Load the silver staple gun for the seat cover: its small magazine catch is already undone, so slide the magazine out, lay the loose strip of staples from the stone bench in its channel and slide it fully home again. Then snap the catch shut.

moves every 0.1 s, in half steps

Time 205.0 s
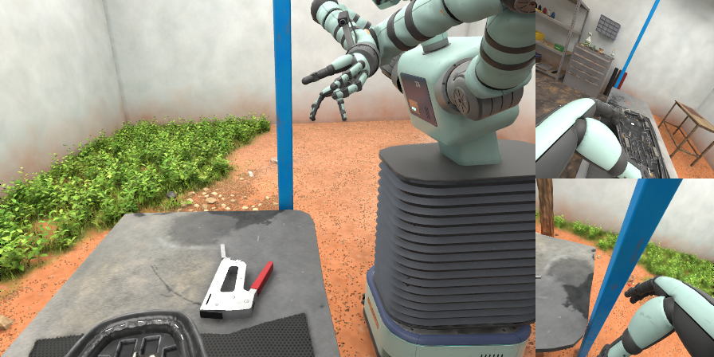C521 R538550501485593467416506554080t513490603i518589604m503590605e544474563 L518515398411532466463496593080t513510603i518411604m503411605e584480377

R502498502 L504496503
Lm500501500
Li498500500m500516499
Li496500500m500537488
L504496501i496500500m501547468
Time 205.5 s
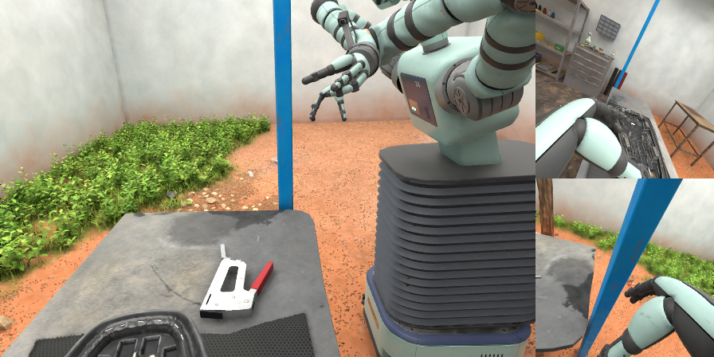C521 R538550501485593467416506554080t513490603i518589604m503590605e544474563 L518515398411532467463496593073t513510603i515411604m503439599e584480377

Li497500500m502535463
R502496500 Lm501515473
hold
Lm500501494
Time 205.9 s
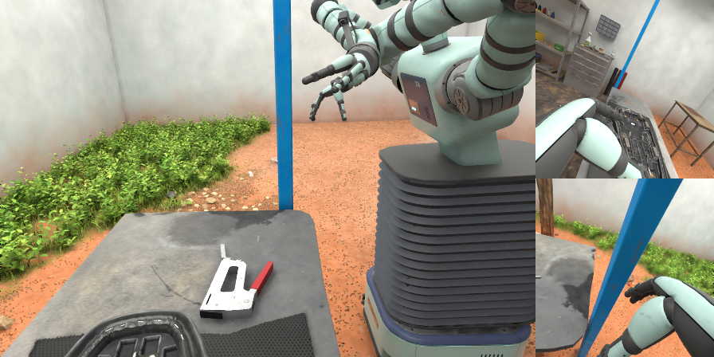C521 R538550501485593467416506554080t513490603i518589604m503590605e544474563 L518515398411532467463496593061t513510603i513411604m505463566e584480377

hold
L502496498502498502500
L502496490507494507500
L503498474517486518500
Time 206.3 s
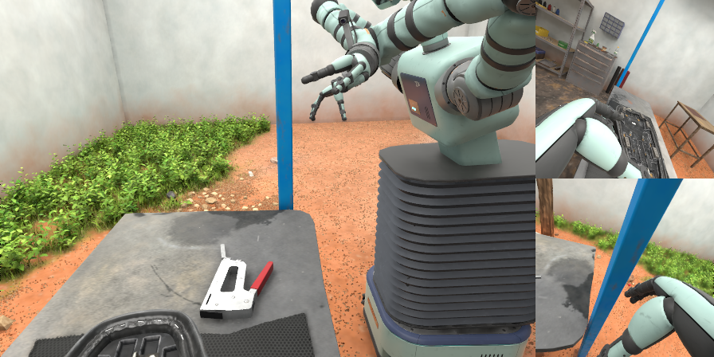C521 R538550501485593467416506554080t513490603i518589604m503590605e544474563 L518515397411531465462493592060t513511603i513411604m505464563e584481376

L505502456528476532500e514516482
L506508438539466542500e519522477
L508518426547456552500e520532471
L510534420555448562500e516544469
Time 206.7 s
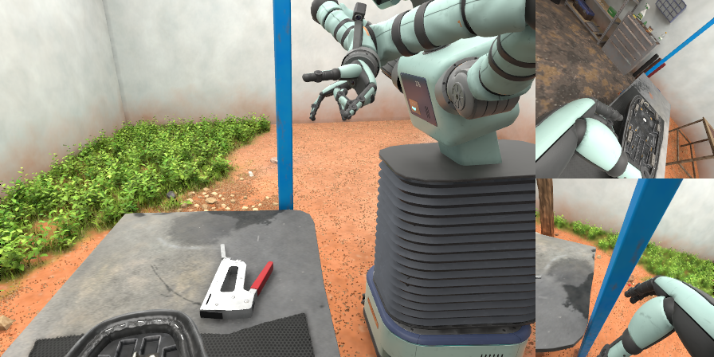C521 R538550501485593467416506554080t513490603i518589604m503590605e544474563 L519518381417513446449447568060t513511603i513411604m505464563e589487370

L508552420560440569500e512556468
L504574427563434572500e506564469
L497596444565430572500e494574470
L490612466565426572500e482578478
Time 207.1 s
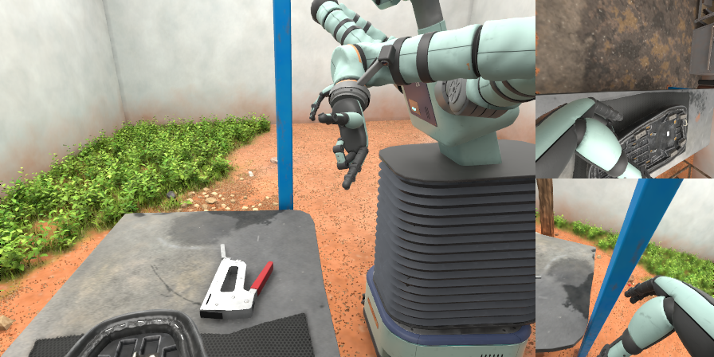C521 R538550500485593467416506554080t513490603i518589604m503590605e544474563 L519537365449508414473404507060t513511603i513411604m505464563e590502363

L478626496564426568500e464588487
Re498504502 L464632528561428563500e447592498
L452630560556430558500e433582511
L443622584551436551500e422570523
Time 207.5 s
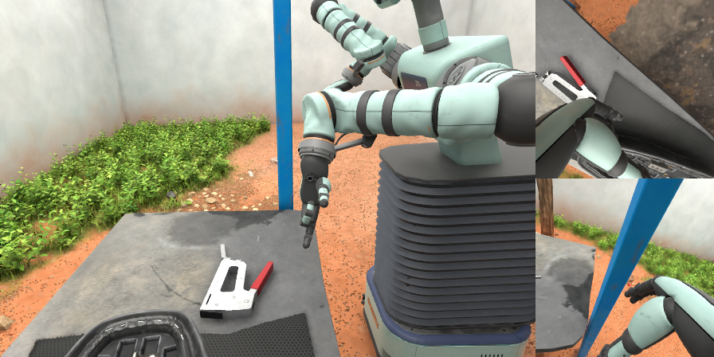C521 R538550500485593467416506554080t513490603i518589604m503590605e544474563 L511568372492535407529411464060t513511603i513411604m505464563e579520362

L439606600546442546500e415556536
L440590608539448540500e416540543
L442570609533456539500e419522549
L447556604528462536500e427512551
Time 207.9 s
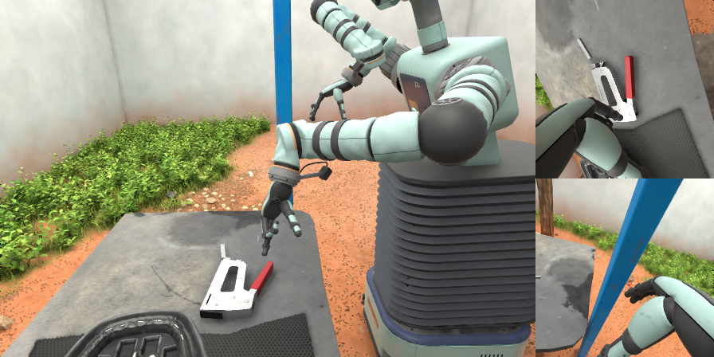C521 R538550501485593467416506554080t513490603i518589604m503590605e544474563 L498589396511559420568437463060t513511603i513411604m505464563e561529371

L451538592522470531500e435502552
L460526578517476526500e446496546
L468516561514482523500e455494540
L475508544509488518500e468494530
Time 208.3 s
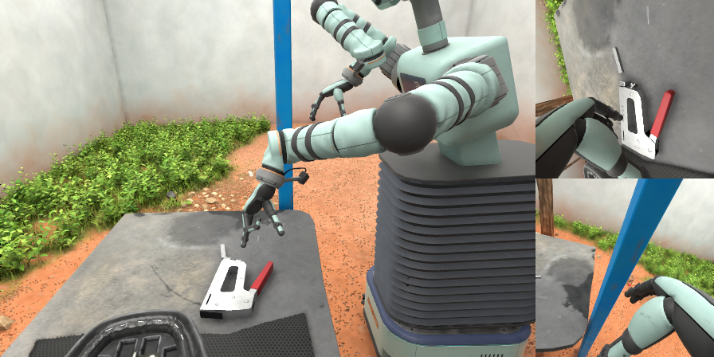C521 R538550501485593467416506554080t513490603i518589604m503590605e544474563 L489595411512570430584455470060t513511603i513411604m505464563e549528381

L486502530506492511500e479496522
L495498513503496507500e492500511
L499496504e497502506
hold
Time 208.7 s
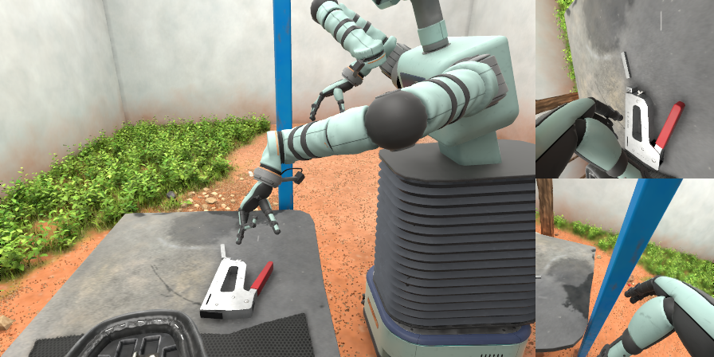C521 R538550501485593467416506554080t513490603i518589604m503590605e544474563 L487596414511572431587460472060t513511603i513411604m505464563e546527384

hold
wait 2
L504494501
L506492501
L504492503
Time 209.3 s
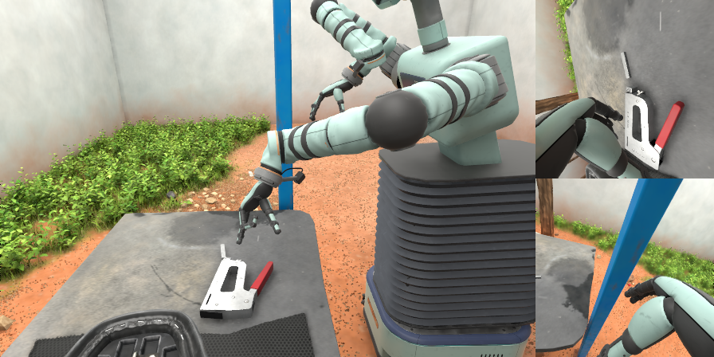C521 R538550501485593467416506554080t513490603i518589604m503590605e544474563 L488596414511572431587459472060t513511603i513411604m505464563e546527384

hold
hold
L502498502502500500500
L495502507503498507500t500494501i500505501
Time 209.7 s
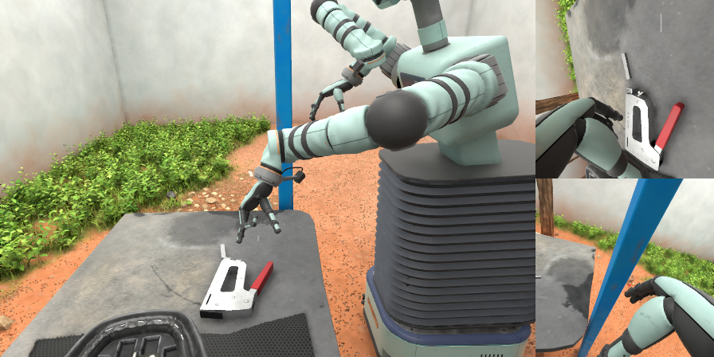C521 R538550501485593467416506554080t513490603i518589604m503590605e544474563 L487596414511572432587460472060t513511603i513411604m505464563e546527384

L487508514504494513500t500489501i500511501
L477516526507492518500t500488501i500513501
L466526536508490522500t500487500i500513500
L459532541509488524500t500488500i500513500
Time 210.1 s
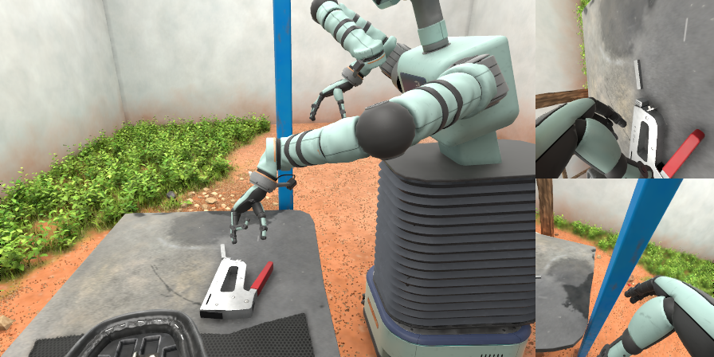C521 R538550501485593467416506554080t513490603i518589604m503590605e544474563 L480601421505577436594475477037t513495605i513428605m505464563e544532388

L457532544509488526500t500488500i500512500
L459532543509488526500t500488500i500512500
L462528539509490524500t500490500i500507500
L471520531508492522500t500492500i500505500
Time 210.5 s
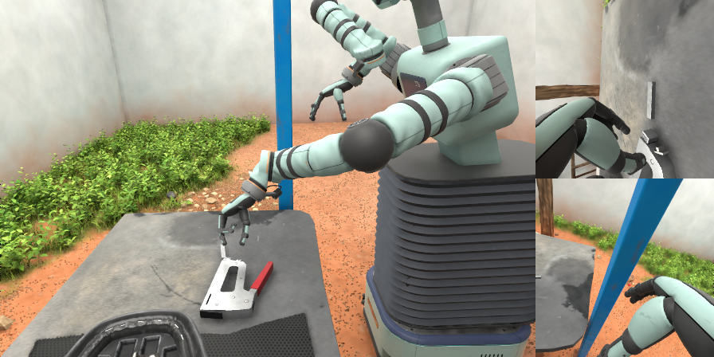C521 R538550501485593467416506554080t513490603i518589604m503590605e544474563 L471609429496581442599493484017t513482605i513440605m505464563e539541397

L484512519505494517500t500498500i500504500
L494504509t500499500i500501500
L499498504501500504500t501491498i501510498m500500499
Lt500498500i500501500
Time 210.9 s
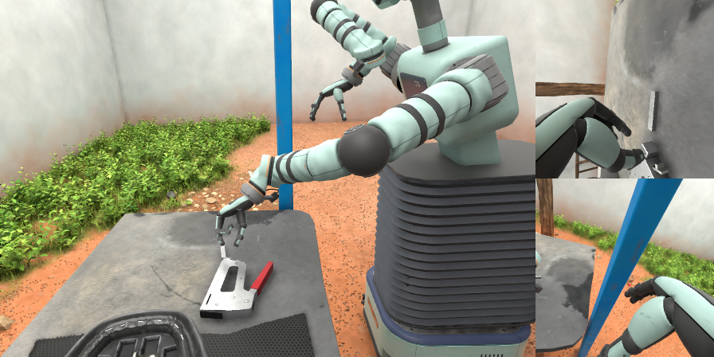C521 R538550501485593467416506554080t513490603i518589604m503590605e544474563 L469610431492582443599500486009t513476604i514446605m505464562e539544400

Lt500493498i500507498
L502500498t499502501i499497501
L500510490
L497520483m500500501
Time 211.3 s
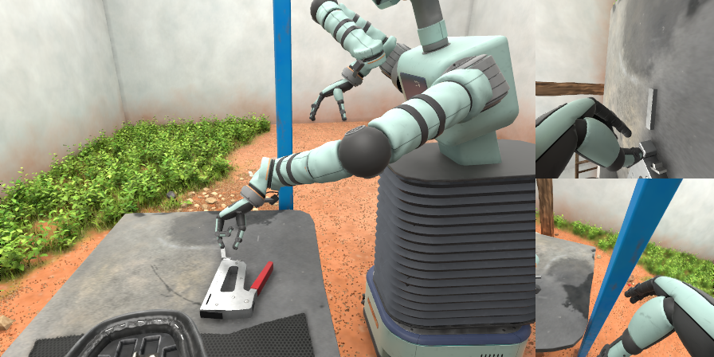C521 R538550501485593467416506554080t513490603i518589604m503590605e544474563 L468612430492582443599500486010t513477605i513444605m505464562e539544399

L496524481
L497520483e499506506
L500514488e497504506
L502510492
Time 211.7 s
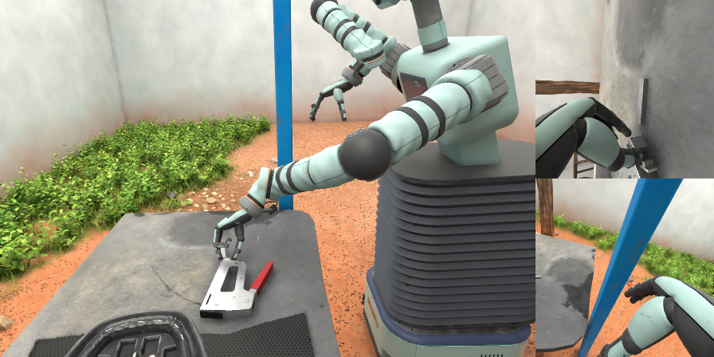C521 R538550501485593467416506554080t513490603i518589604m503590605e544474563 L468617426492582443599500486011t513477605i513444606m505464563e540546399

L501506494
L501502494t500501500
Lt500502500
R502498500
hold
L502500498t499503500
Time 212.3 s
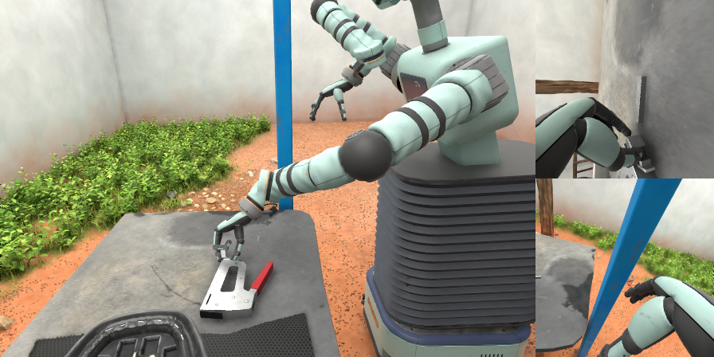C521 R538550501485593467416506554080t513490603i518589604m503590605e544474563 L467618426492582443599500486010t513477604i513444606m505464563e540546399

Lt499501500i500504500
Li500506500
Li500506500
Li501506500
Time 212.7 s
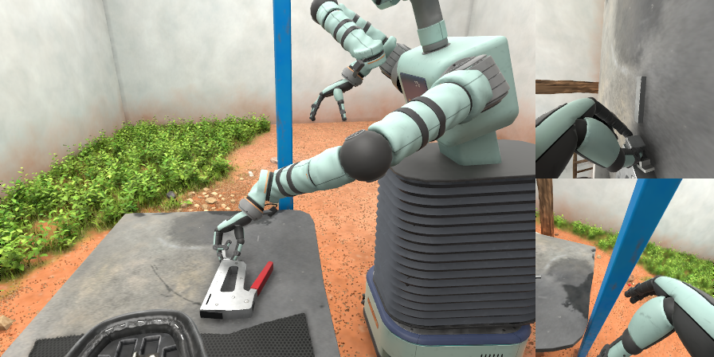C521 R538550501485593467416506554080t513490603i518589604m503590605e544474563 L467618426492582443599500486008t513476604i513448606m505464563e540546399

Lt500495499i501507498m500500499
Lt501484495i503517493m500500498
Lt503474490i505526487m500500497
Lt503472488i506527485
Lt503472488i506528485m500500497
hold
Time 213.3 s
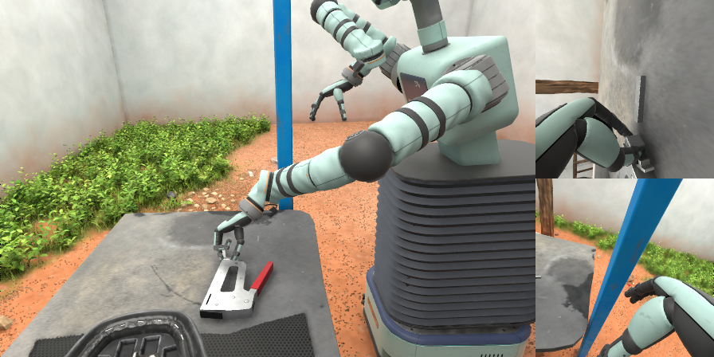C521 R538550501485593467416506554080t513490603i518589604m503590605e544474563 L467618426492582443599500486005t513475604i513450605m505464559e540546399

Lm500500497
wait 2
L510498500500504500500m500500497
L520498500500510500500
L533496500500518500500
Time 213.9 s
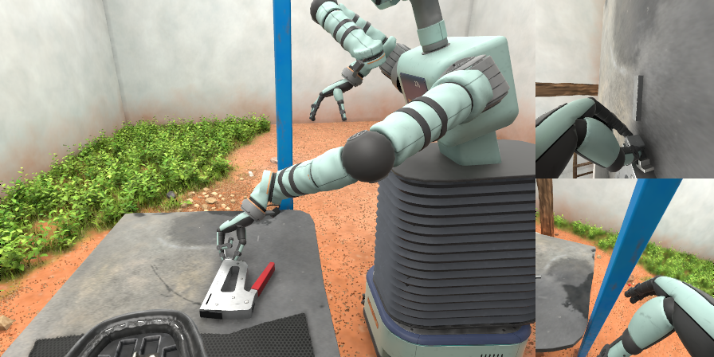C521 R538550501485593467416506554080t513490603i518589604m503590605e544474563 L469618426490582443598500482005t513475604i513450605m505463555e541546397

L541496500500526500500m500499498
L544498496500528500500
L542498496500526500500
L533496496500522500500
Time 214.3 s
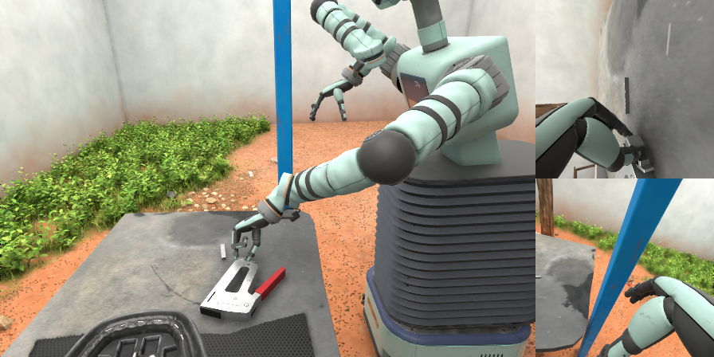C521 R538550501485593467416506554080t513490603i518589604m503590605e544474563 L477618425478582447593500463006t513475604i513450605m505462553e546543388

L525496497500514500500
L515498497500508500500t503475490i505525488
Lt502478492i504522490
Lt502482494i504519492m500500499
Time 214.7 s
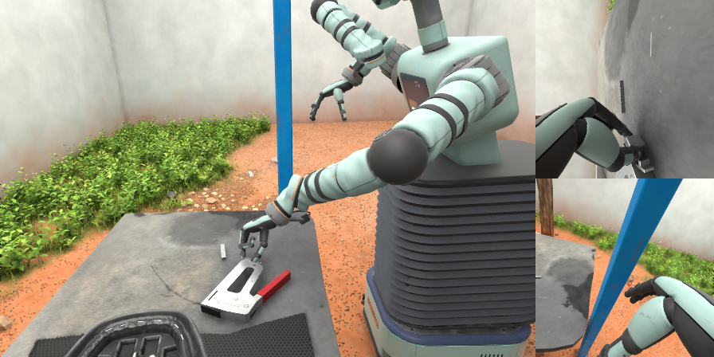C521 R538550501485593467416506554080t513490603i518589604m503590605e544474563 L481618425474582449590500456006t513475604i513449605m505462553e549542385

Lt502479492i504522490
Lt503475490i505526487
L502500500t504472488i506528485
L502504502
L504504509
L511504516e489504512
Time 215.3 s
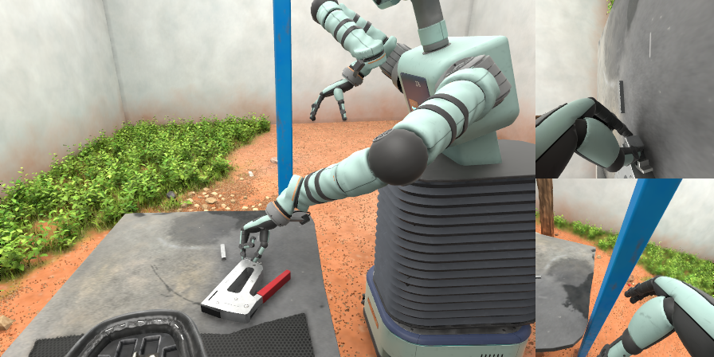C521 R538550501485593467416506554080t513490603i518589604m503590605e544474563 L481618425474582448590501456006t512475604i513450605m505462552e549543385

L517504530
L522502543500500498500
L526502552
L530502557
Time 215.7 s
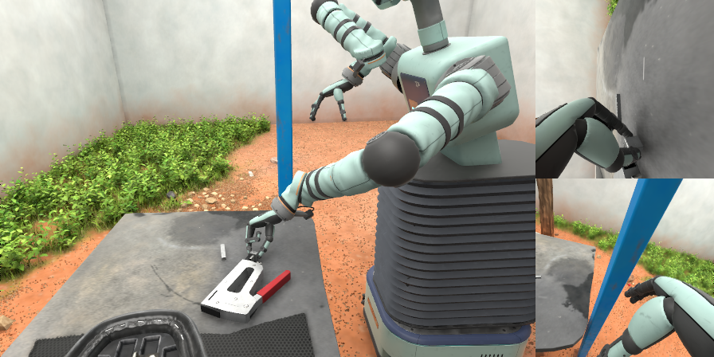C521 R538550501485593467416506554080t513490603i518589604m503590605e544474563 L485619433475582448590500457006t511475604i513450605m505462552e546545388

L531502559
L531502559
L528500554e488520532
L523500547e488516530
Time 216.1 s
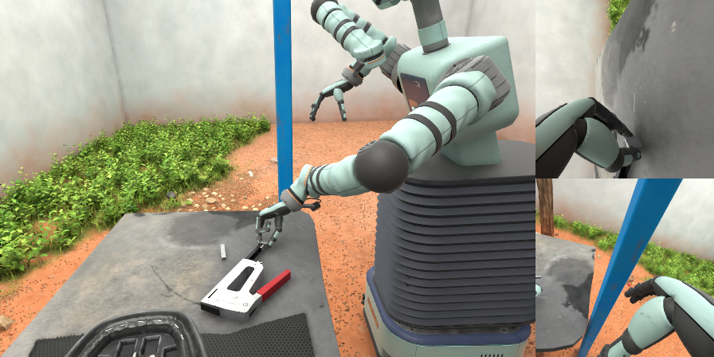C521 R538550501485593467416506554080t513490603i518589604m503590605e544474563 L490619445475582448590500456006t511475604i513450605m505462552e544550394

L519500538
L515500527
L509500516t507472488i505527486
hold
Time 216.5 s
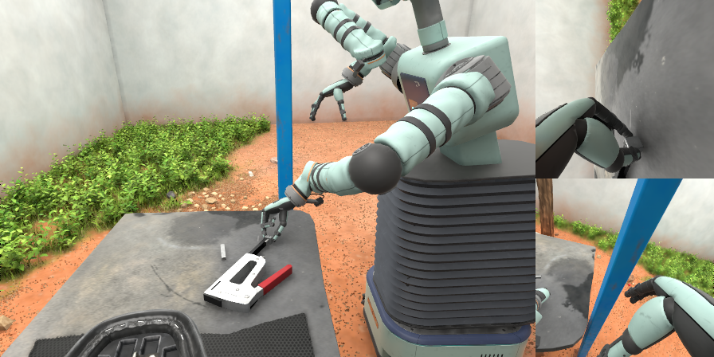C521 R538550501485593467416506554080t513490603i518589604m503590605e544474563 L493619450475582448590500456006t511475604i513450605m505462552e543552397

hold
Lt506478492i504521491
L502498502t502492498i501508498
L502496502t500501500i500499500
L502496500t500501500i500499500
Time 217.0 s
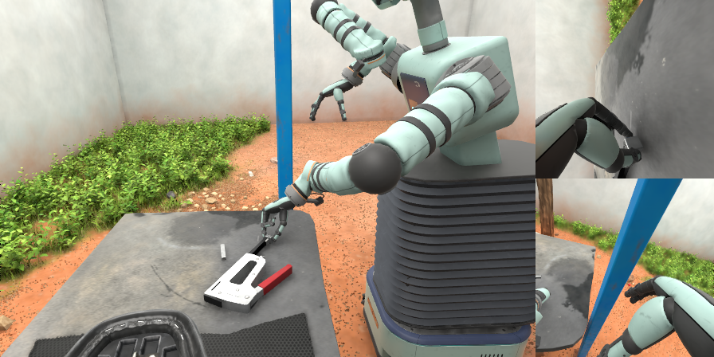C521 R538550501485593467416506554080t513490603i518589604m503590605e544474563 L493619450475582449590500456009t510477604i513448606m505462552e543552397

L502494500t500501500i500499500
L500490500t500502500i500498500
L500478500t501505500i500494500m500500502
L500468498t502506500i500493499m500500503
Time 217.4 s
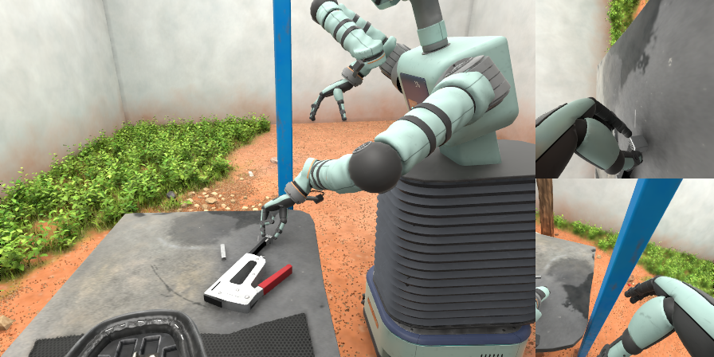C521 R538550501485593467416506554080t513490603i518589604m503590605e544474563 L493616450475582449590500456014t511480604i513444606m505463553e543551396

L499468485t502503500m500502505
L494476468t501500500m500501506
L483486442i500499500m500501506e511468463
L479496422m500499505e519464457
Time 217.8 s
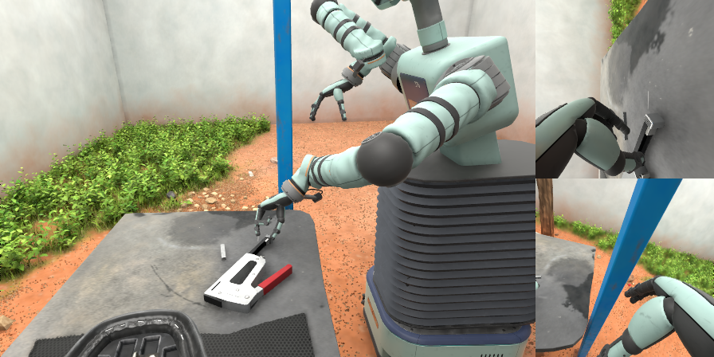C521 R538550501485593467416506554080t513490603i518589604m503590605e544474563 L490612440475582449590500456017t512481604i513440605m505464560e545545390

L485508434m500500502
L490516459m500499502
L495520483m500500501
L500518498
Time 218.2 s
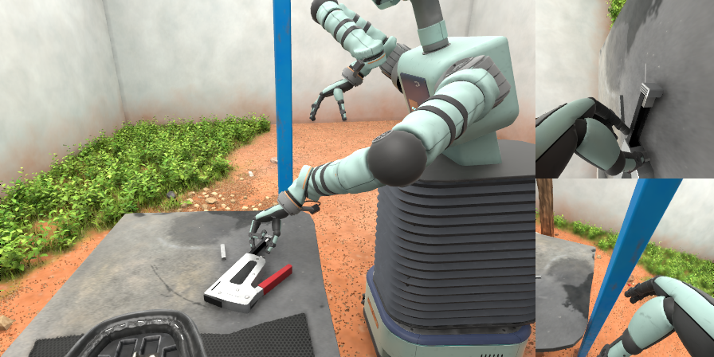C521 R538550501485593467416506554080t513490603i518589604m503590605e544474563 L488615432475582449590500456016t512481604i512441605m505464562e548543386

L507512507
L510510512
L514510521i501500501
L519510528
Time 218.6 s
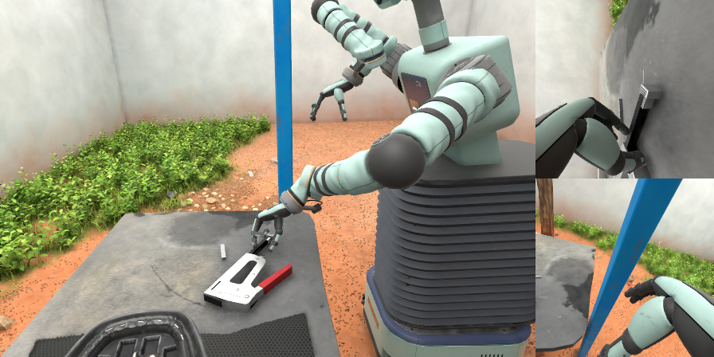C521 R538550501485593467416506554080t513490603i518589604m503590605e544474563 L489616435474582448590502457017t512481604i512440605m505464562e548545387

L517510526
L515510519
L510510512
Li502500501
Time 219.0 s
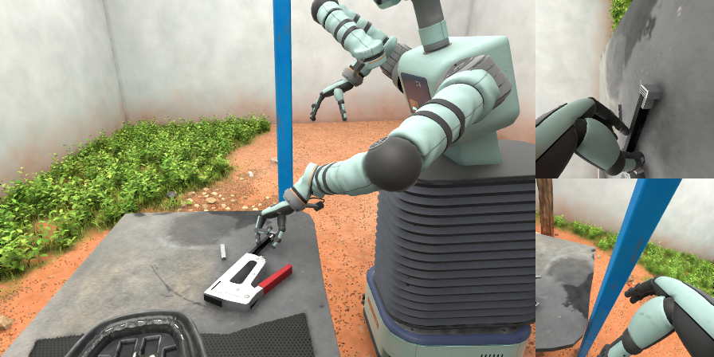C521 R538550501485593467416506554080t513490603i518589604m503590605e544474563 L491616438474581448590502457016t512481604i512441605m505464562e548547388

hold
Li502500501
L505508505
L506496503
L506482503501502496500e494482497
L509470496502506502500i502501500
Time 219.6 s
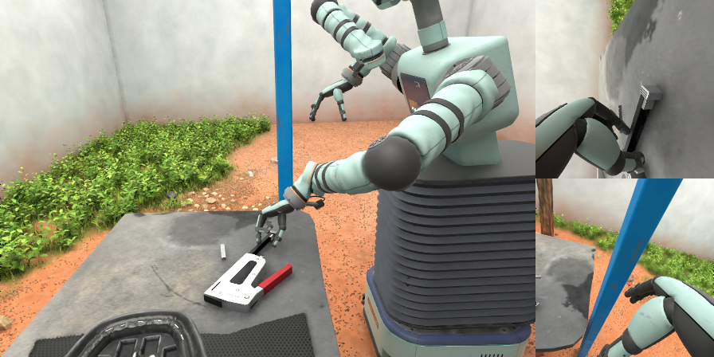C521 R538550501485593467416506554080t513490603i518589604m503590605e544474563 L492615439474582449590501456017t512481604i513440606m505464562e547545388

L520462482504512509500i500500499
L539468455507518514500i499500499
L556478432511522516500
L563494421511524518500
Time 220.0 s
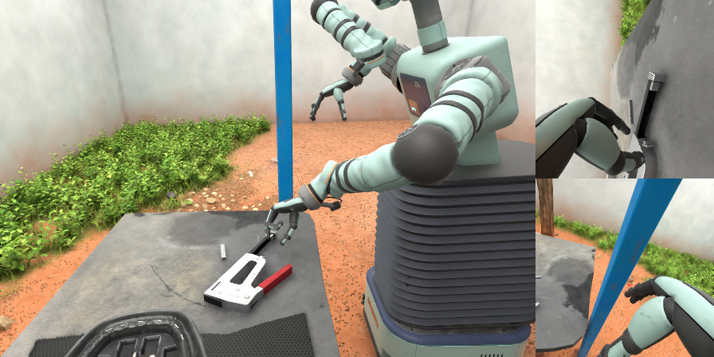C521 R538550501485593467416506554080t513490603i518589604m503590605e544474563 L499608430460582458583512446016t512481604i513440605m505464562e558538375

L559508420511522518500
L539516438509518516500e558476465
L518518461506514511500e530490483
L507512483503510505500
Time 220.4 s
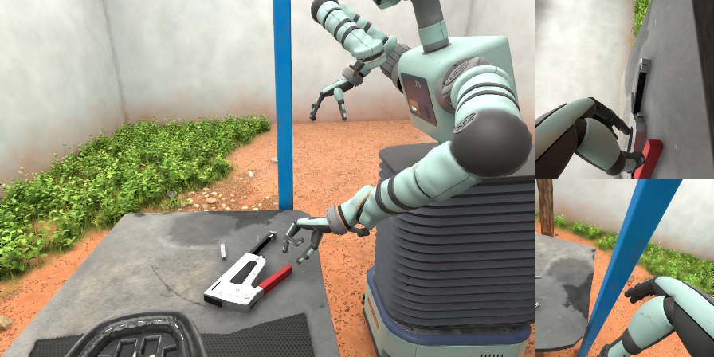C521 R538550501485593467416506554080t513490603i518589604m503590605e544474563 L507611416446578470572525436016t512481604i513440605m505464562e573532365

hold
hold
L502496500
L500498500
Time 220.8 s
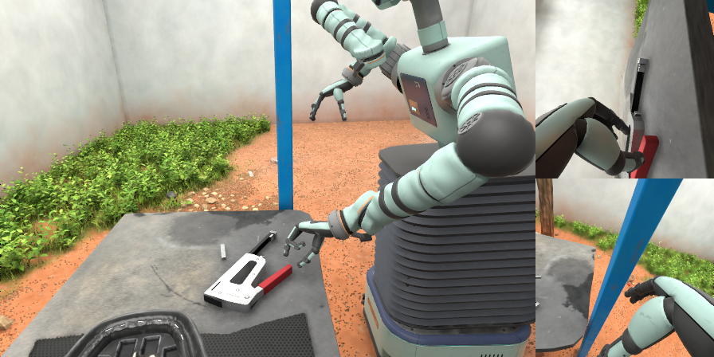C521 R538550501485593467416506554080t513490603i518589604m503590605e544474563 L507612416445578471571526434016t512481604i513440605m505464562e573532365

L496506499
L492514498500498502500
L488518498
L487520495
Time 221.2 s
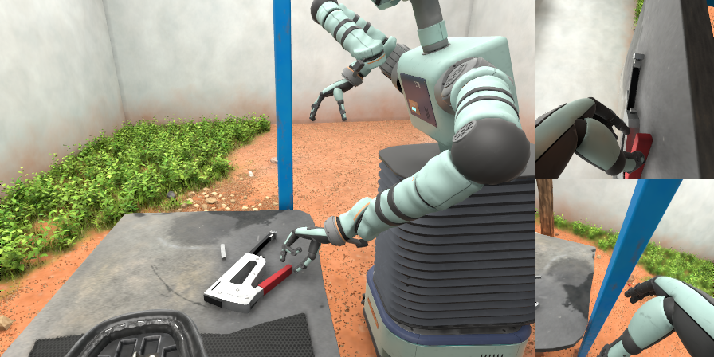C521 R538550501485593467416506554080t513490603i518589604m503590605e544474563 L505616415445578471571526435016t512481604i513440605m505464562e572535366

L489516494
L493510495
L496506497
L498502500
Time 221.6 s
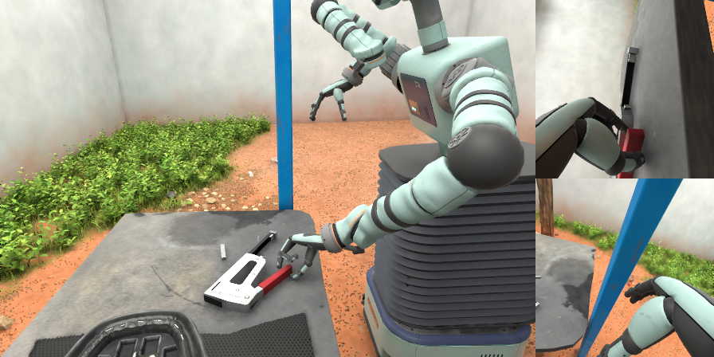C521 R538550501485593467416506554080t513490603i518589604m503590605e544474563 L503619414445578471571526435016t512481604i513440605m505464562e572537366

hold
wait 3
Lt501496500i500505500
hold
Li500505500
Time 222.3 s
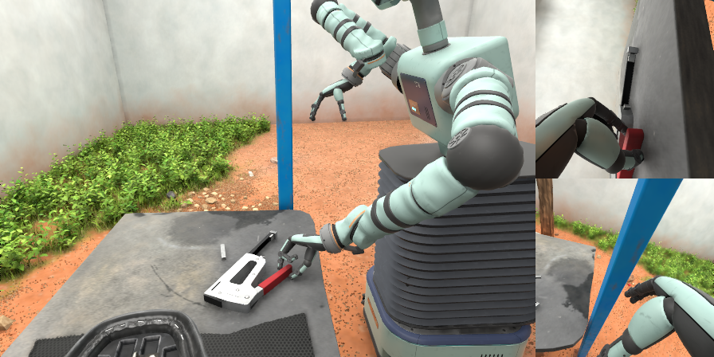C521 R538550501485593467416506554080t513490603i518589604m503590605e544474563 L503619414445578471571526435011t513478604i513444605m505464562e571537367

Lt500497500i500505500
Lt500497500i500505500
Lt500497500i500505500
Lt500497500i501505500
Lt500497500i500500499
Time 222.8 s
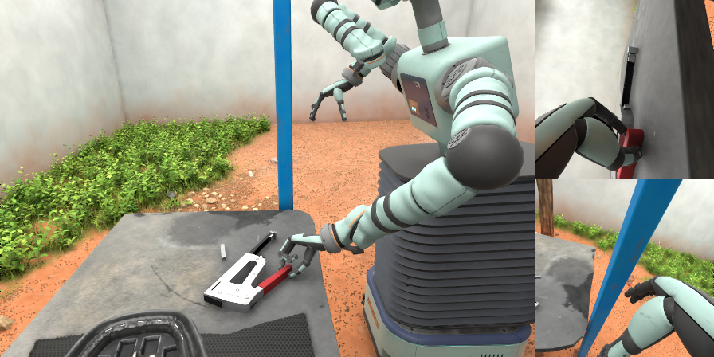C521 R538550501485593467416506554080t513490603i518589604m503590605e544474563 L503619414445578471571526435006t513475604i513449606m505464562e571537367

Lt500496500i500500499
Lt500501500i500503499
Lt501493498i502512497m500500499
Lt501484494i503521492m500500497
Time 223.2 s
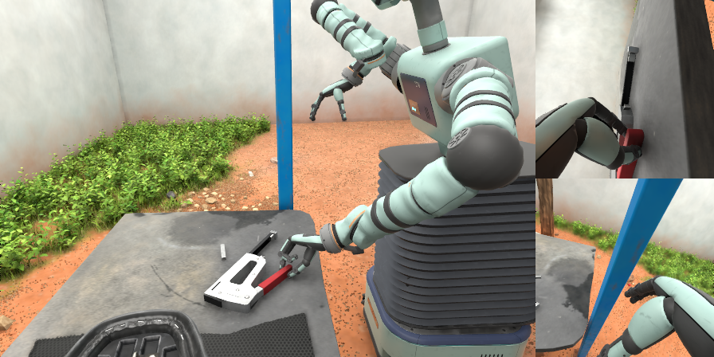C521 R538550501485593467416506554080t513490603i518589604m503590605e544474563 L503619414445578471571526435003t513473604i514451605m505464562e571537367

Lt502477491i504525489
Li501523489m500500497
Lt503478491m500500497
Lt505478491
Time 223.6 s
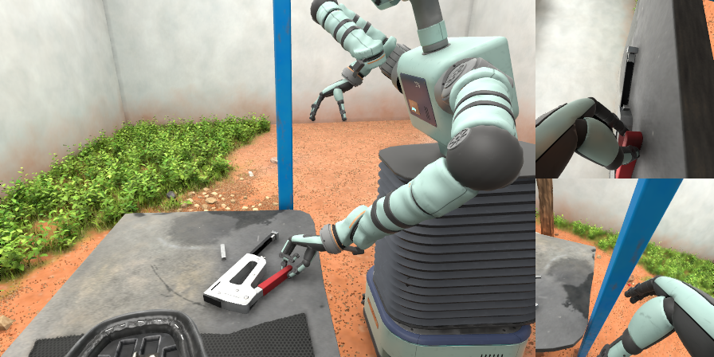C521 R538550501485593467416506554080t513490603i518589604m503590605e544474563 L503619414445578471571526435002t510473604i514453605m505463558e571538367

L500494502t507477490m500500497
Li504521490
hold
Lt508478491m500500498
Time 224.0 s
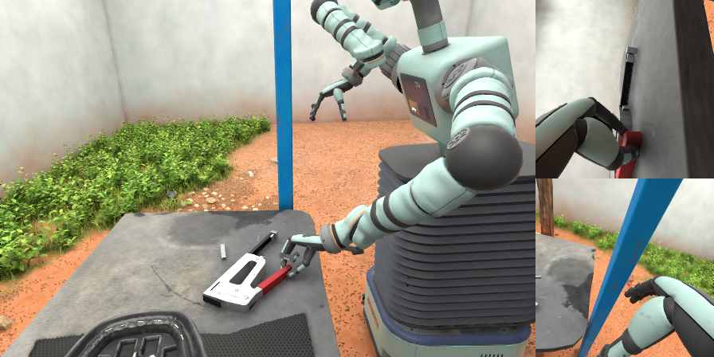C521 R538550501485593467416506554080t513490603i518589604m503590605e544474563 L503619414445578471571526435002t510472604i513453605m505463556e571538367

L502494500498500498500
L502488500495500493500
L502482500492500488500m500499498
L502472498488502479500
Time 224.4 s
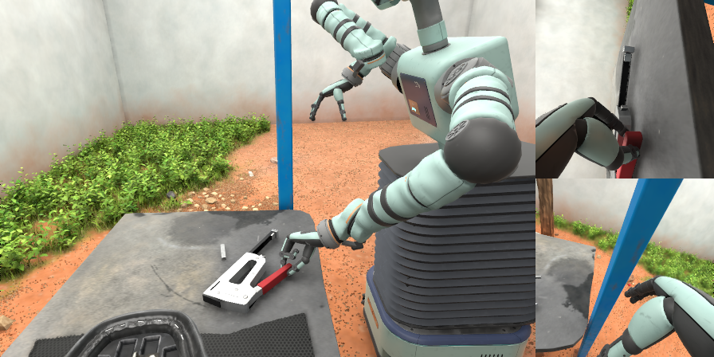C521 R538550501485593467416506554080t513490603i518589604m503590605e544474563 L503617413451581467573518434002t511473604i513453605m505463553e570535367

L503462494485504473500t508477490
L503460496483506470500
L502462498481506470500
L500460500481504472500
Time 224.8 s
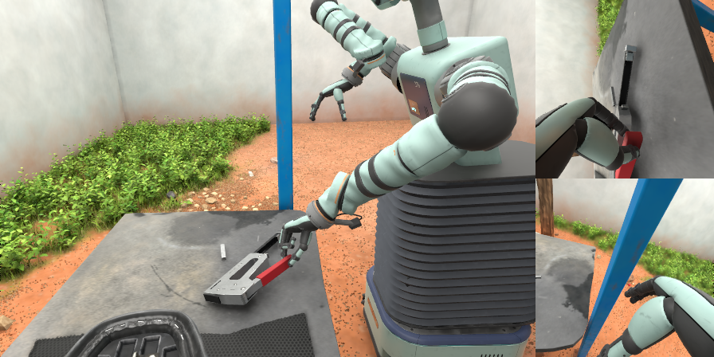C521 R538550501485593467416506554080t513490603i518589604m503590605e544474563 L504610412468585458571492430002t511472604i513453605m505462553e567523367

L498462500481504470500e467452522
L496464501481504470500
L495466503481504472500
L495470505480504469500
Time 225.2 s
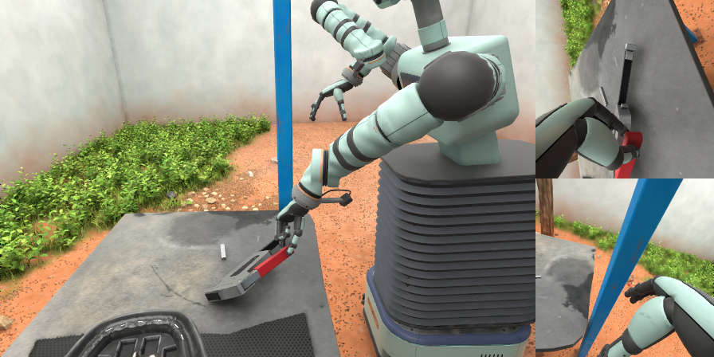C521 R538550501485593467416506554080t513490603i518589604m503590605e544474563 L503603411485583447564467430002t511472604i513452605m505462553e561513372

L493472507480504469500
L490474508479504471500
L490474510479504471500t509477490i504521490
L489476512479504471500
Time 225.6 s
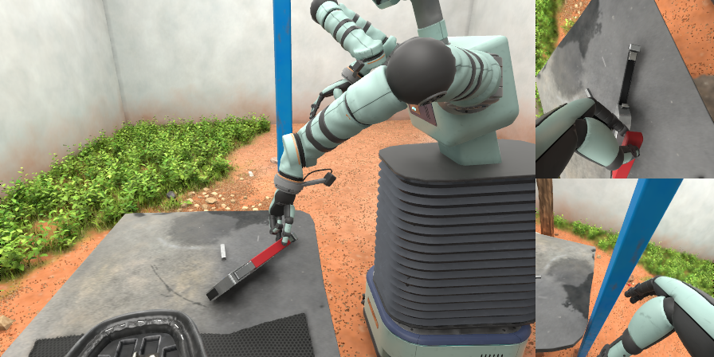C521 R538550501485593467416506554080t513490603i518589604m503590605e544474563 L501598412501576435550443435002t511472604i514452605m505462553e552509380

L487480514479502471500
L482484519479500473500
L475484524479500473500
L473486525477500471500
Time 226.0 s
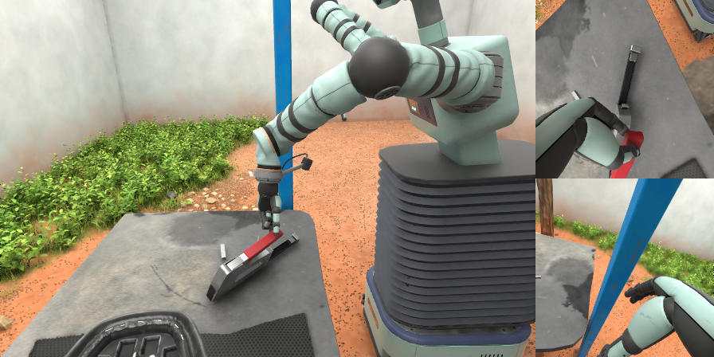C521 R538550501485593467416506554080t513490603i518589604m503590605e544474563 L496595416516562423535424445002t512472604i514452605m505462553e541508392

L473492525477500473500
L473494523479500473500
L473496523479500473500
L473498523479500473500t509478490
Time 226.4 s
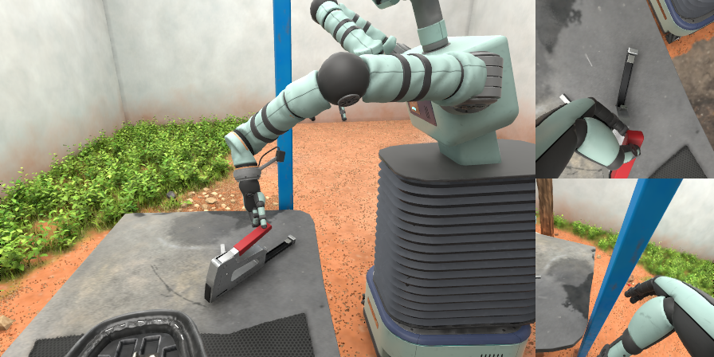C521 R538550501485593467416506554080t513490603i518589604m503590605e544473563 L490594420528544414516410459002t512472604i514452605m505462553e531514410

L475500522479500473500
L480502518483500480500
L487502512488500487500
L495500505
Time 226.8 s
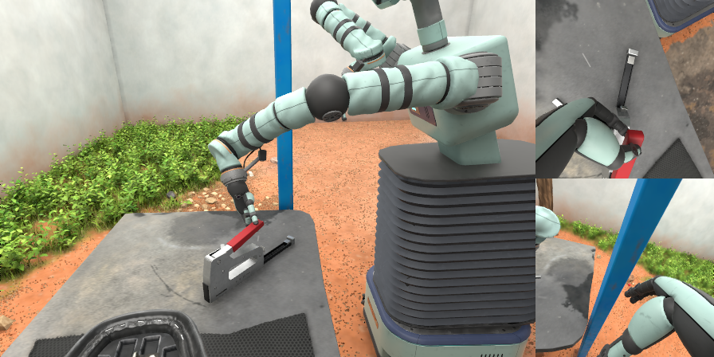C521 R538550501485593467416506554080t513490603i518589604m503590605e544473563 L485595424534529410502405470002t513472604i514452605m505462553e527524427

L500498500498500500500
hold
hold
Lt506483494i502516493
Lt502494498i500506498
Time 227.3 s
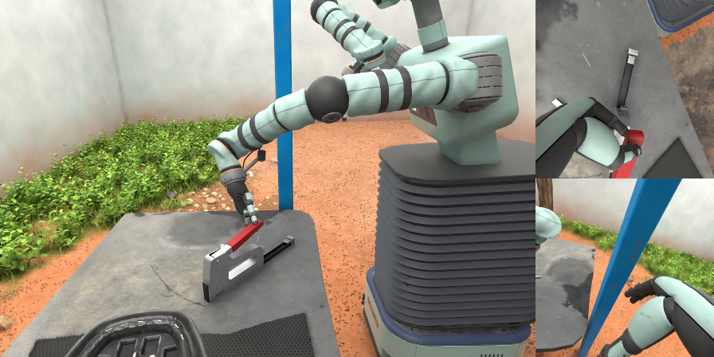C521 R538550501485593467416506554080t513490603i518589604m503590605e544474563 L485595424533529410502405470003t513473604i513452605m505462553e527525428

Lt500501500i500499500
Lt500501500i501499500
Lt500501500i500498500
Lt500501500i500498500
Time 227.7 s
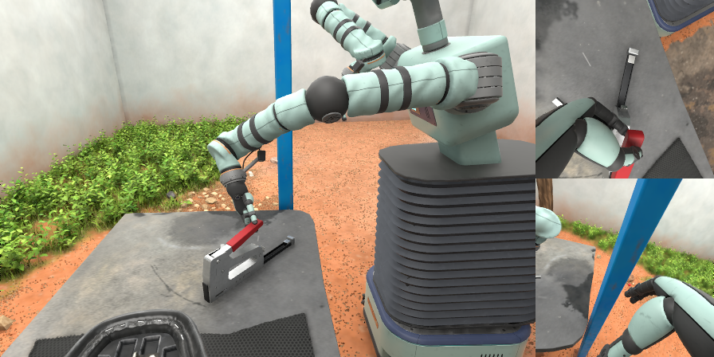C521 R538550501485593467416506554080t513490603i518589604m503590605e544474563 L485595424533529410502405470006t513475604i514450606m505462553e527525428

Lt500504500i500493500m500500501
Lt500507500i500492500m500500502
Li499494500m500501506
Lt500502500m500500505
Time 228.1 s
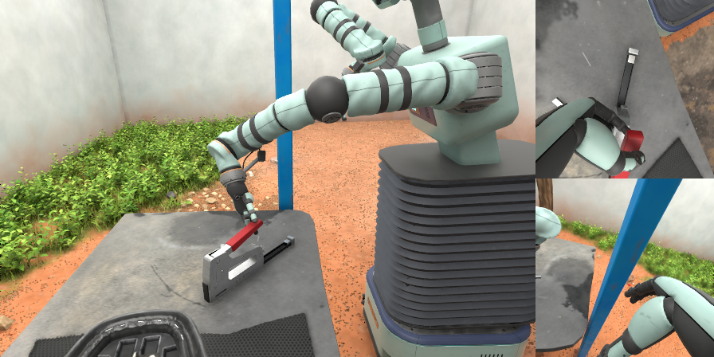C521 R538550501485593467416506554080t513490603i518589604m503590605e544474563 L485595424533529410502405470016t513482604i513442606m505463557e527525428

L504496501t500499500m500500505
L501494506m500500504
L497492516m500501503
L495488527m500500502
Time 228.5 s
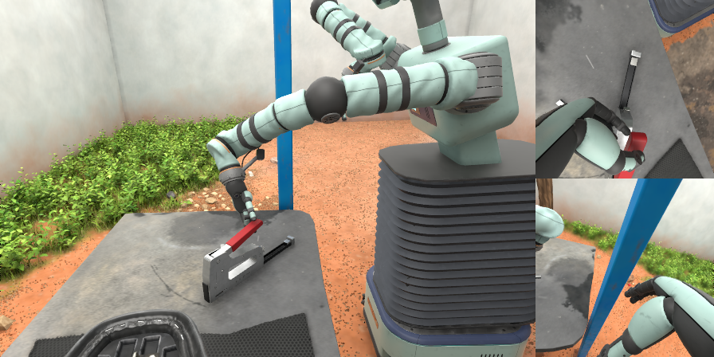C521 R538550501485593467416506554080t513490603i518589604m503590605e544473563 L484594426534529410502405470015t513480604i513442606m505464561e527525430

L493486533500500502500
L493490525500496508500m500500501
L493496513501490516500
L492502511501486525500e499490504
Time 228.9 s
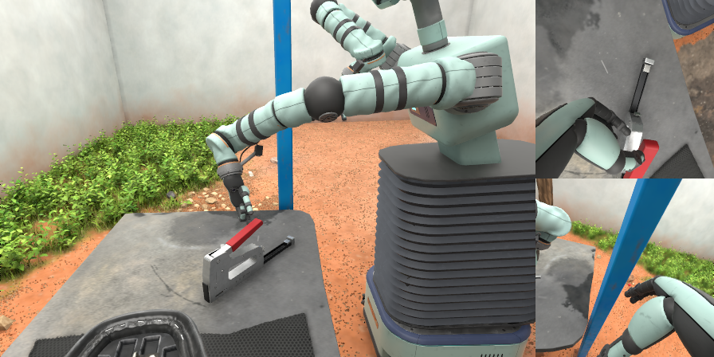C521 R538550501485593467416506554080t513490603i518589604m503590605e544473563 L482594431536533412513405470015t513480604i513442606m505464562e527526434

L487506512502482531500
L485508515504482533500
L482508517504482533500
L485508515502482533500
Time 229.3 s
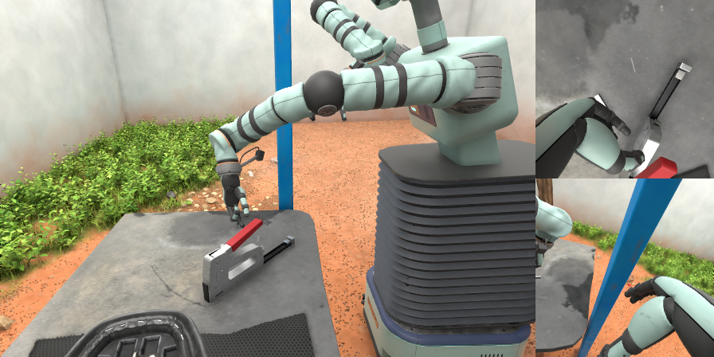C521 R538550501485593467416506554080t513490603i518589604m503590605e544474563 L478597435538543418540412472015t513480604i513442606m505464562e526523433

L485510515502482533500
L482510517501482535500
L484510517502482533500
L484510517504482533500
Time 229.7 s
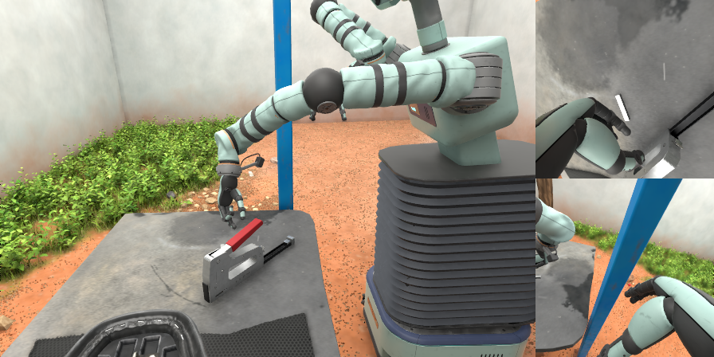C521 R538550501485593467416506554080t513490603i518589604m503590605e544474563 L474600438537552423561424478015t513480604i513442606m505464562e526521434

L485510515504482533500
L485510515502482533500
L485512515502482533500
L485512515504482533500
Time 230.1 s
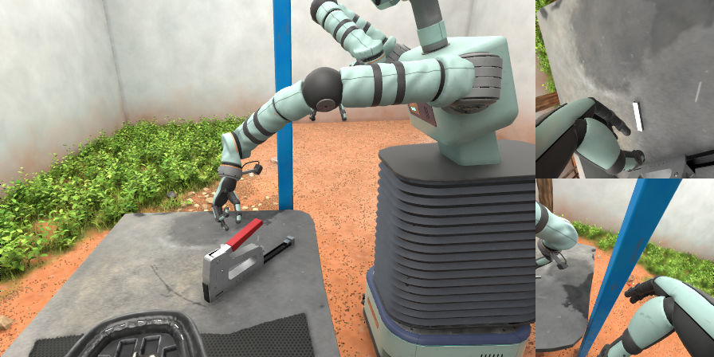C521 R538550501485593467416506554080t513490603i518589604m503590605e544474563 L469604442532564430583445489015t513480604i513442606m505464562e526521437

L485512515502482533500e502522509
L485512515502482533500e502530509
L485514513502480533500e505528515
L487514514501482535500e504528521
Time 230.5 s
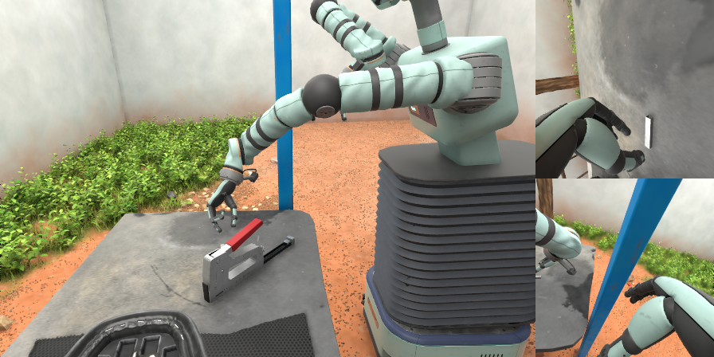C521 R538550501485593467416506554080t513490603i518589604m503590605e544474563 L464608446525572435595469502015t513480604i513442606m505464562e526525439

L489516512501482535500e505534517
L490516510504482533500e505536517
L491516506502482531500e506536520
L496512501501486527500e504530511
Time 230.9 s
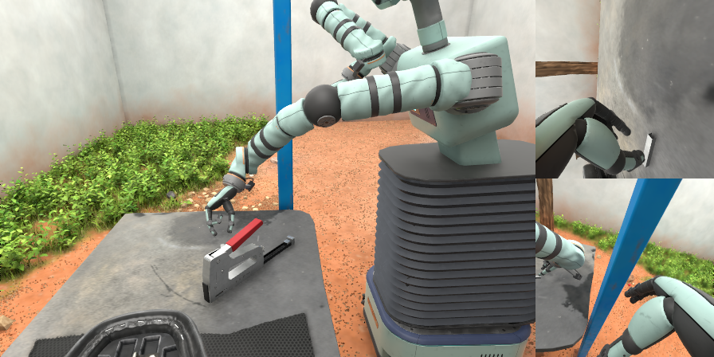C521 R538550501485593467416506554080t513490603i518589604m503590605e544474563 L461612448515577439599492515015t513480604i513442606m505464562e527531442

L500508498502490521500e504524501
L503500496502494513500e502516500
hold
hold
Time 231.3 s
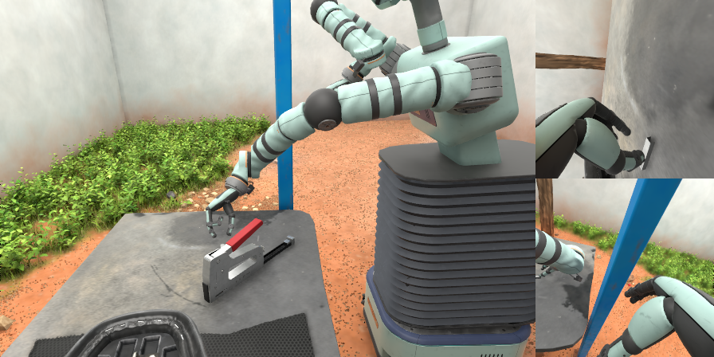C521 R538550501485593467416506554080t513490603i518589604m503590605e544474563 L461613448511579440598500518015t513480604i513442606m505464562e528533442

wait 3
L504496499
L505496497
hold
hold
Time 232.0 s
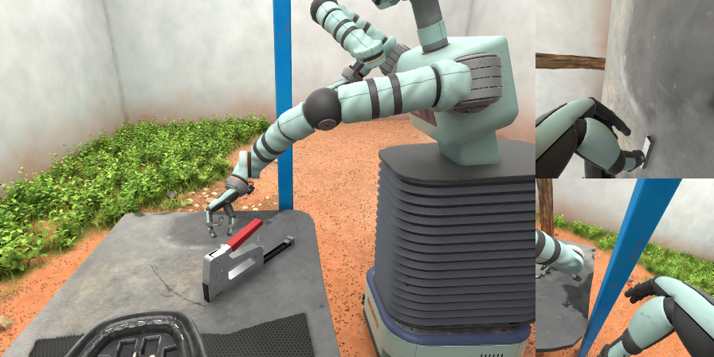C521 R538550501485593467416506554080t513490603i518589604m503590605e544474563 L461613447511579440598500518015t513480604i513442606m505464562e528532442

hold
L504506493
L505516485
L505520483
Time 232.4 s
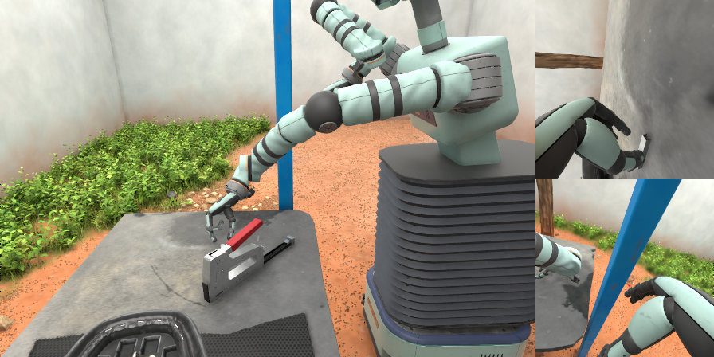C521 R538550501485593467416506554080t513490603i518589604m503590605e544474563 L462616445512579440598500518015t513480604i513442606m505464562e528534441

L505518483500498500500
L505514485
L506510489
L505506493
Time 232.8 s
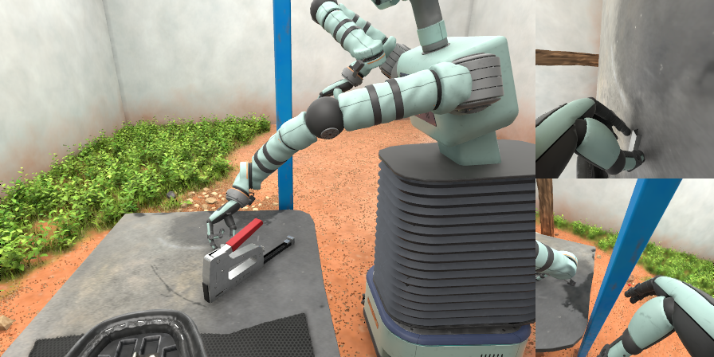C521 R538550501485593467416506554080t513490603i518589604m503590605e544474563 L462620442512579440598500519015t513480604i513442606m505464562e528537440

hold
L502498498
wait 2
Lt500498501i500503500
L504498499t500496500i500505500
Lt500495500i500506500
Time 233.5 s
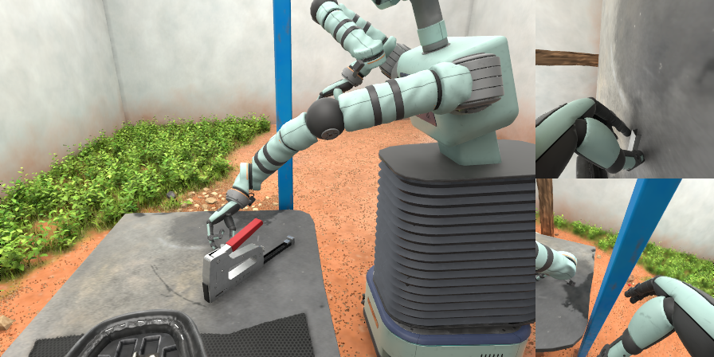C521 R538550501485593467416506554080t513490603i518589604m503590605e544474563 L462620442512579440598500519013t512479605i513444606m505464562e528537440

Lt500494500i500506500
Li501507500
Lt500495500i501508499
Lt500495500i501509499
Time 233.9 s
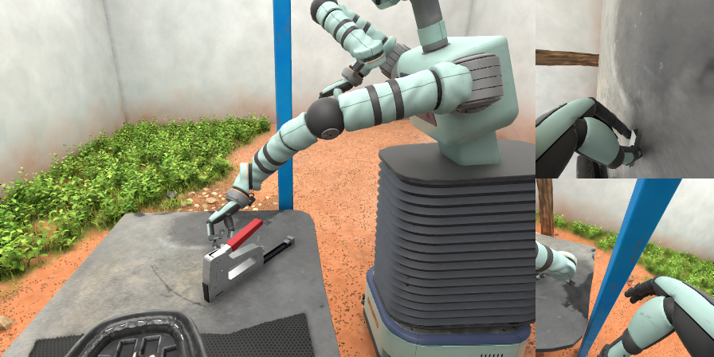C521 R538550501485593467416506554080t513490603i518589604m503590605e544474563 L462620442512579439598500519006t513474605i513447607m505464562e528537440

Lt500495500i501509499
Lt500495500i501509499
Lt500497499i501507498
Lt501493497i502510496m500500499
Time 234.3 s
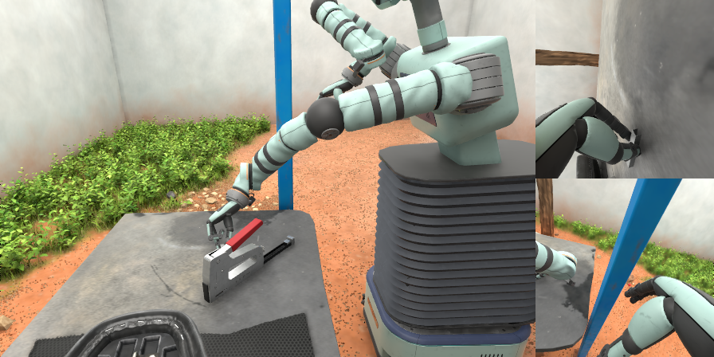C521 R538550501485593467416506554080t513490603i518589604m503590605e544474563 L462620442512579439598500519001t512471605i513452607m505464562e528537440

Lt502488495i502512495m500500497
Lt502486495i502511495
Lt502487496i502509496m500500497
Lm500500497
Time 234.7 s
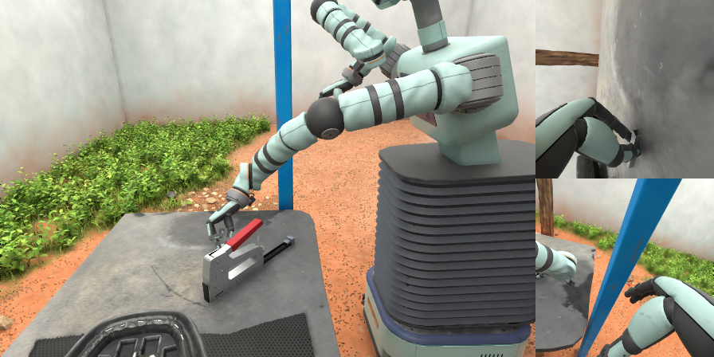C521 R538550501485593467416506554080t513490603i518589604m503590605e544474563 L462620442512579439598500519000t512471604i513453606m505464559e528537440

Lt502488496i502511495
hold
Lm500500497
L504492499
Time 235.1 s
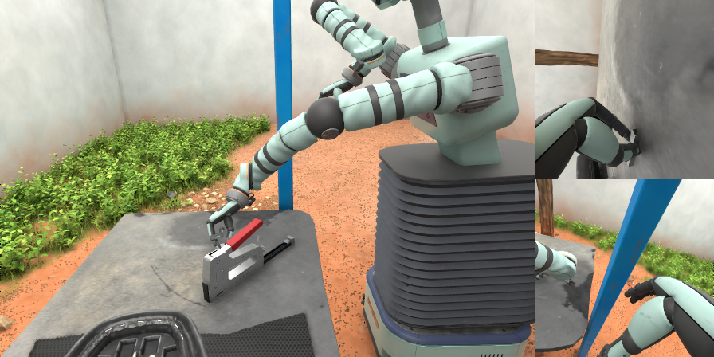C521 R538550501485593467416506554080t513490603i518589604m503590605e544474563 L462620442512579439598500519000t513470604i513452606m506463556e528537440

L504486499500502500500
L509478504502510500500t502491497i502510497m500499498
L519474508502520500500t501494498i501507498
L533468510502528498500m500499500e494456450
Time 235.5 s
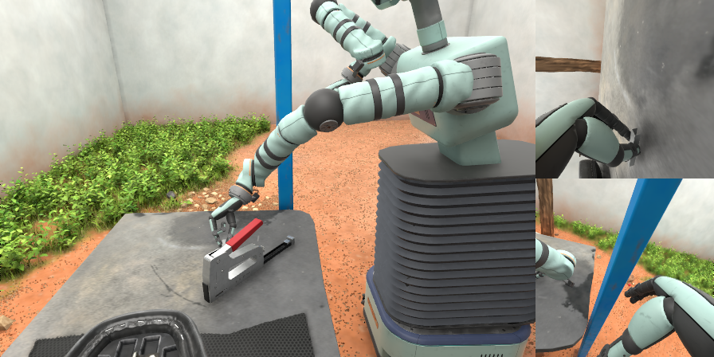C521 R538550501485593467416506554080t513490603i518589604m503590605e544474563 L464617443507579439599500511001t513471604i514452606m506463554e527531436

L549466510504534499500m500500501
L562468506504536499500t501493498
L571472502504538499500t502492498i502509497
L576480497505538497500t502491497i502510496m500500499
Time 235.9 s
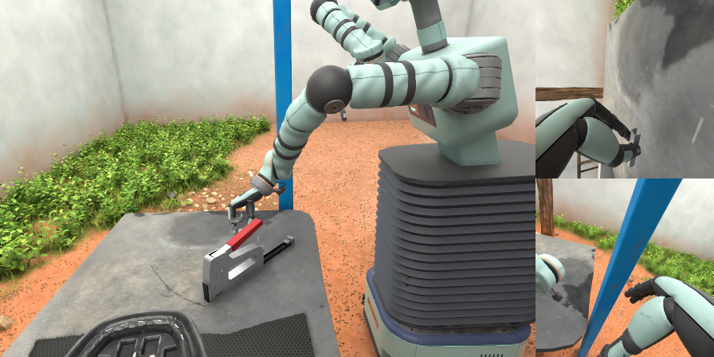C521 R538550501485593467416506554080t513490603i518589604m503590605e544474563 L476610445490581442599500483001t513471604i513452606m506462554e527518422

L577488493503536496500t502489497i502511496e518488428
L576494488502536498500t501488496i501512496
L573500484504538499500m500500499
L567508481505538497500i502512496e531514427
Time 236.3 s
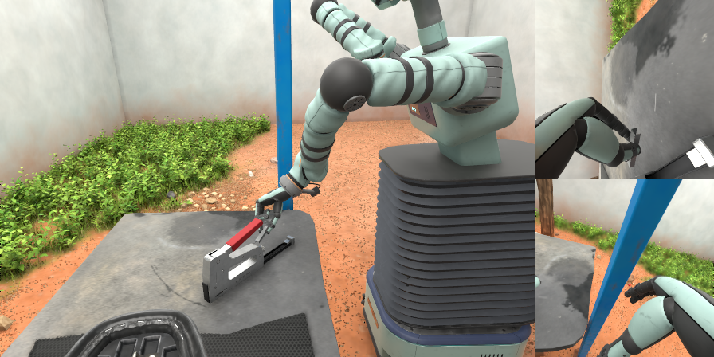C521 R538550501485593467416506554080t513490603i518589604m503590605e544474563 L492609443476583450589500455000t513470604i513452606m506462553e532516406

L556516476504536499500e534522429
L533518478504532499500e526514452
L514518482502524498500e519514465
L502510490500512500500t501492498i501509497e512514480
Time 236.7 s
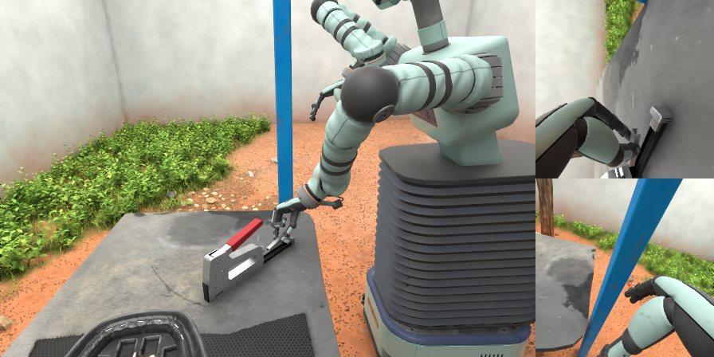C521 R538550501485593467416506554080t513490603i518589604m503590605e544474563 L500613439466585460576500435000t513470604i514452606m506462553e538519394

L500500498500504500500t501495499i500506498m500500501
L502496500m500500502
hold
Lm500500502
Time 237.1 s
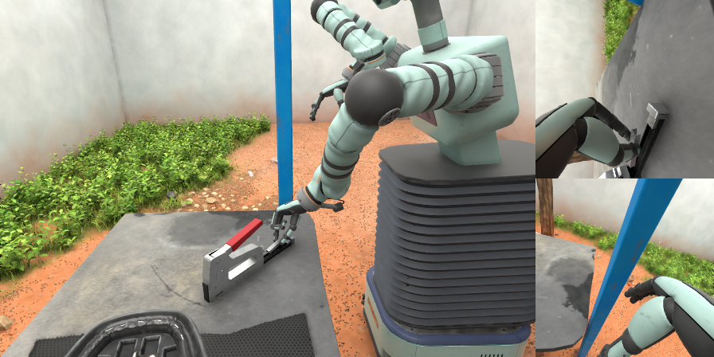C521 R538550501485593467416506554080t513490603i518589604m503590605e544474563 L499614439465585460575500434001t513471605i513452606m506462554e539519392

L500504500497502504500
L498510500495506507500
L498508498495504505500
L498506498
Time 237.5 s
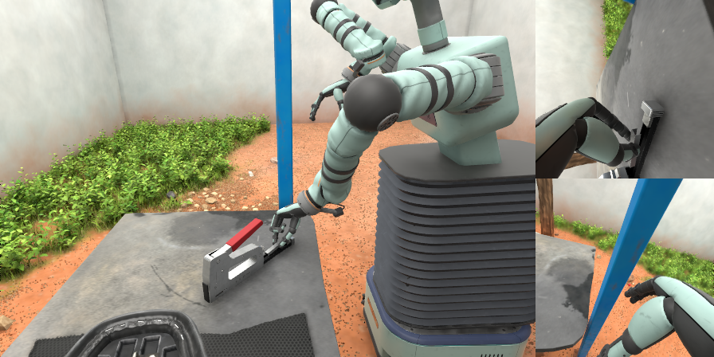C521 R538550501485593467416506554080t513490603i518589604m503590605e544474563 L499616438461583459573501432001t513471605i513452606m506462556e539522393

L500506498
L500504498
L500502500
L500502500
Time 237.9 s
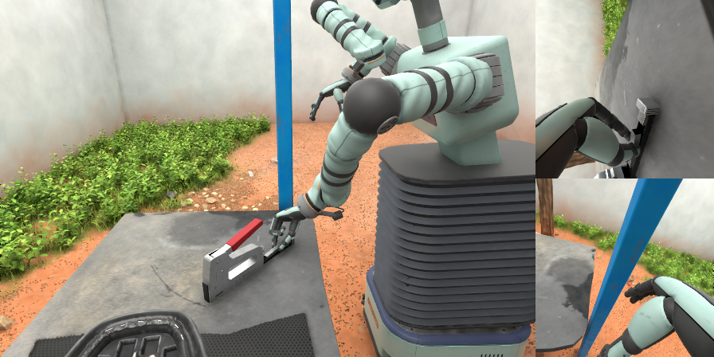C521 R538550501485593467416506554080t513490603i518589604m503590605e544474563 L498618438461582459573500432001t513471605i513452606m506462556e539523393

hold
hold
Lt501495499i501504499
Lt500498500i500501500
Lt500501500i500499500
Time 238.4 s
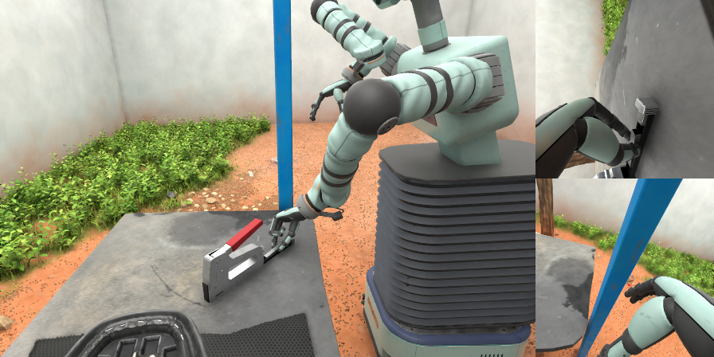C521 R538550501485593467416506554080t513490603i518589604m503590605e544474563 L498618437461582459573500432002t513471605i513451606m506462556e539523393

Li500499500
Lt500502500i500498500
Lt500503500
Lt500506500i499493499m500500501
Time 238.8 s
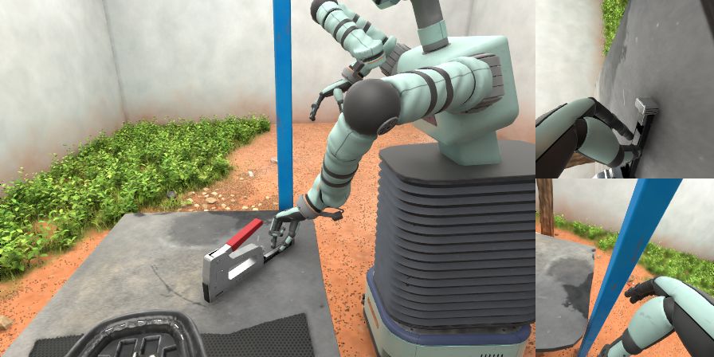C521 R538550501485593467416506554080t513490603i518589604m503590605e544474563 L498618437461582459573500432005t513474605i513449606m506462556e539523393

Lt500509500i499488499m500501503
Lt500506500m500501504
Li500495500m500501504
Li501500500
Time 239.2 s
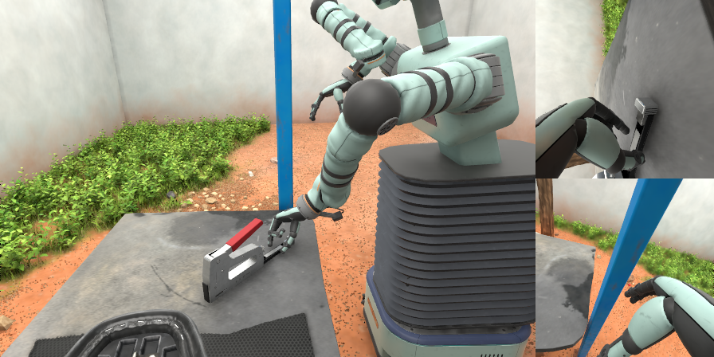C521 R538550501485593467416506554080t513490603i518589604m503590605e544474563 L498618437461582459573500432017t512481605i512439605m506464560e539523393

Li500502500m500500503
L504496503
L510494510i500501500
L520494522500498500500
L533496537
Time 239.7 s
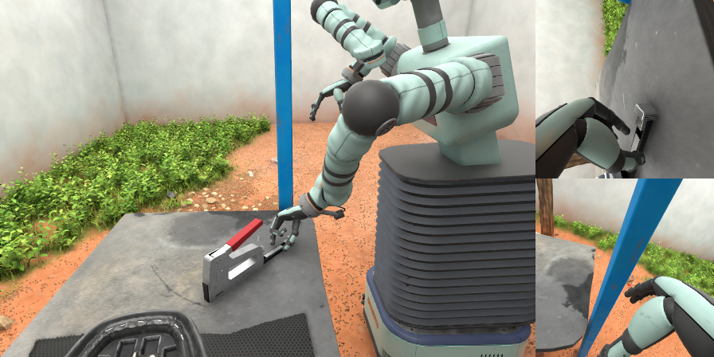C521 R538550501485593467416506554080t513490603i518589604m503590605e544474563 L500618440462583459574500433016t512481605i513440605m506464562e538524394

L542498545498498502500e482522531
L537502538498496502500
L523504527
L511500514
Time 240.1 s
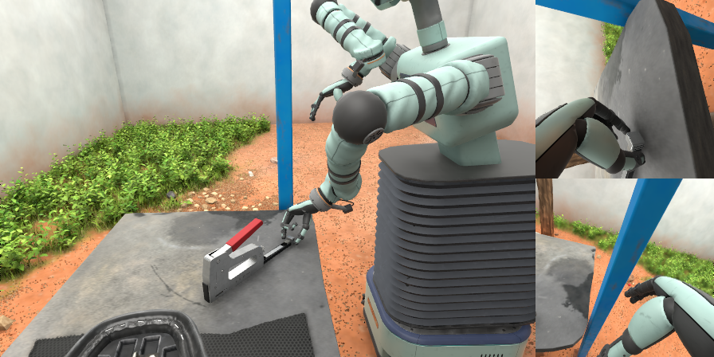C521 R538550501485593467416506554080t513490603i518589604m503590605e544474563 L507618448462582457575500434016t512481605i513440605m506464562e536529399

hold
hold
hold
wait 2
L500498502
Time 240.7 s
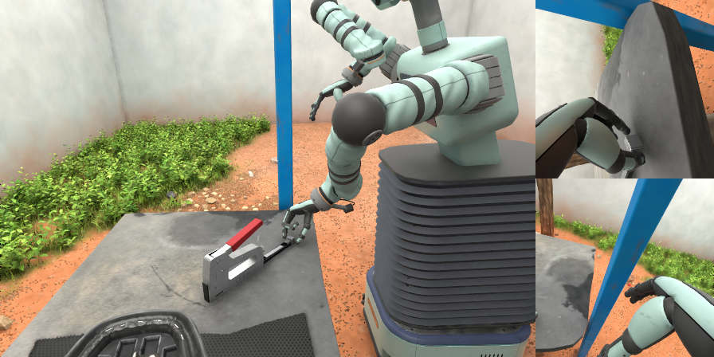C521 R538550501485593467416506554080t513490603i518589604m503590605e544474563 L508619448462582457575500434016t512481605i513440605m506464562e536529399

hold
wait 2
Lt500493500i500505500
hold
Lt500494500i500506500
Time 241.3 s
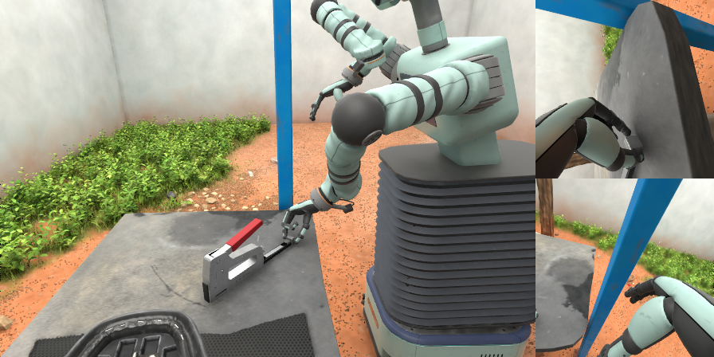C521 R538550501485593467416506554080t513490603i518589604m503590605e544474563 L508619448462582457575500434011t512477605i513444606m506464562e535530399

Lt500500499i500506500
Lt500498499i500502499
Lt501485496i502512496m500500499
Lt503473490i504523490m500500497
Lt504465484i506530485
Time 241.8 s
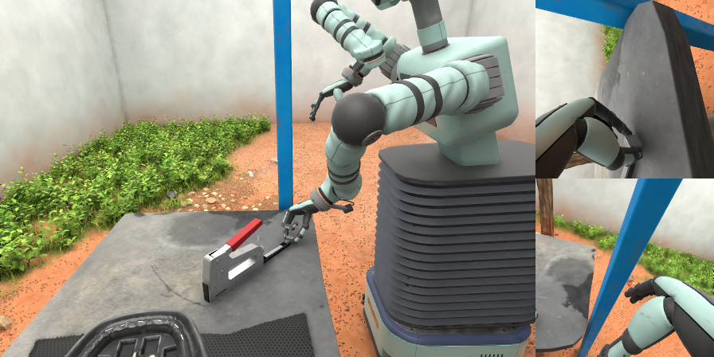C521 R538550501485593467416506554080t513490603i518589604m503590605e544474563 L507619448462582457575500434007t513475604i514447605m506464561e535530399

Lt504467484i505530484m500500497
Lm500500497
hold
Lm500500497
hold
L502498500
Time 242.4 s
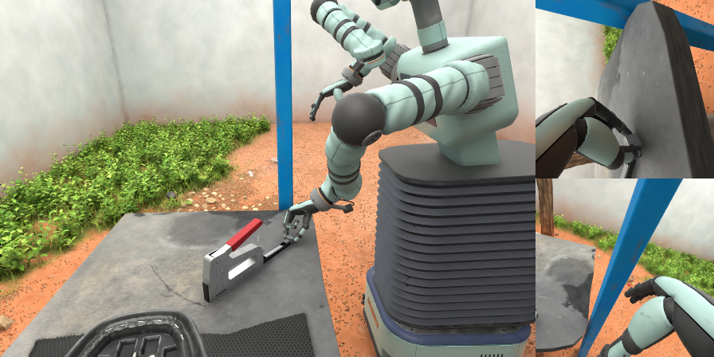C521 R538550501485593467416506554080t513490603i518589604m503590605e544474563 L508619448462582457575500434006t513474604i513447605m506463556e535530399

L500502500m500500498
L497504495
L494504491
L484504478m500499498
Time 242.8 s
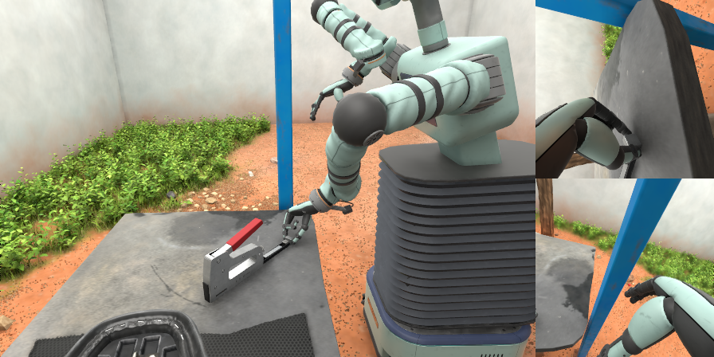C521 R538550501485593467416506554080t513490603i518589604m503590605e544474563 L506619448462582457575500434005t512473604i513447605m506463554e536530399

L470502464
L462502456
L457504451e507480485
L457504449e507480487
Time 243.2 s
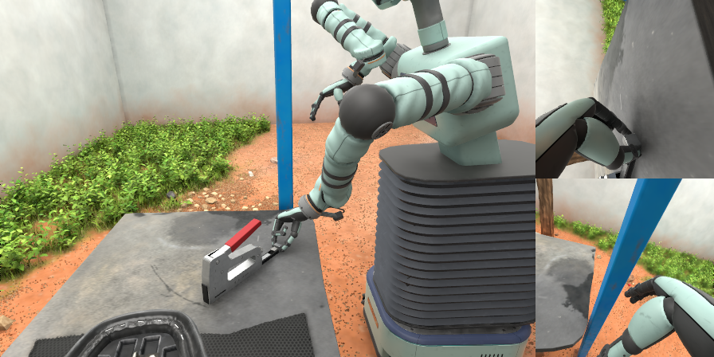C521 R538550501485593467416506554080t513490603i518589604m503590605e544474563 L498619438462582457575500434006t512473604i513447605m506462553e538526395

L457504447e509486487
L459504449e511496484
L464504456e514506478
L472506466e512510482
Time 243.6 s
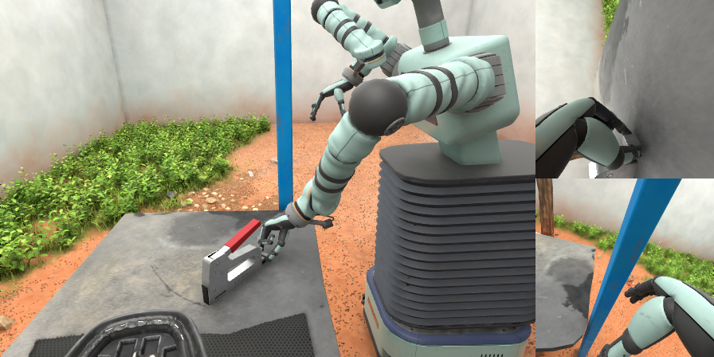C521 R538550501485593467416506554080t513490603i518589604m503590605e544474563 L490619429462582457575500434006t512474604i513447605m506462553e540524391

L480506476
L487504483
L490504488
hold
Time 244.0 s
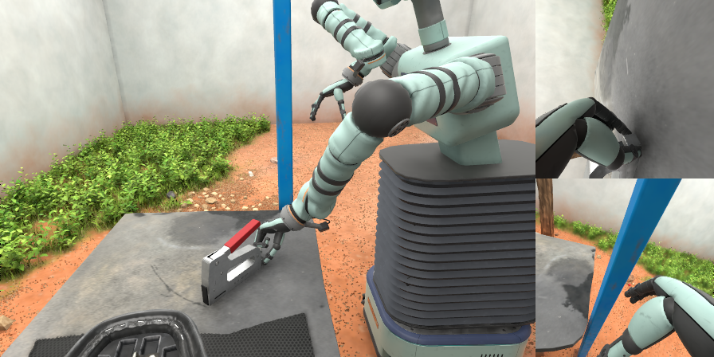C521 R538550501485593467416506554080t513490603i518589604m503590605e544474563 L488619426462582457575500434006t513474604i513447605m506462553e541524389

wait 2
Lt502483494i503516494
Lt499500500i500501500
L499502496t500501500i500499500
L500500498t500501500i500499500
L502494500t500501500i500499500
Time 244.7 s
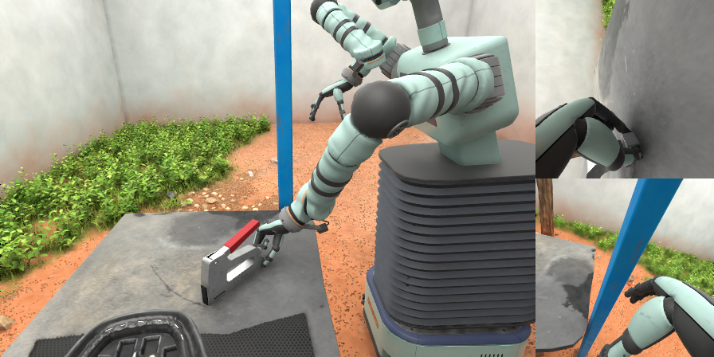C521 R538550501485593467416506554080t513490603i518589604m503590605e544474563 L488620426462582457575500434010t512476605i513445605m506462553e542524389

L505488505t500502500i500498500
L512480513t500506500i500495500m500501504
L515474517t500505500i500495500m500500505
L515472515500498500500i500498500m500500505
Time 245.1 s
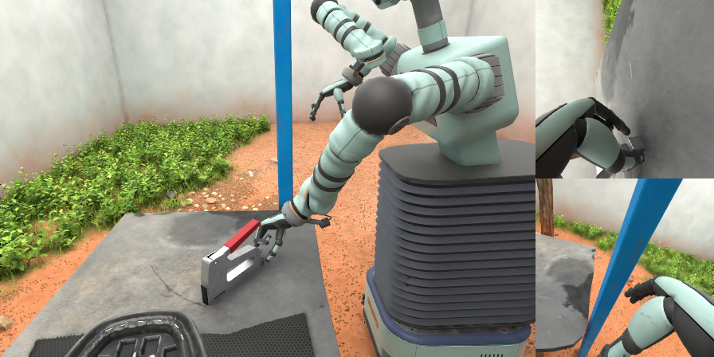C521 R538550501485593467416506554080t513490603i518589604m503590605e544474563 L489617428462582457575500434016t512481605i513440605m506463556e542522389

L513470509t500501500m499500505
L513460496500496500500m499500504
L514452482500494500500m500500504e513464486
L509462477m500500502e513470488
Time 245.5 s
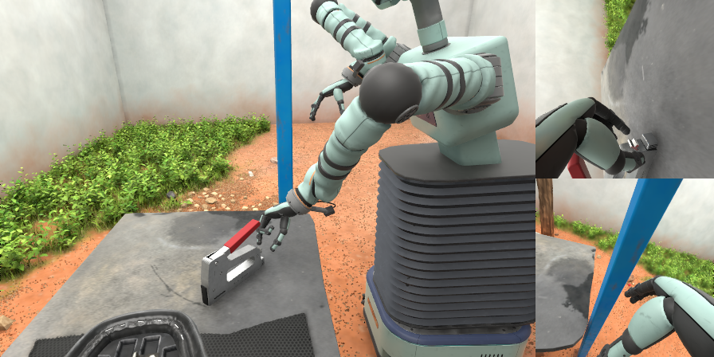C521 R538550501485593467416506554080t513490603i518589604m503590605e544474563 L492609427463582456577500436017t512482605i513440605m505463561e544516386

L500480480498496500500e507488493
hold
L498498498500500500500
hold
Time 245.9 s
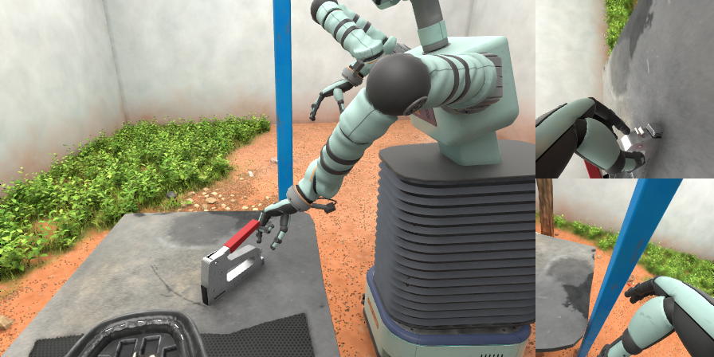C521 R538550501485593467416506554080t513490603i518589604m503590605e544474563 L492607424464582455578500438017t512482605i513440605m505463562e546514385

L502496500
hold
L500502498
L499506494
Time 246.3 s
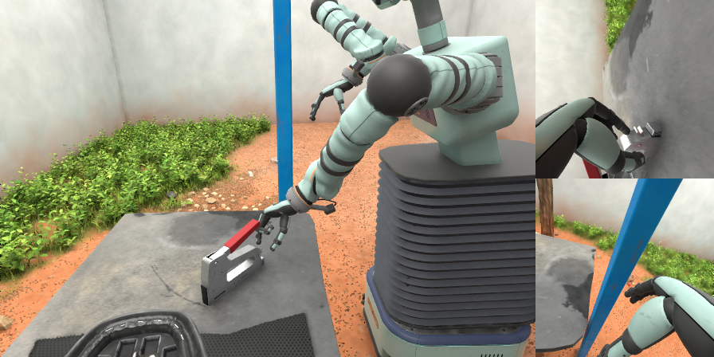C521 R538550501485593467416506554080t513490603i518589604m503590605e544474563 L492607424464582455578500437017t512482605i513440605m505463562e546514384

L499508496
L500508498
L505508505
L508508510
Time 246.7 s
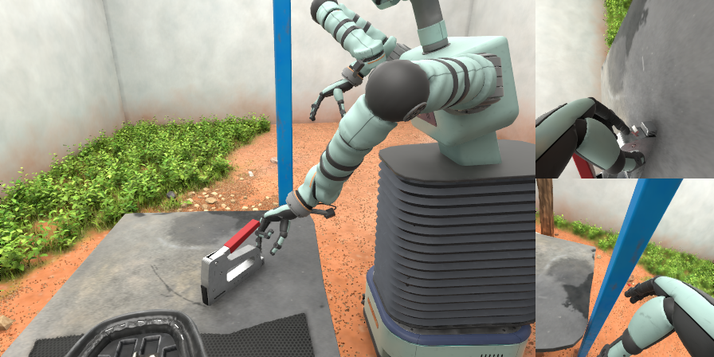C521 R538550501485593467416506554080t513490603i518589604m503590605e544474563 L492610424464582455578500437017t512482605i513440605m505463562e546516385

L510510512
L510510512
L508512510
L507512507
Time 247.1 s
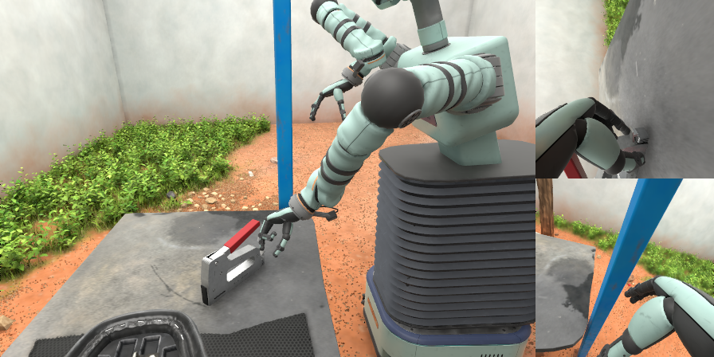C521 R538550501485593467416506554080t513490603i518589604m503590605e544474563 L493613426464582455578500437017t512482605i513440605m505463562e544519386

L504512503
L502512500
L502514500
L502518498
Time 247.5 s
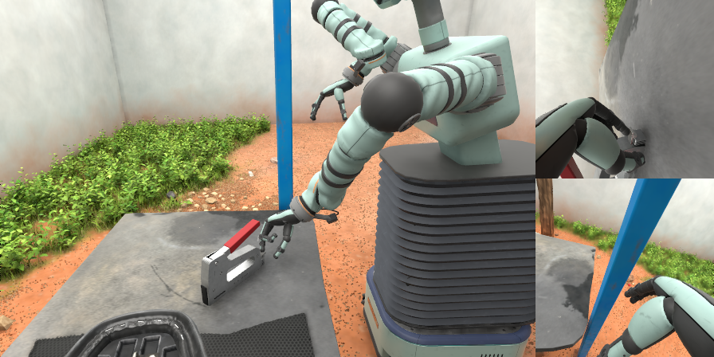C521 R539550501485593467416506554080t513490603i518589604m503590605e544474563 L494614426463581455578501437017t512482605i512441605m505463562e544521386

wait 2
Li501499501
hold
L502510498i502499501
L502500498
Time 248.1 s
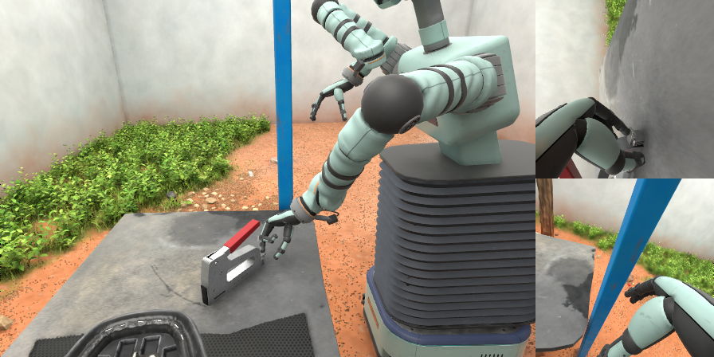C521 R538550501485593467416506554080t513490603i518589604m503590605e544474563 L494615426463581456578502437017t512482605i512441605m505463562e544522386

L502488498499502494500e497482504
L504484501494502489500i502499501e489472514
L505482507489502484500e483470523
L507478514484504477500i499500500e482468527
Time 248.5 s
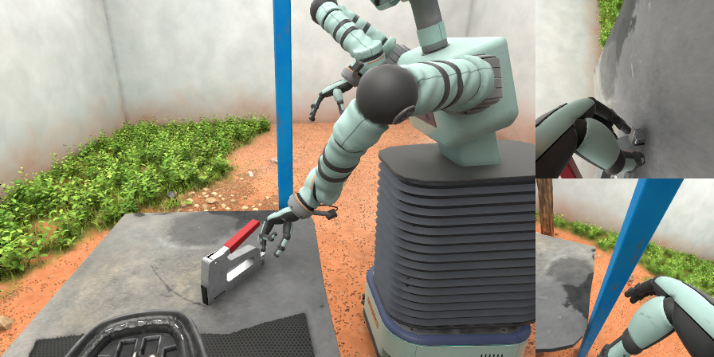C521 R538550501485593467416506554080t513490603i518589604m503590605e544474563 L494613426469582453577493437017t512482605i514439606m505463562e543517388

L507474518481504470500i499501499e485472526
L502472521480504468500i499501499e479470537
L498470522480504468500e475468544
L490468518480504468500e477472546
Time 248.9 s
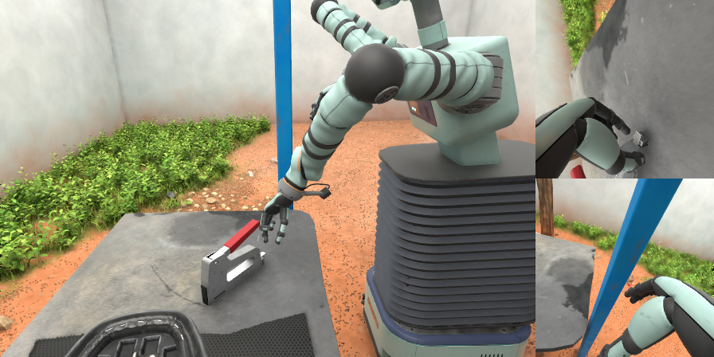C521 R538550501485593467416506554080t513490603i518589604m503590605e544474563 L495607430486580442570466437017t512482605i513441605m505463562e539509395

L486468518482504468500
L485470515481504470500
L483472513480504469500
L479472512480504468500
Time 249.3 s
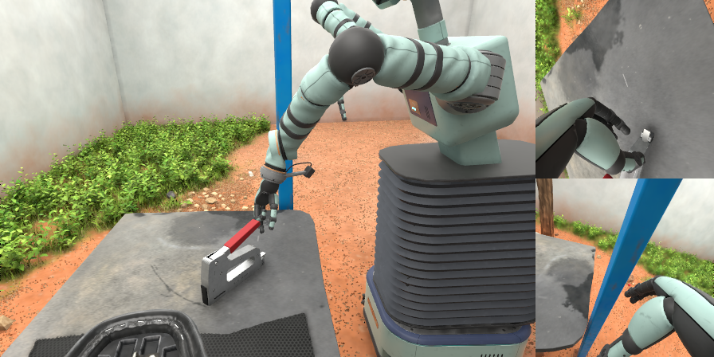C521 R538550501485593467416506554080t513490603i518589604m503590605e544474563 L491601433502572431557442442017t512482605i513441605m505463562e534503407

L480472510482504468500
L478474508482504468500
L476476506480506468500
L477478502480506468500
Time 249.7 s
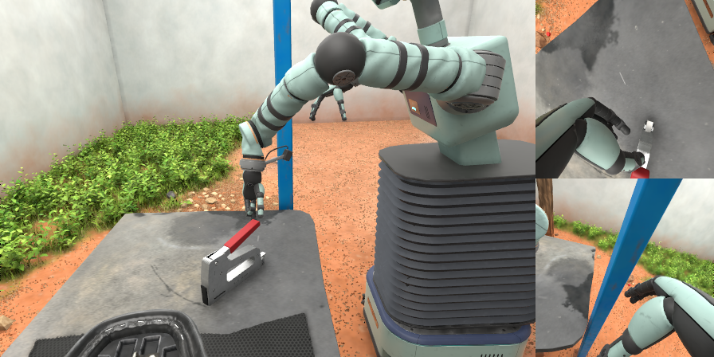C521 R538550501485593467416506554080t513490603i518589604m503590605e544474563 L487596434515561422540424449017t512482605i513441605m505463562e530506418

L476480497481504470500
L477484491481504470500
L482490486481504470500
L491496486485504475500e493566544
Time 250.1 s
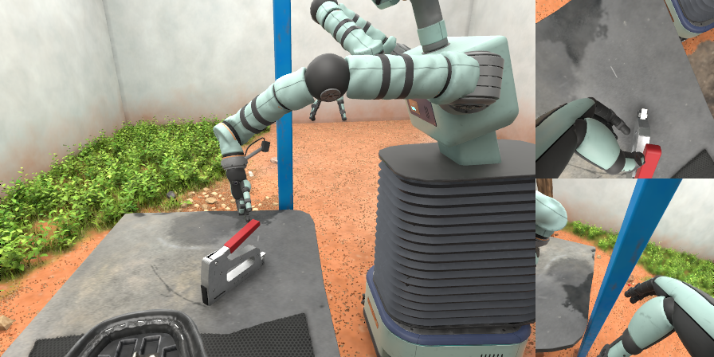C521 R538550501485593467416506554080t513490603i518589604m503590605e544474563 L481592432526542413515409461017t512482605i513441605m505463562e527516430

L496498489487504481500e497558534
L500498492492502490500e501538525
hold
hold
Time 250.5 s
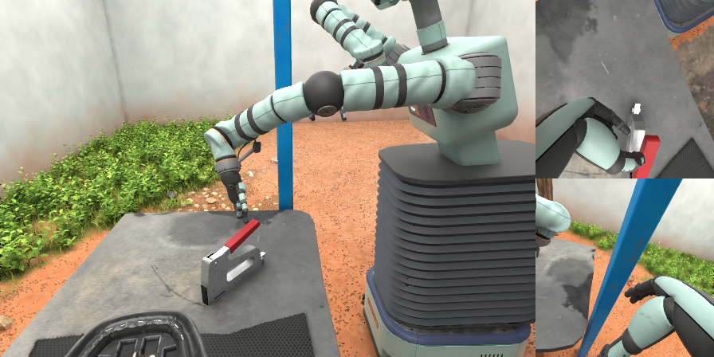C521 R538550501485593467416506554080t513490603i518589604m503590605e544474563 L480591430528534410505406466017t512482605i513441605m505463562e526523434

hold
hold
hold
hold
L506496499
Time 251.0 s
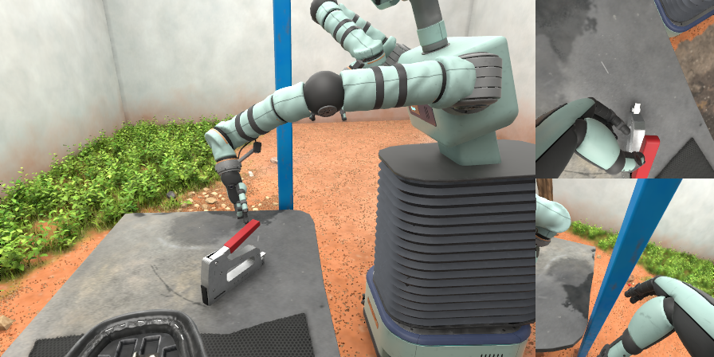C521 R538550501485593467416506554080t513490603i518589604m503590605e544474563 L480592430528534410506406466017t512482605i513441605m505463562e526523434

hold
hold
hold
L508500489
L512504478
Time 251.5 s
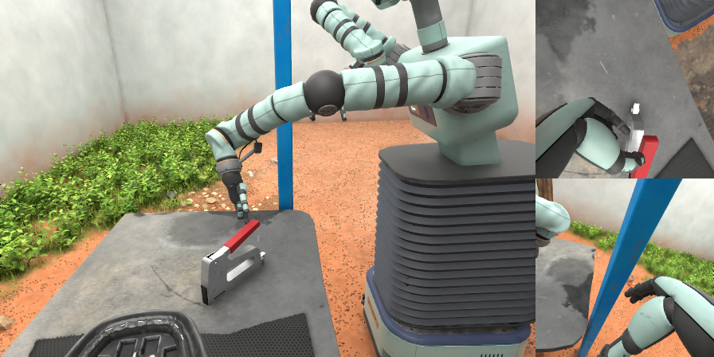C521 R538550501485593467416506554080t513490603i518589604m503590605e544474563 L481592429528534410506406466017t512482605i513441605m505463562e526522432

L512506472
L511506474
L510504480
L507502483
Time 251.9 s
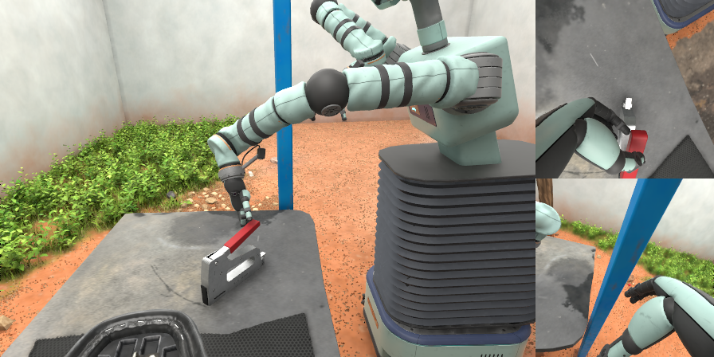C521 R538550501485593467416506554080t513490603i518589604m503590605e544474563 L483594424528534410506406466017t512482605i513441605m505463562e527521427

L506500489
L505500495
hold
hold
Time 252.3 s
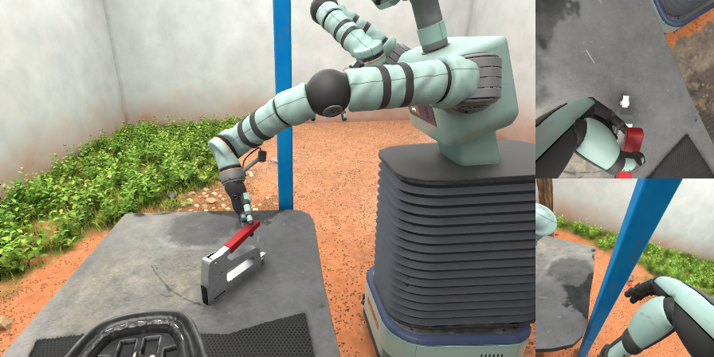C521 R538550501485593467416506554080t513490603i518589604m503590605e544474563 L483595422528534410506406466017t512482605i513441605m505463562e527521426

hold
hold
hold
L504494501
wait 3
Lt501494500i500504500
hold
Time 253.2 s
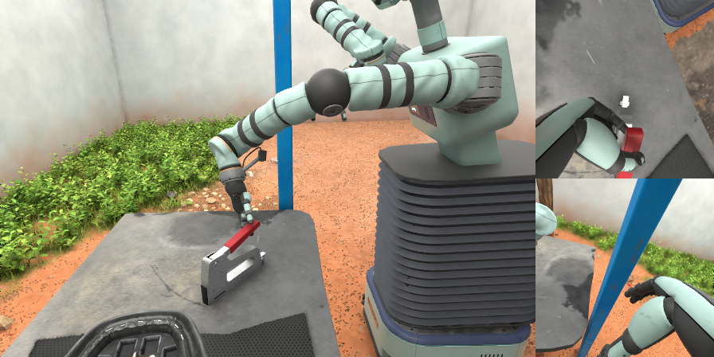C521 R538550501485593467416506554080t513490603i518589604m503590605e544474563 L483594422528534410506406466015t512480605i513441605m505463562e527521425

Li499504500
Lt500495500i500504500
Li500504500
Lt500496500i501505500
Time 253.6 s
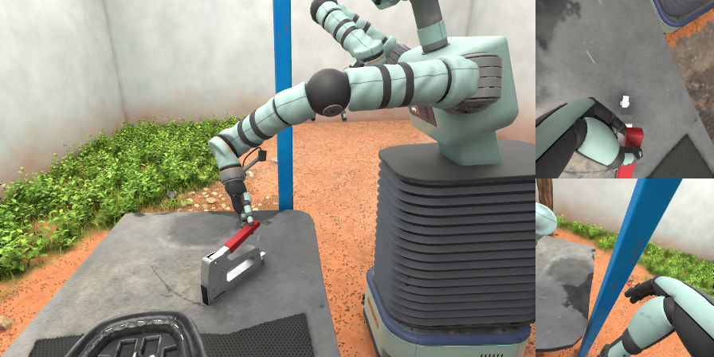C521 R538550501485593467416506554080t513490603i518589604m503590605e544474563 L483594422528534410506406466007t513474605i513446605m505463562e527521425

Lt500500499i500505500
Lt500501500i500505500
Lt500494499i500504499
Lt501484495i502512495m500500498
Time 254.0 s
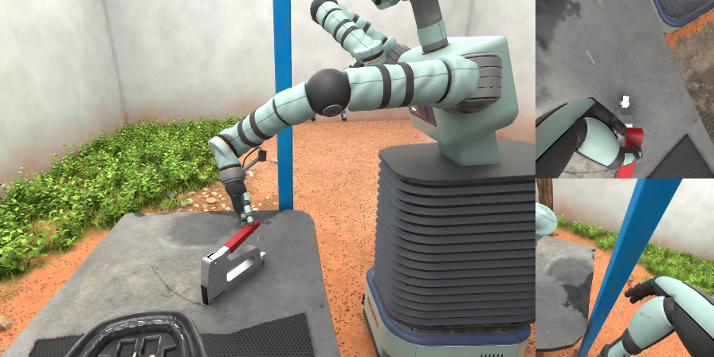C521 R538550501485593467416506554080t513490603i518589604m503590605e544474563 L483594422528534410506406466005t513475605i513450606m505463562e527521426

Lt503476491i504519491m500500497
Lt503475490i504521490
Lt503476490i504521490m500500497
hold
Lm500500497
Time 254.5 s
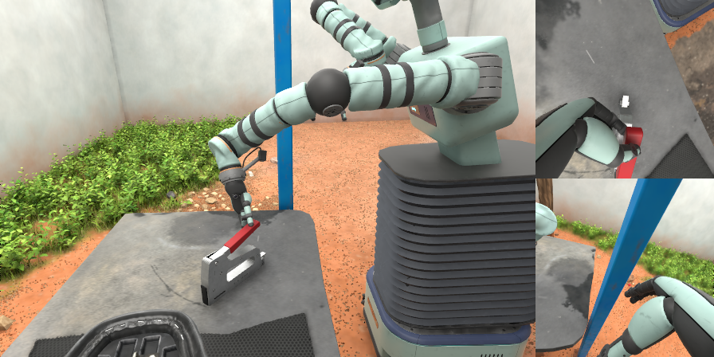C521 R538550501485593467416506554080t513490603i518589604m503590605e544474563 L483594422528534410506406466002t513471604i514450605m505463557e527521425

hold
hold
L507496495505498507500m500500498
L514494489509498514500
L522492480517500520500
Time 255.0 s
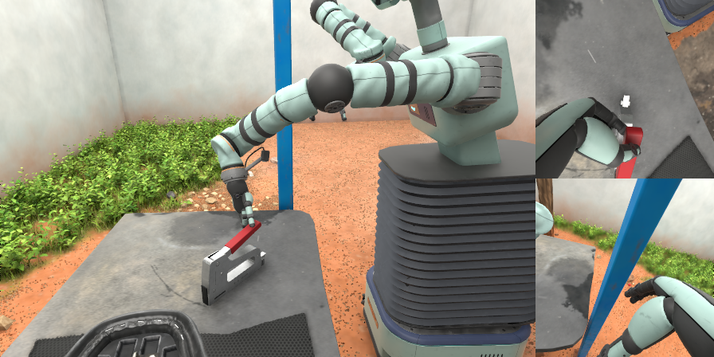C521 R538550501485593467416506554080t513490603i518589604m503590605e544474563 L484594421527538412511408463002t513471604i514450605m505463555e528518421

L529494475522500525500m500500498
L532496474523500529500e530458420
L532498474525500529500
L532502474525500527500
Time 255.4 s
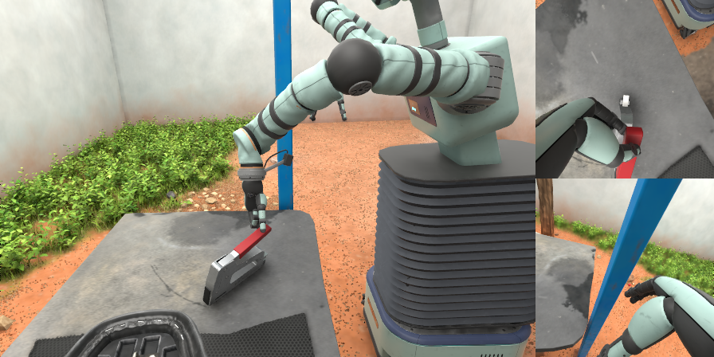C521 R538550501485593467416506554080t513490603i518589604m503590605e544474563 L490595417518555418527418450002t513471604i514450605m505463553e535507402

L530504473523498527500
L529506475523498529500
L527510479523498529500
L517510485521492527500
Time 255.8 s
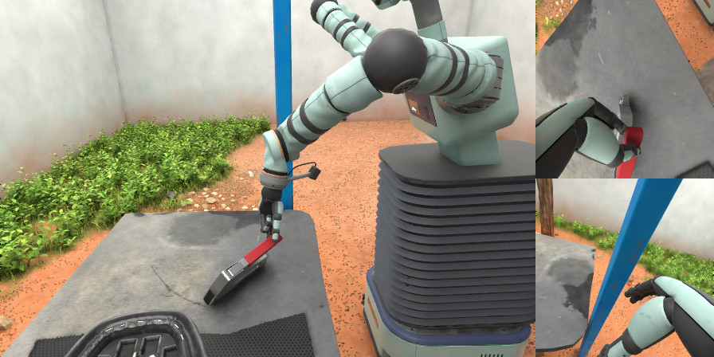C521 R538550501485593467416506554080t513490603i518589604m503590605e544474563 L496598411502573432545438436001t513471604i514450605m505463553e546506386

L508510491519484526500
L503512496519482526500
L504516499517482526500
L504516499517482528500
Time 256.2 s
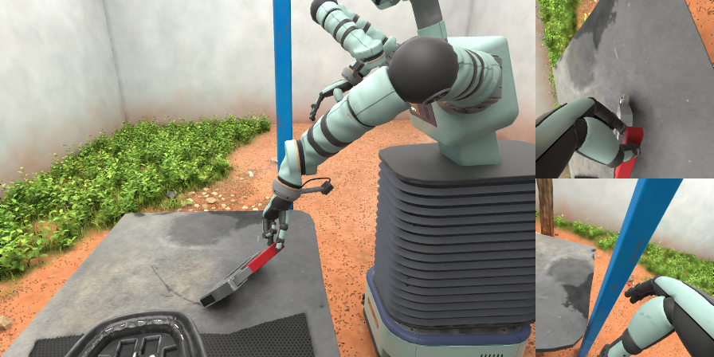C521 R538550501485593467416506554080t513490603i518589604m503590605e544474563 L497602411495582443564459435001t513471604i514450605m505463553e553509379

L504518501515482529500
L501518504515482529500
L501520506515482529500
L500522508512482531500t504477490i503522489m500499500
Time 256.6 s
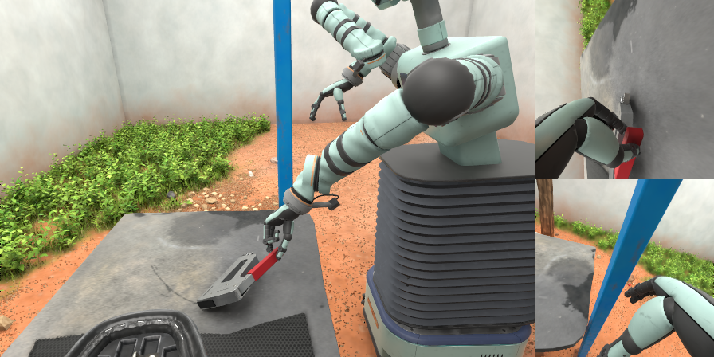C521 R538550501485593467416506554080t513490603i518589604m503590605e544474563 L497607411483585451580482442001t512471604i514450605m505463553e557517374

L498524508510482531500
L496524511510482531500
L495524513510482533500e492556509
L493526513508482532500e489560514
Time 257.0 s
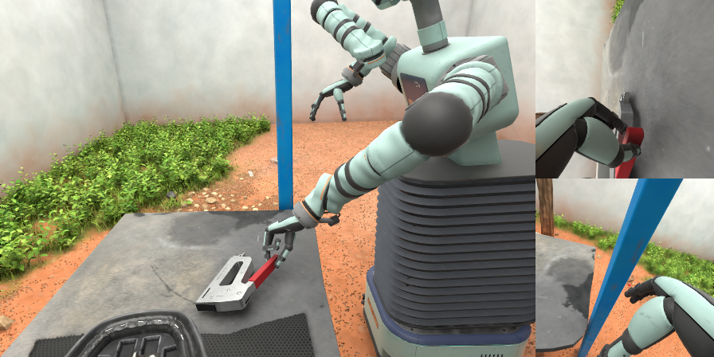C521 R538550501485593467416506554080t513490603i518589604m503590605e544474563 L495613413470584454588506454002t513471604i515451605m505462553e557528374

L491526515506482530500e490564518
L493520513505486525500e492554519
L496512509502490519500
L499504504
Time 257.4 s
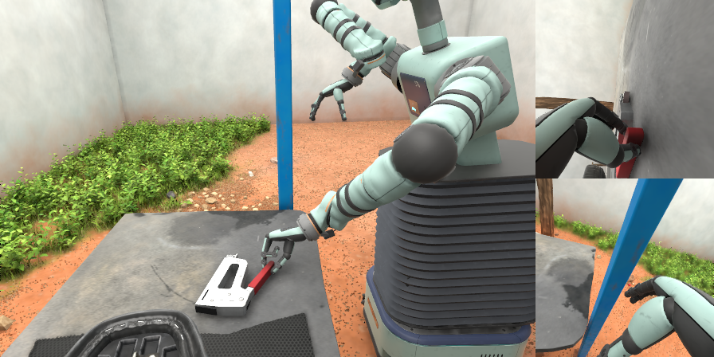C521 R538550501485593467416506554080t513490603i518589604m503590605e544474563 L493618416460579453590523463002t513471604i515451605m505462553e555539377

L500498502500498502500t505477490
hold
hold
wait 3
L500494502
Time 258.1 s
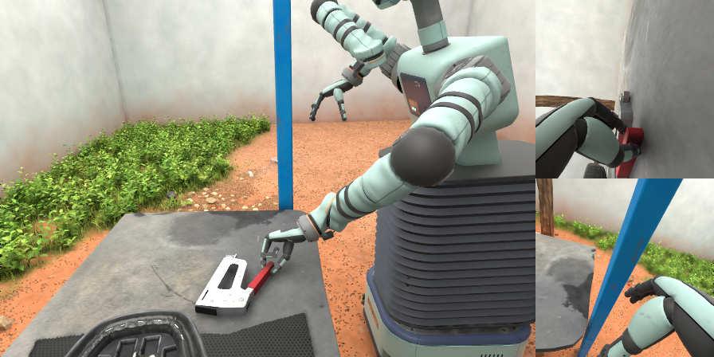C521 R538550501485593467416506554080t513490603i518589604m503590605e544474563 L493619416460578453590525465002t513471604i515451605m505462553e555540378

hold
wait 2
Lt503488496i501511496
L504494503t499500500i500501500
Lt500501500i500499500
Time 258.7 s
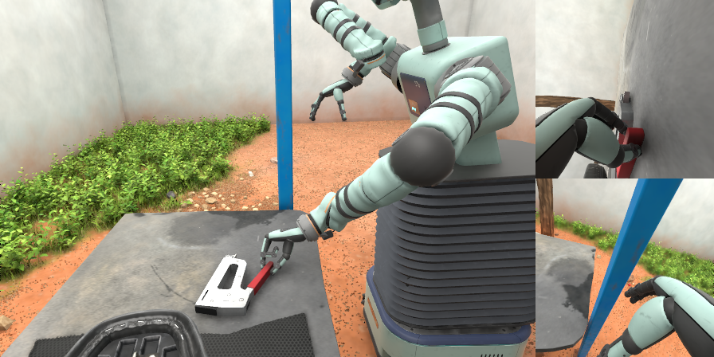C521 R538550501485593467416506554080t513490603i518589604m503590605e544474563 L493619416459578453590525465004t513473605i515450605m505462553e555540378

L504492503t500501500i500499500
L504492503t500501500i500498500
L504494503t500502500i500498500
L505492505t500509500i499491500m500501503
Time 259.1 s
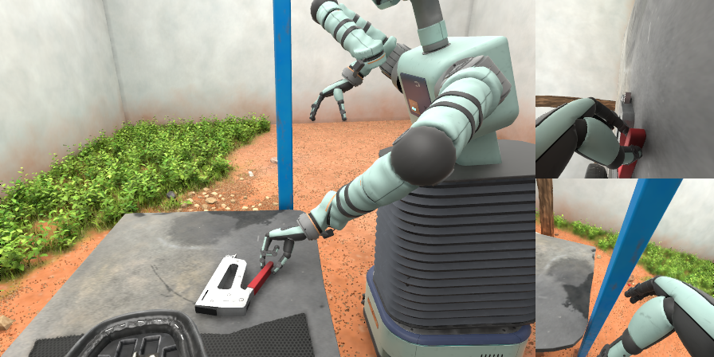C521 R538550501485593467416506554080t513490603i518589604m503590605e544474563 L493618416459578453590525465008t513475605i515447605m505462553e555540378

L507488507t500513500i499486500m500500505
L507484507t500515500i499485500m500500505
L508480510i499491500m500500505
L509476514m500501504
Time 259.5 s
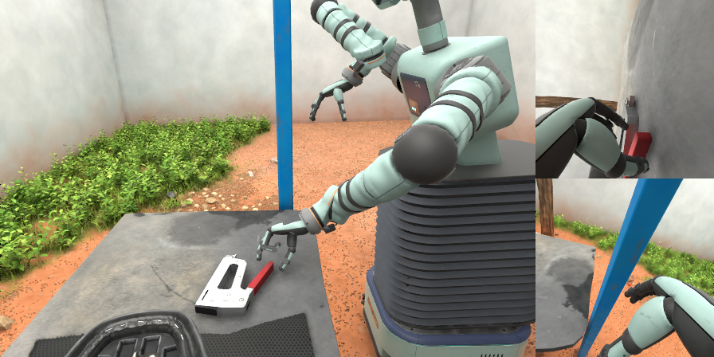C521 R538550501485593467416506554080t513490603i518589604m503590605e544474563 L494615418459578453590525465030t513490605i514432606m505463559e556539377

L506468520m500501503
L501454535i499499500
L497440546m500500501e481484513
L494434552m500500501e476482518
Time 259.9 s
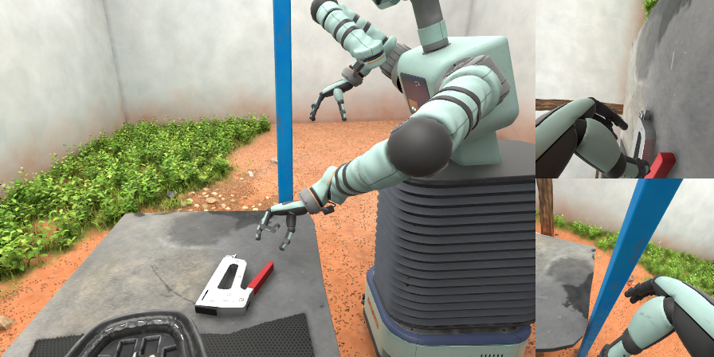C521 R538550501485593467416506554080t513490603i518589604m503590605e544474563 L494606425459578453590525465031t513491605i513431606m505463562e554536378

L492434551e474484519
L492450539e478488518
L493466525
L497480514
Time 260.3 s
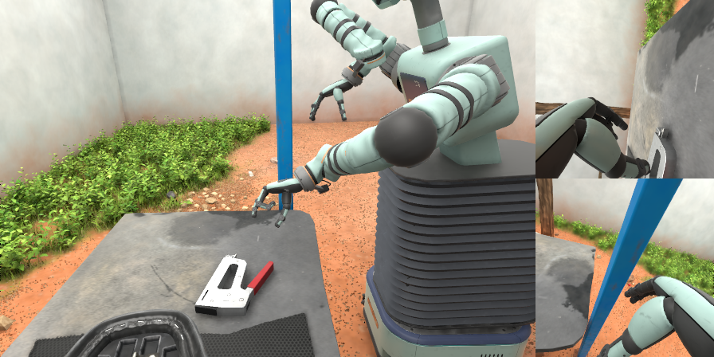C521 R538550501485593467416506554080t513490603i518589604m503590605e544474563 L492595434460578453590525465031t513491605i513431606m505464562e549533381

hold
hold
hold
hold
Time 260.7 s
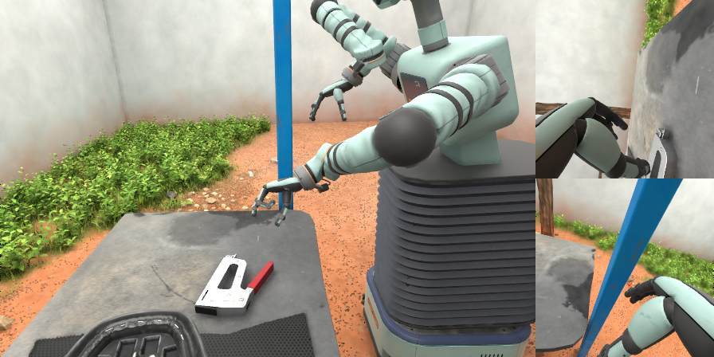C521 R538550501485593467416506554080t513490603i518589604m503590605e544474563 L492595434460578453590525465031t513491605i513431606m505464562e549533382

hold
hold
hold
hold
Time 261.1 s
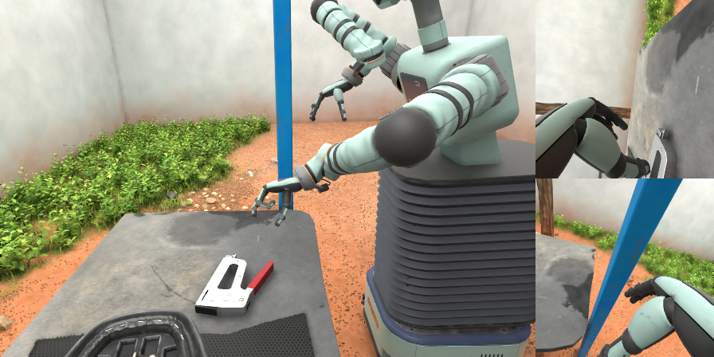C521 R538550501485593467416506554080t513490603i518589604m503590605e544474563 L492595434460578453590525465031t513491605i513431606m505464562e549533382

done
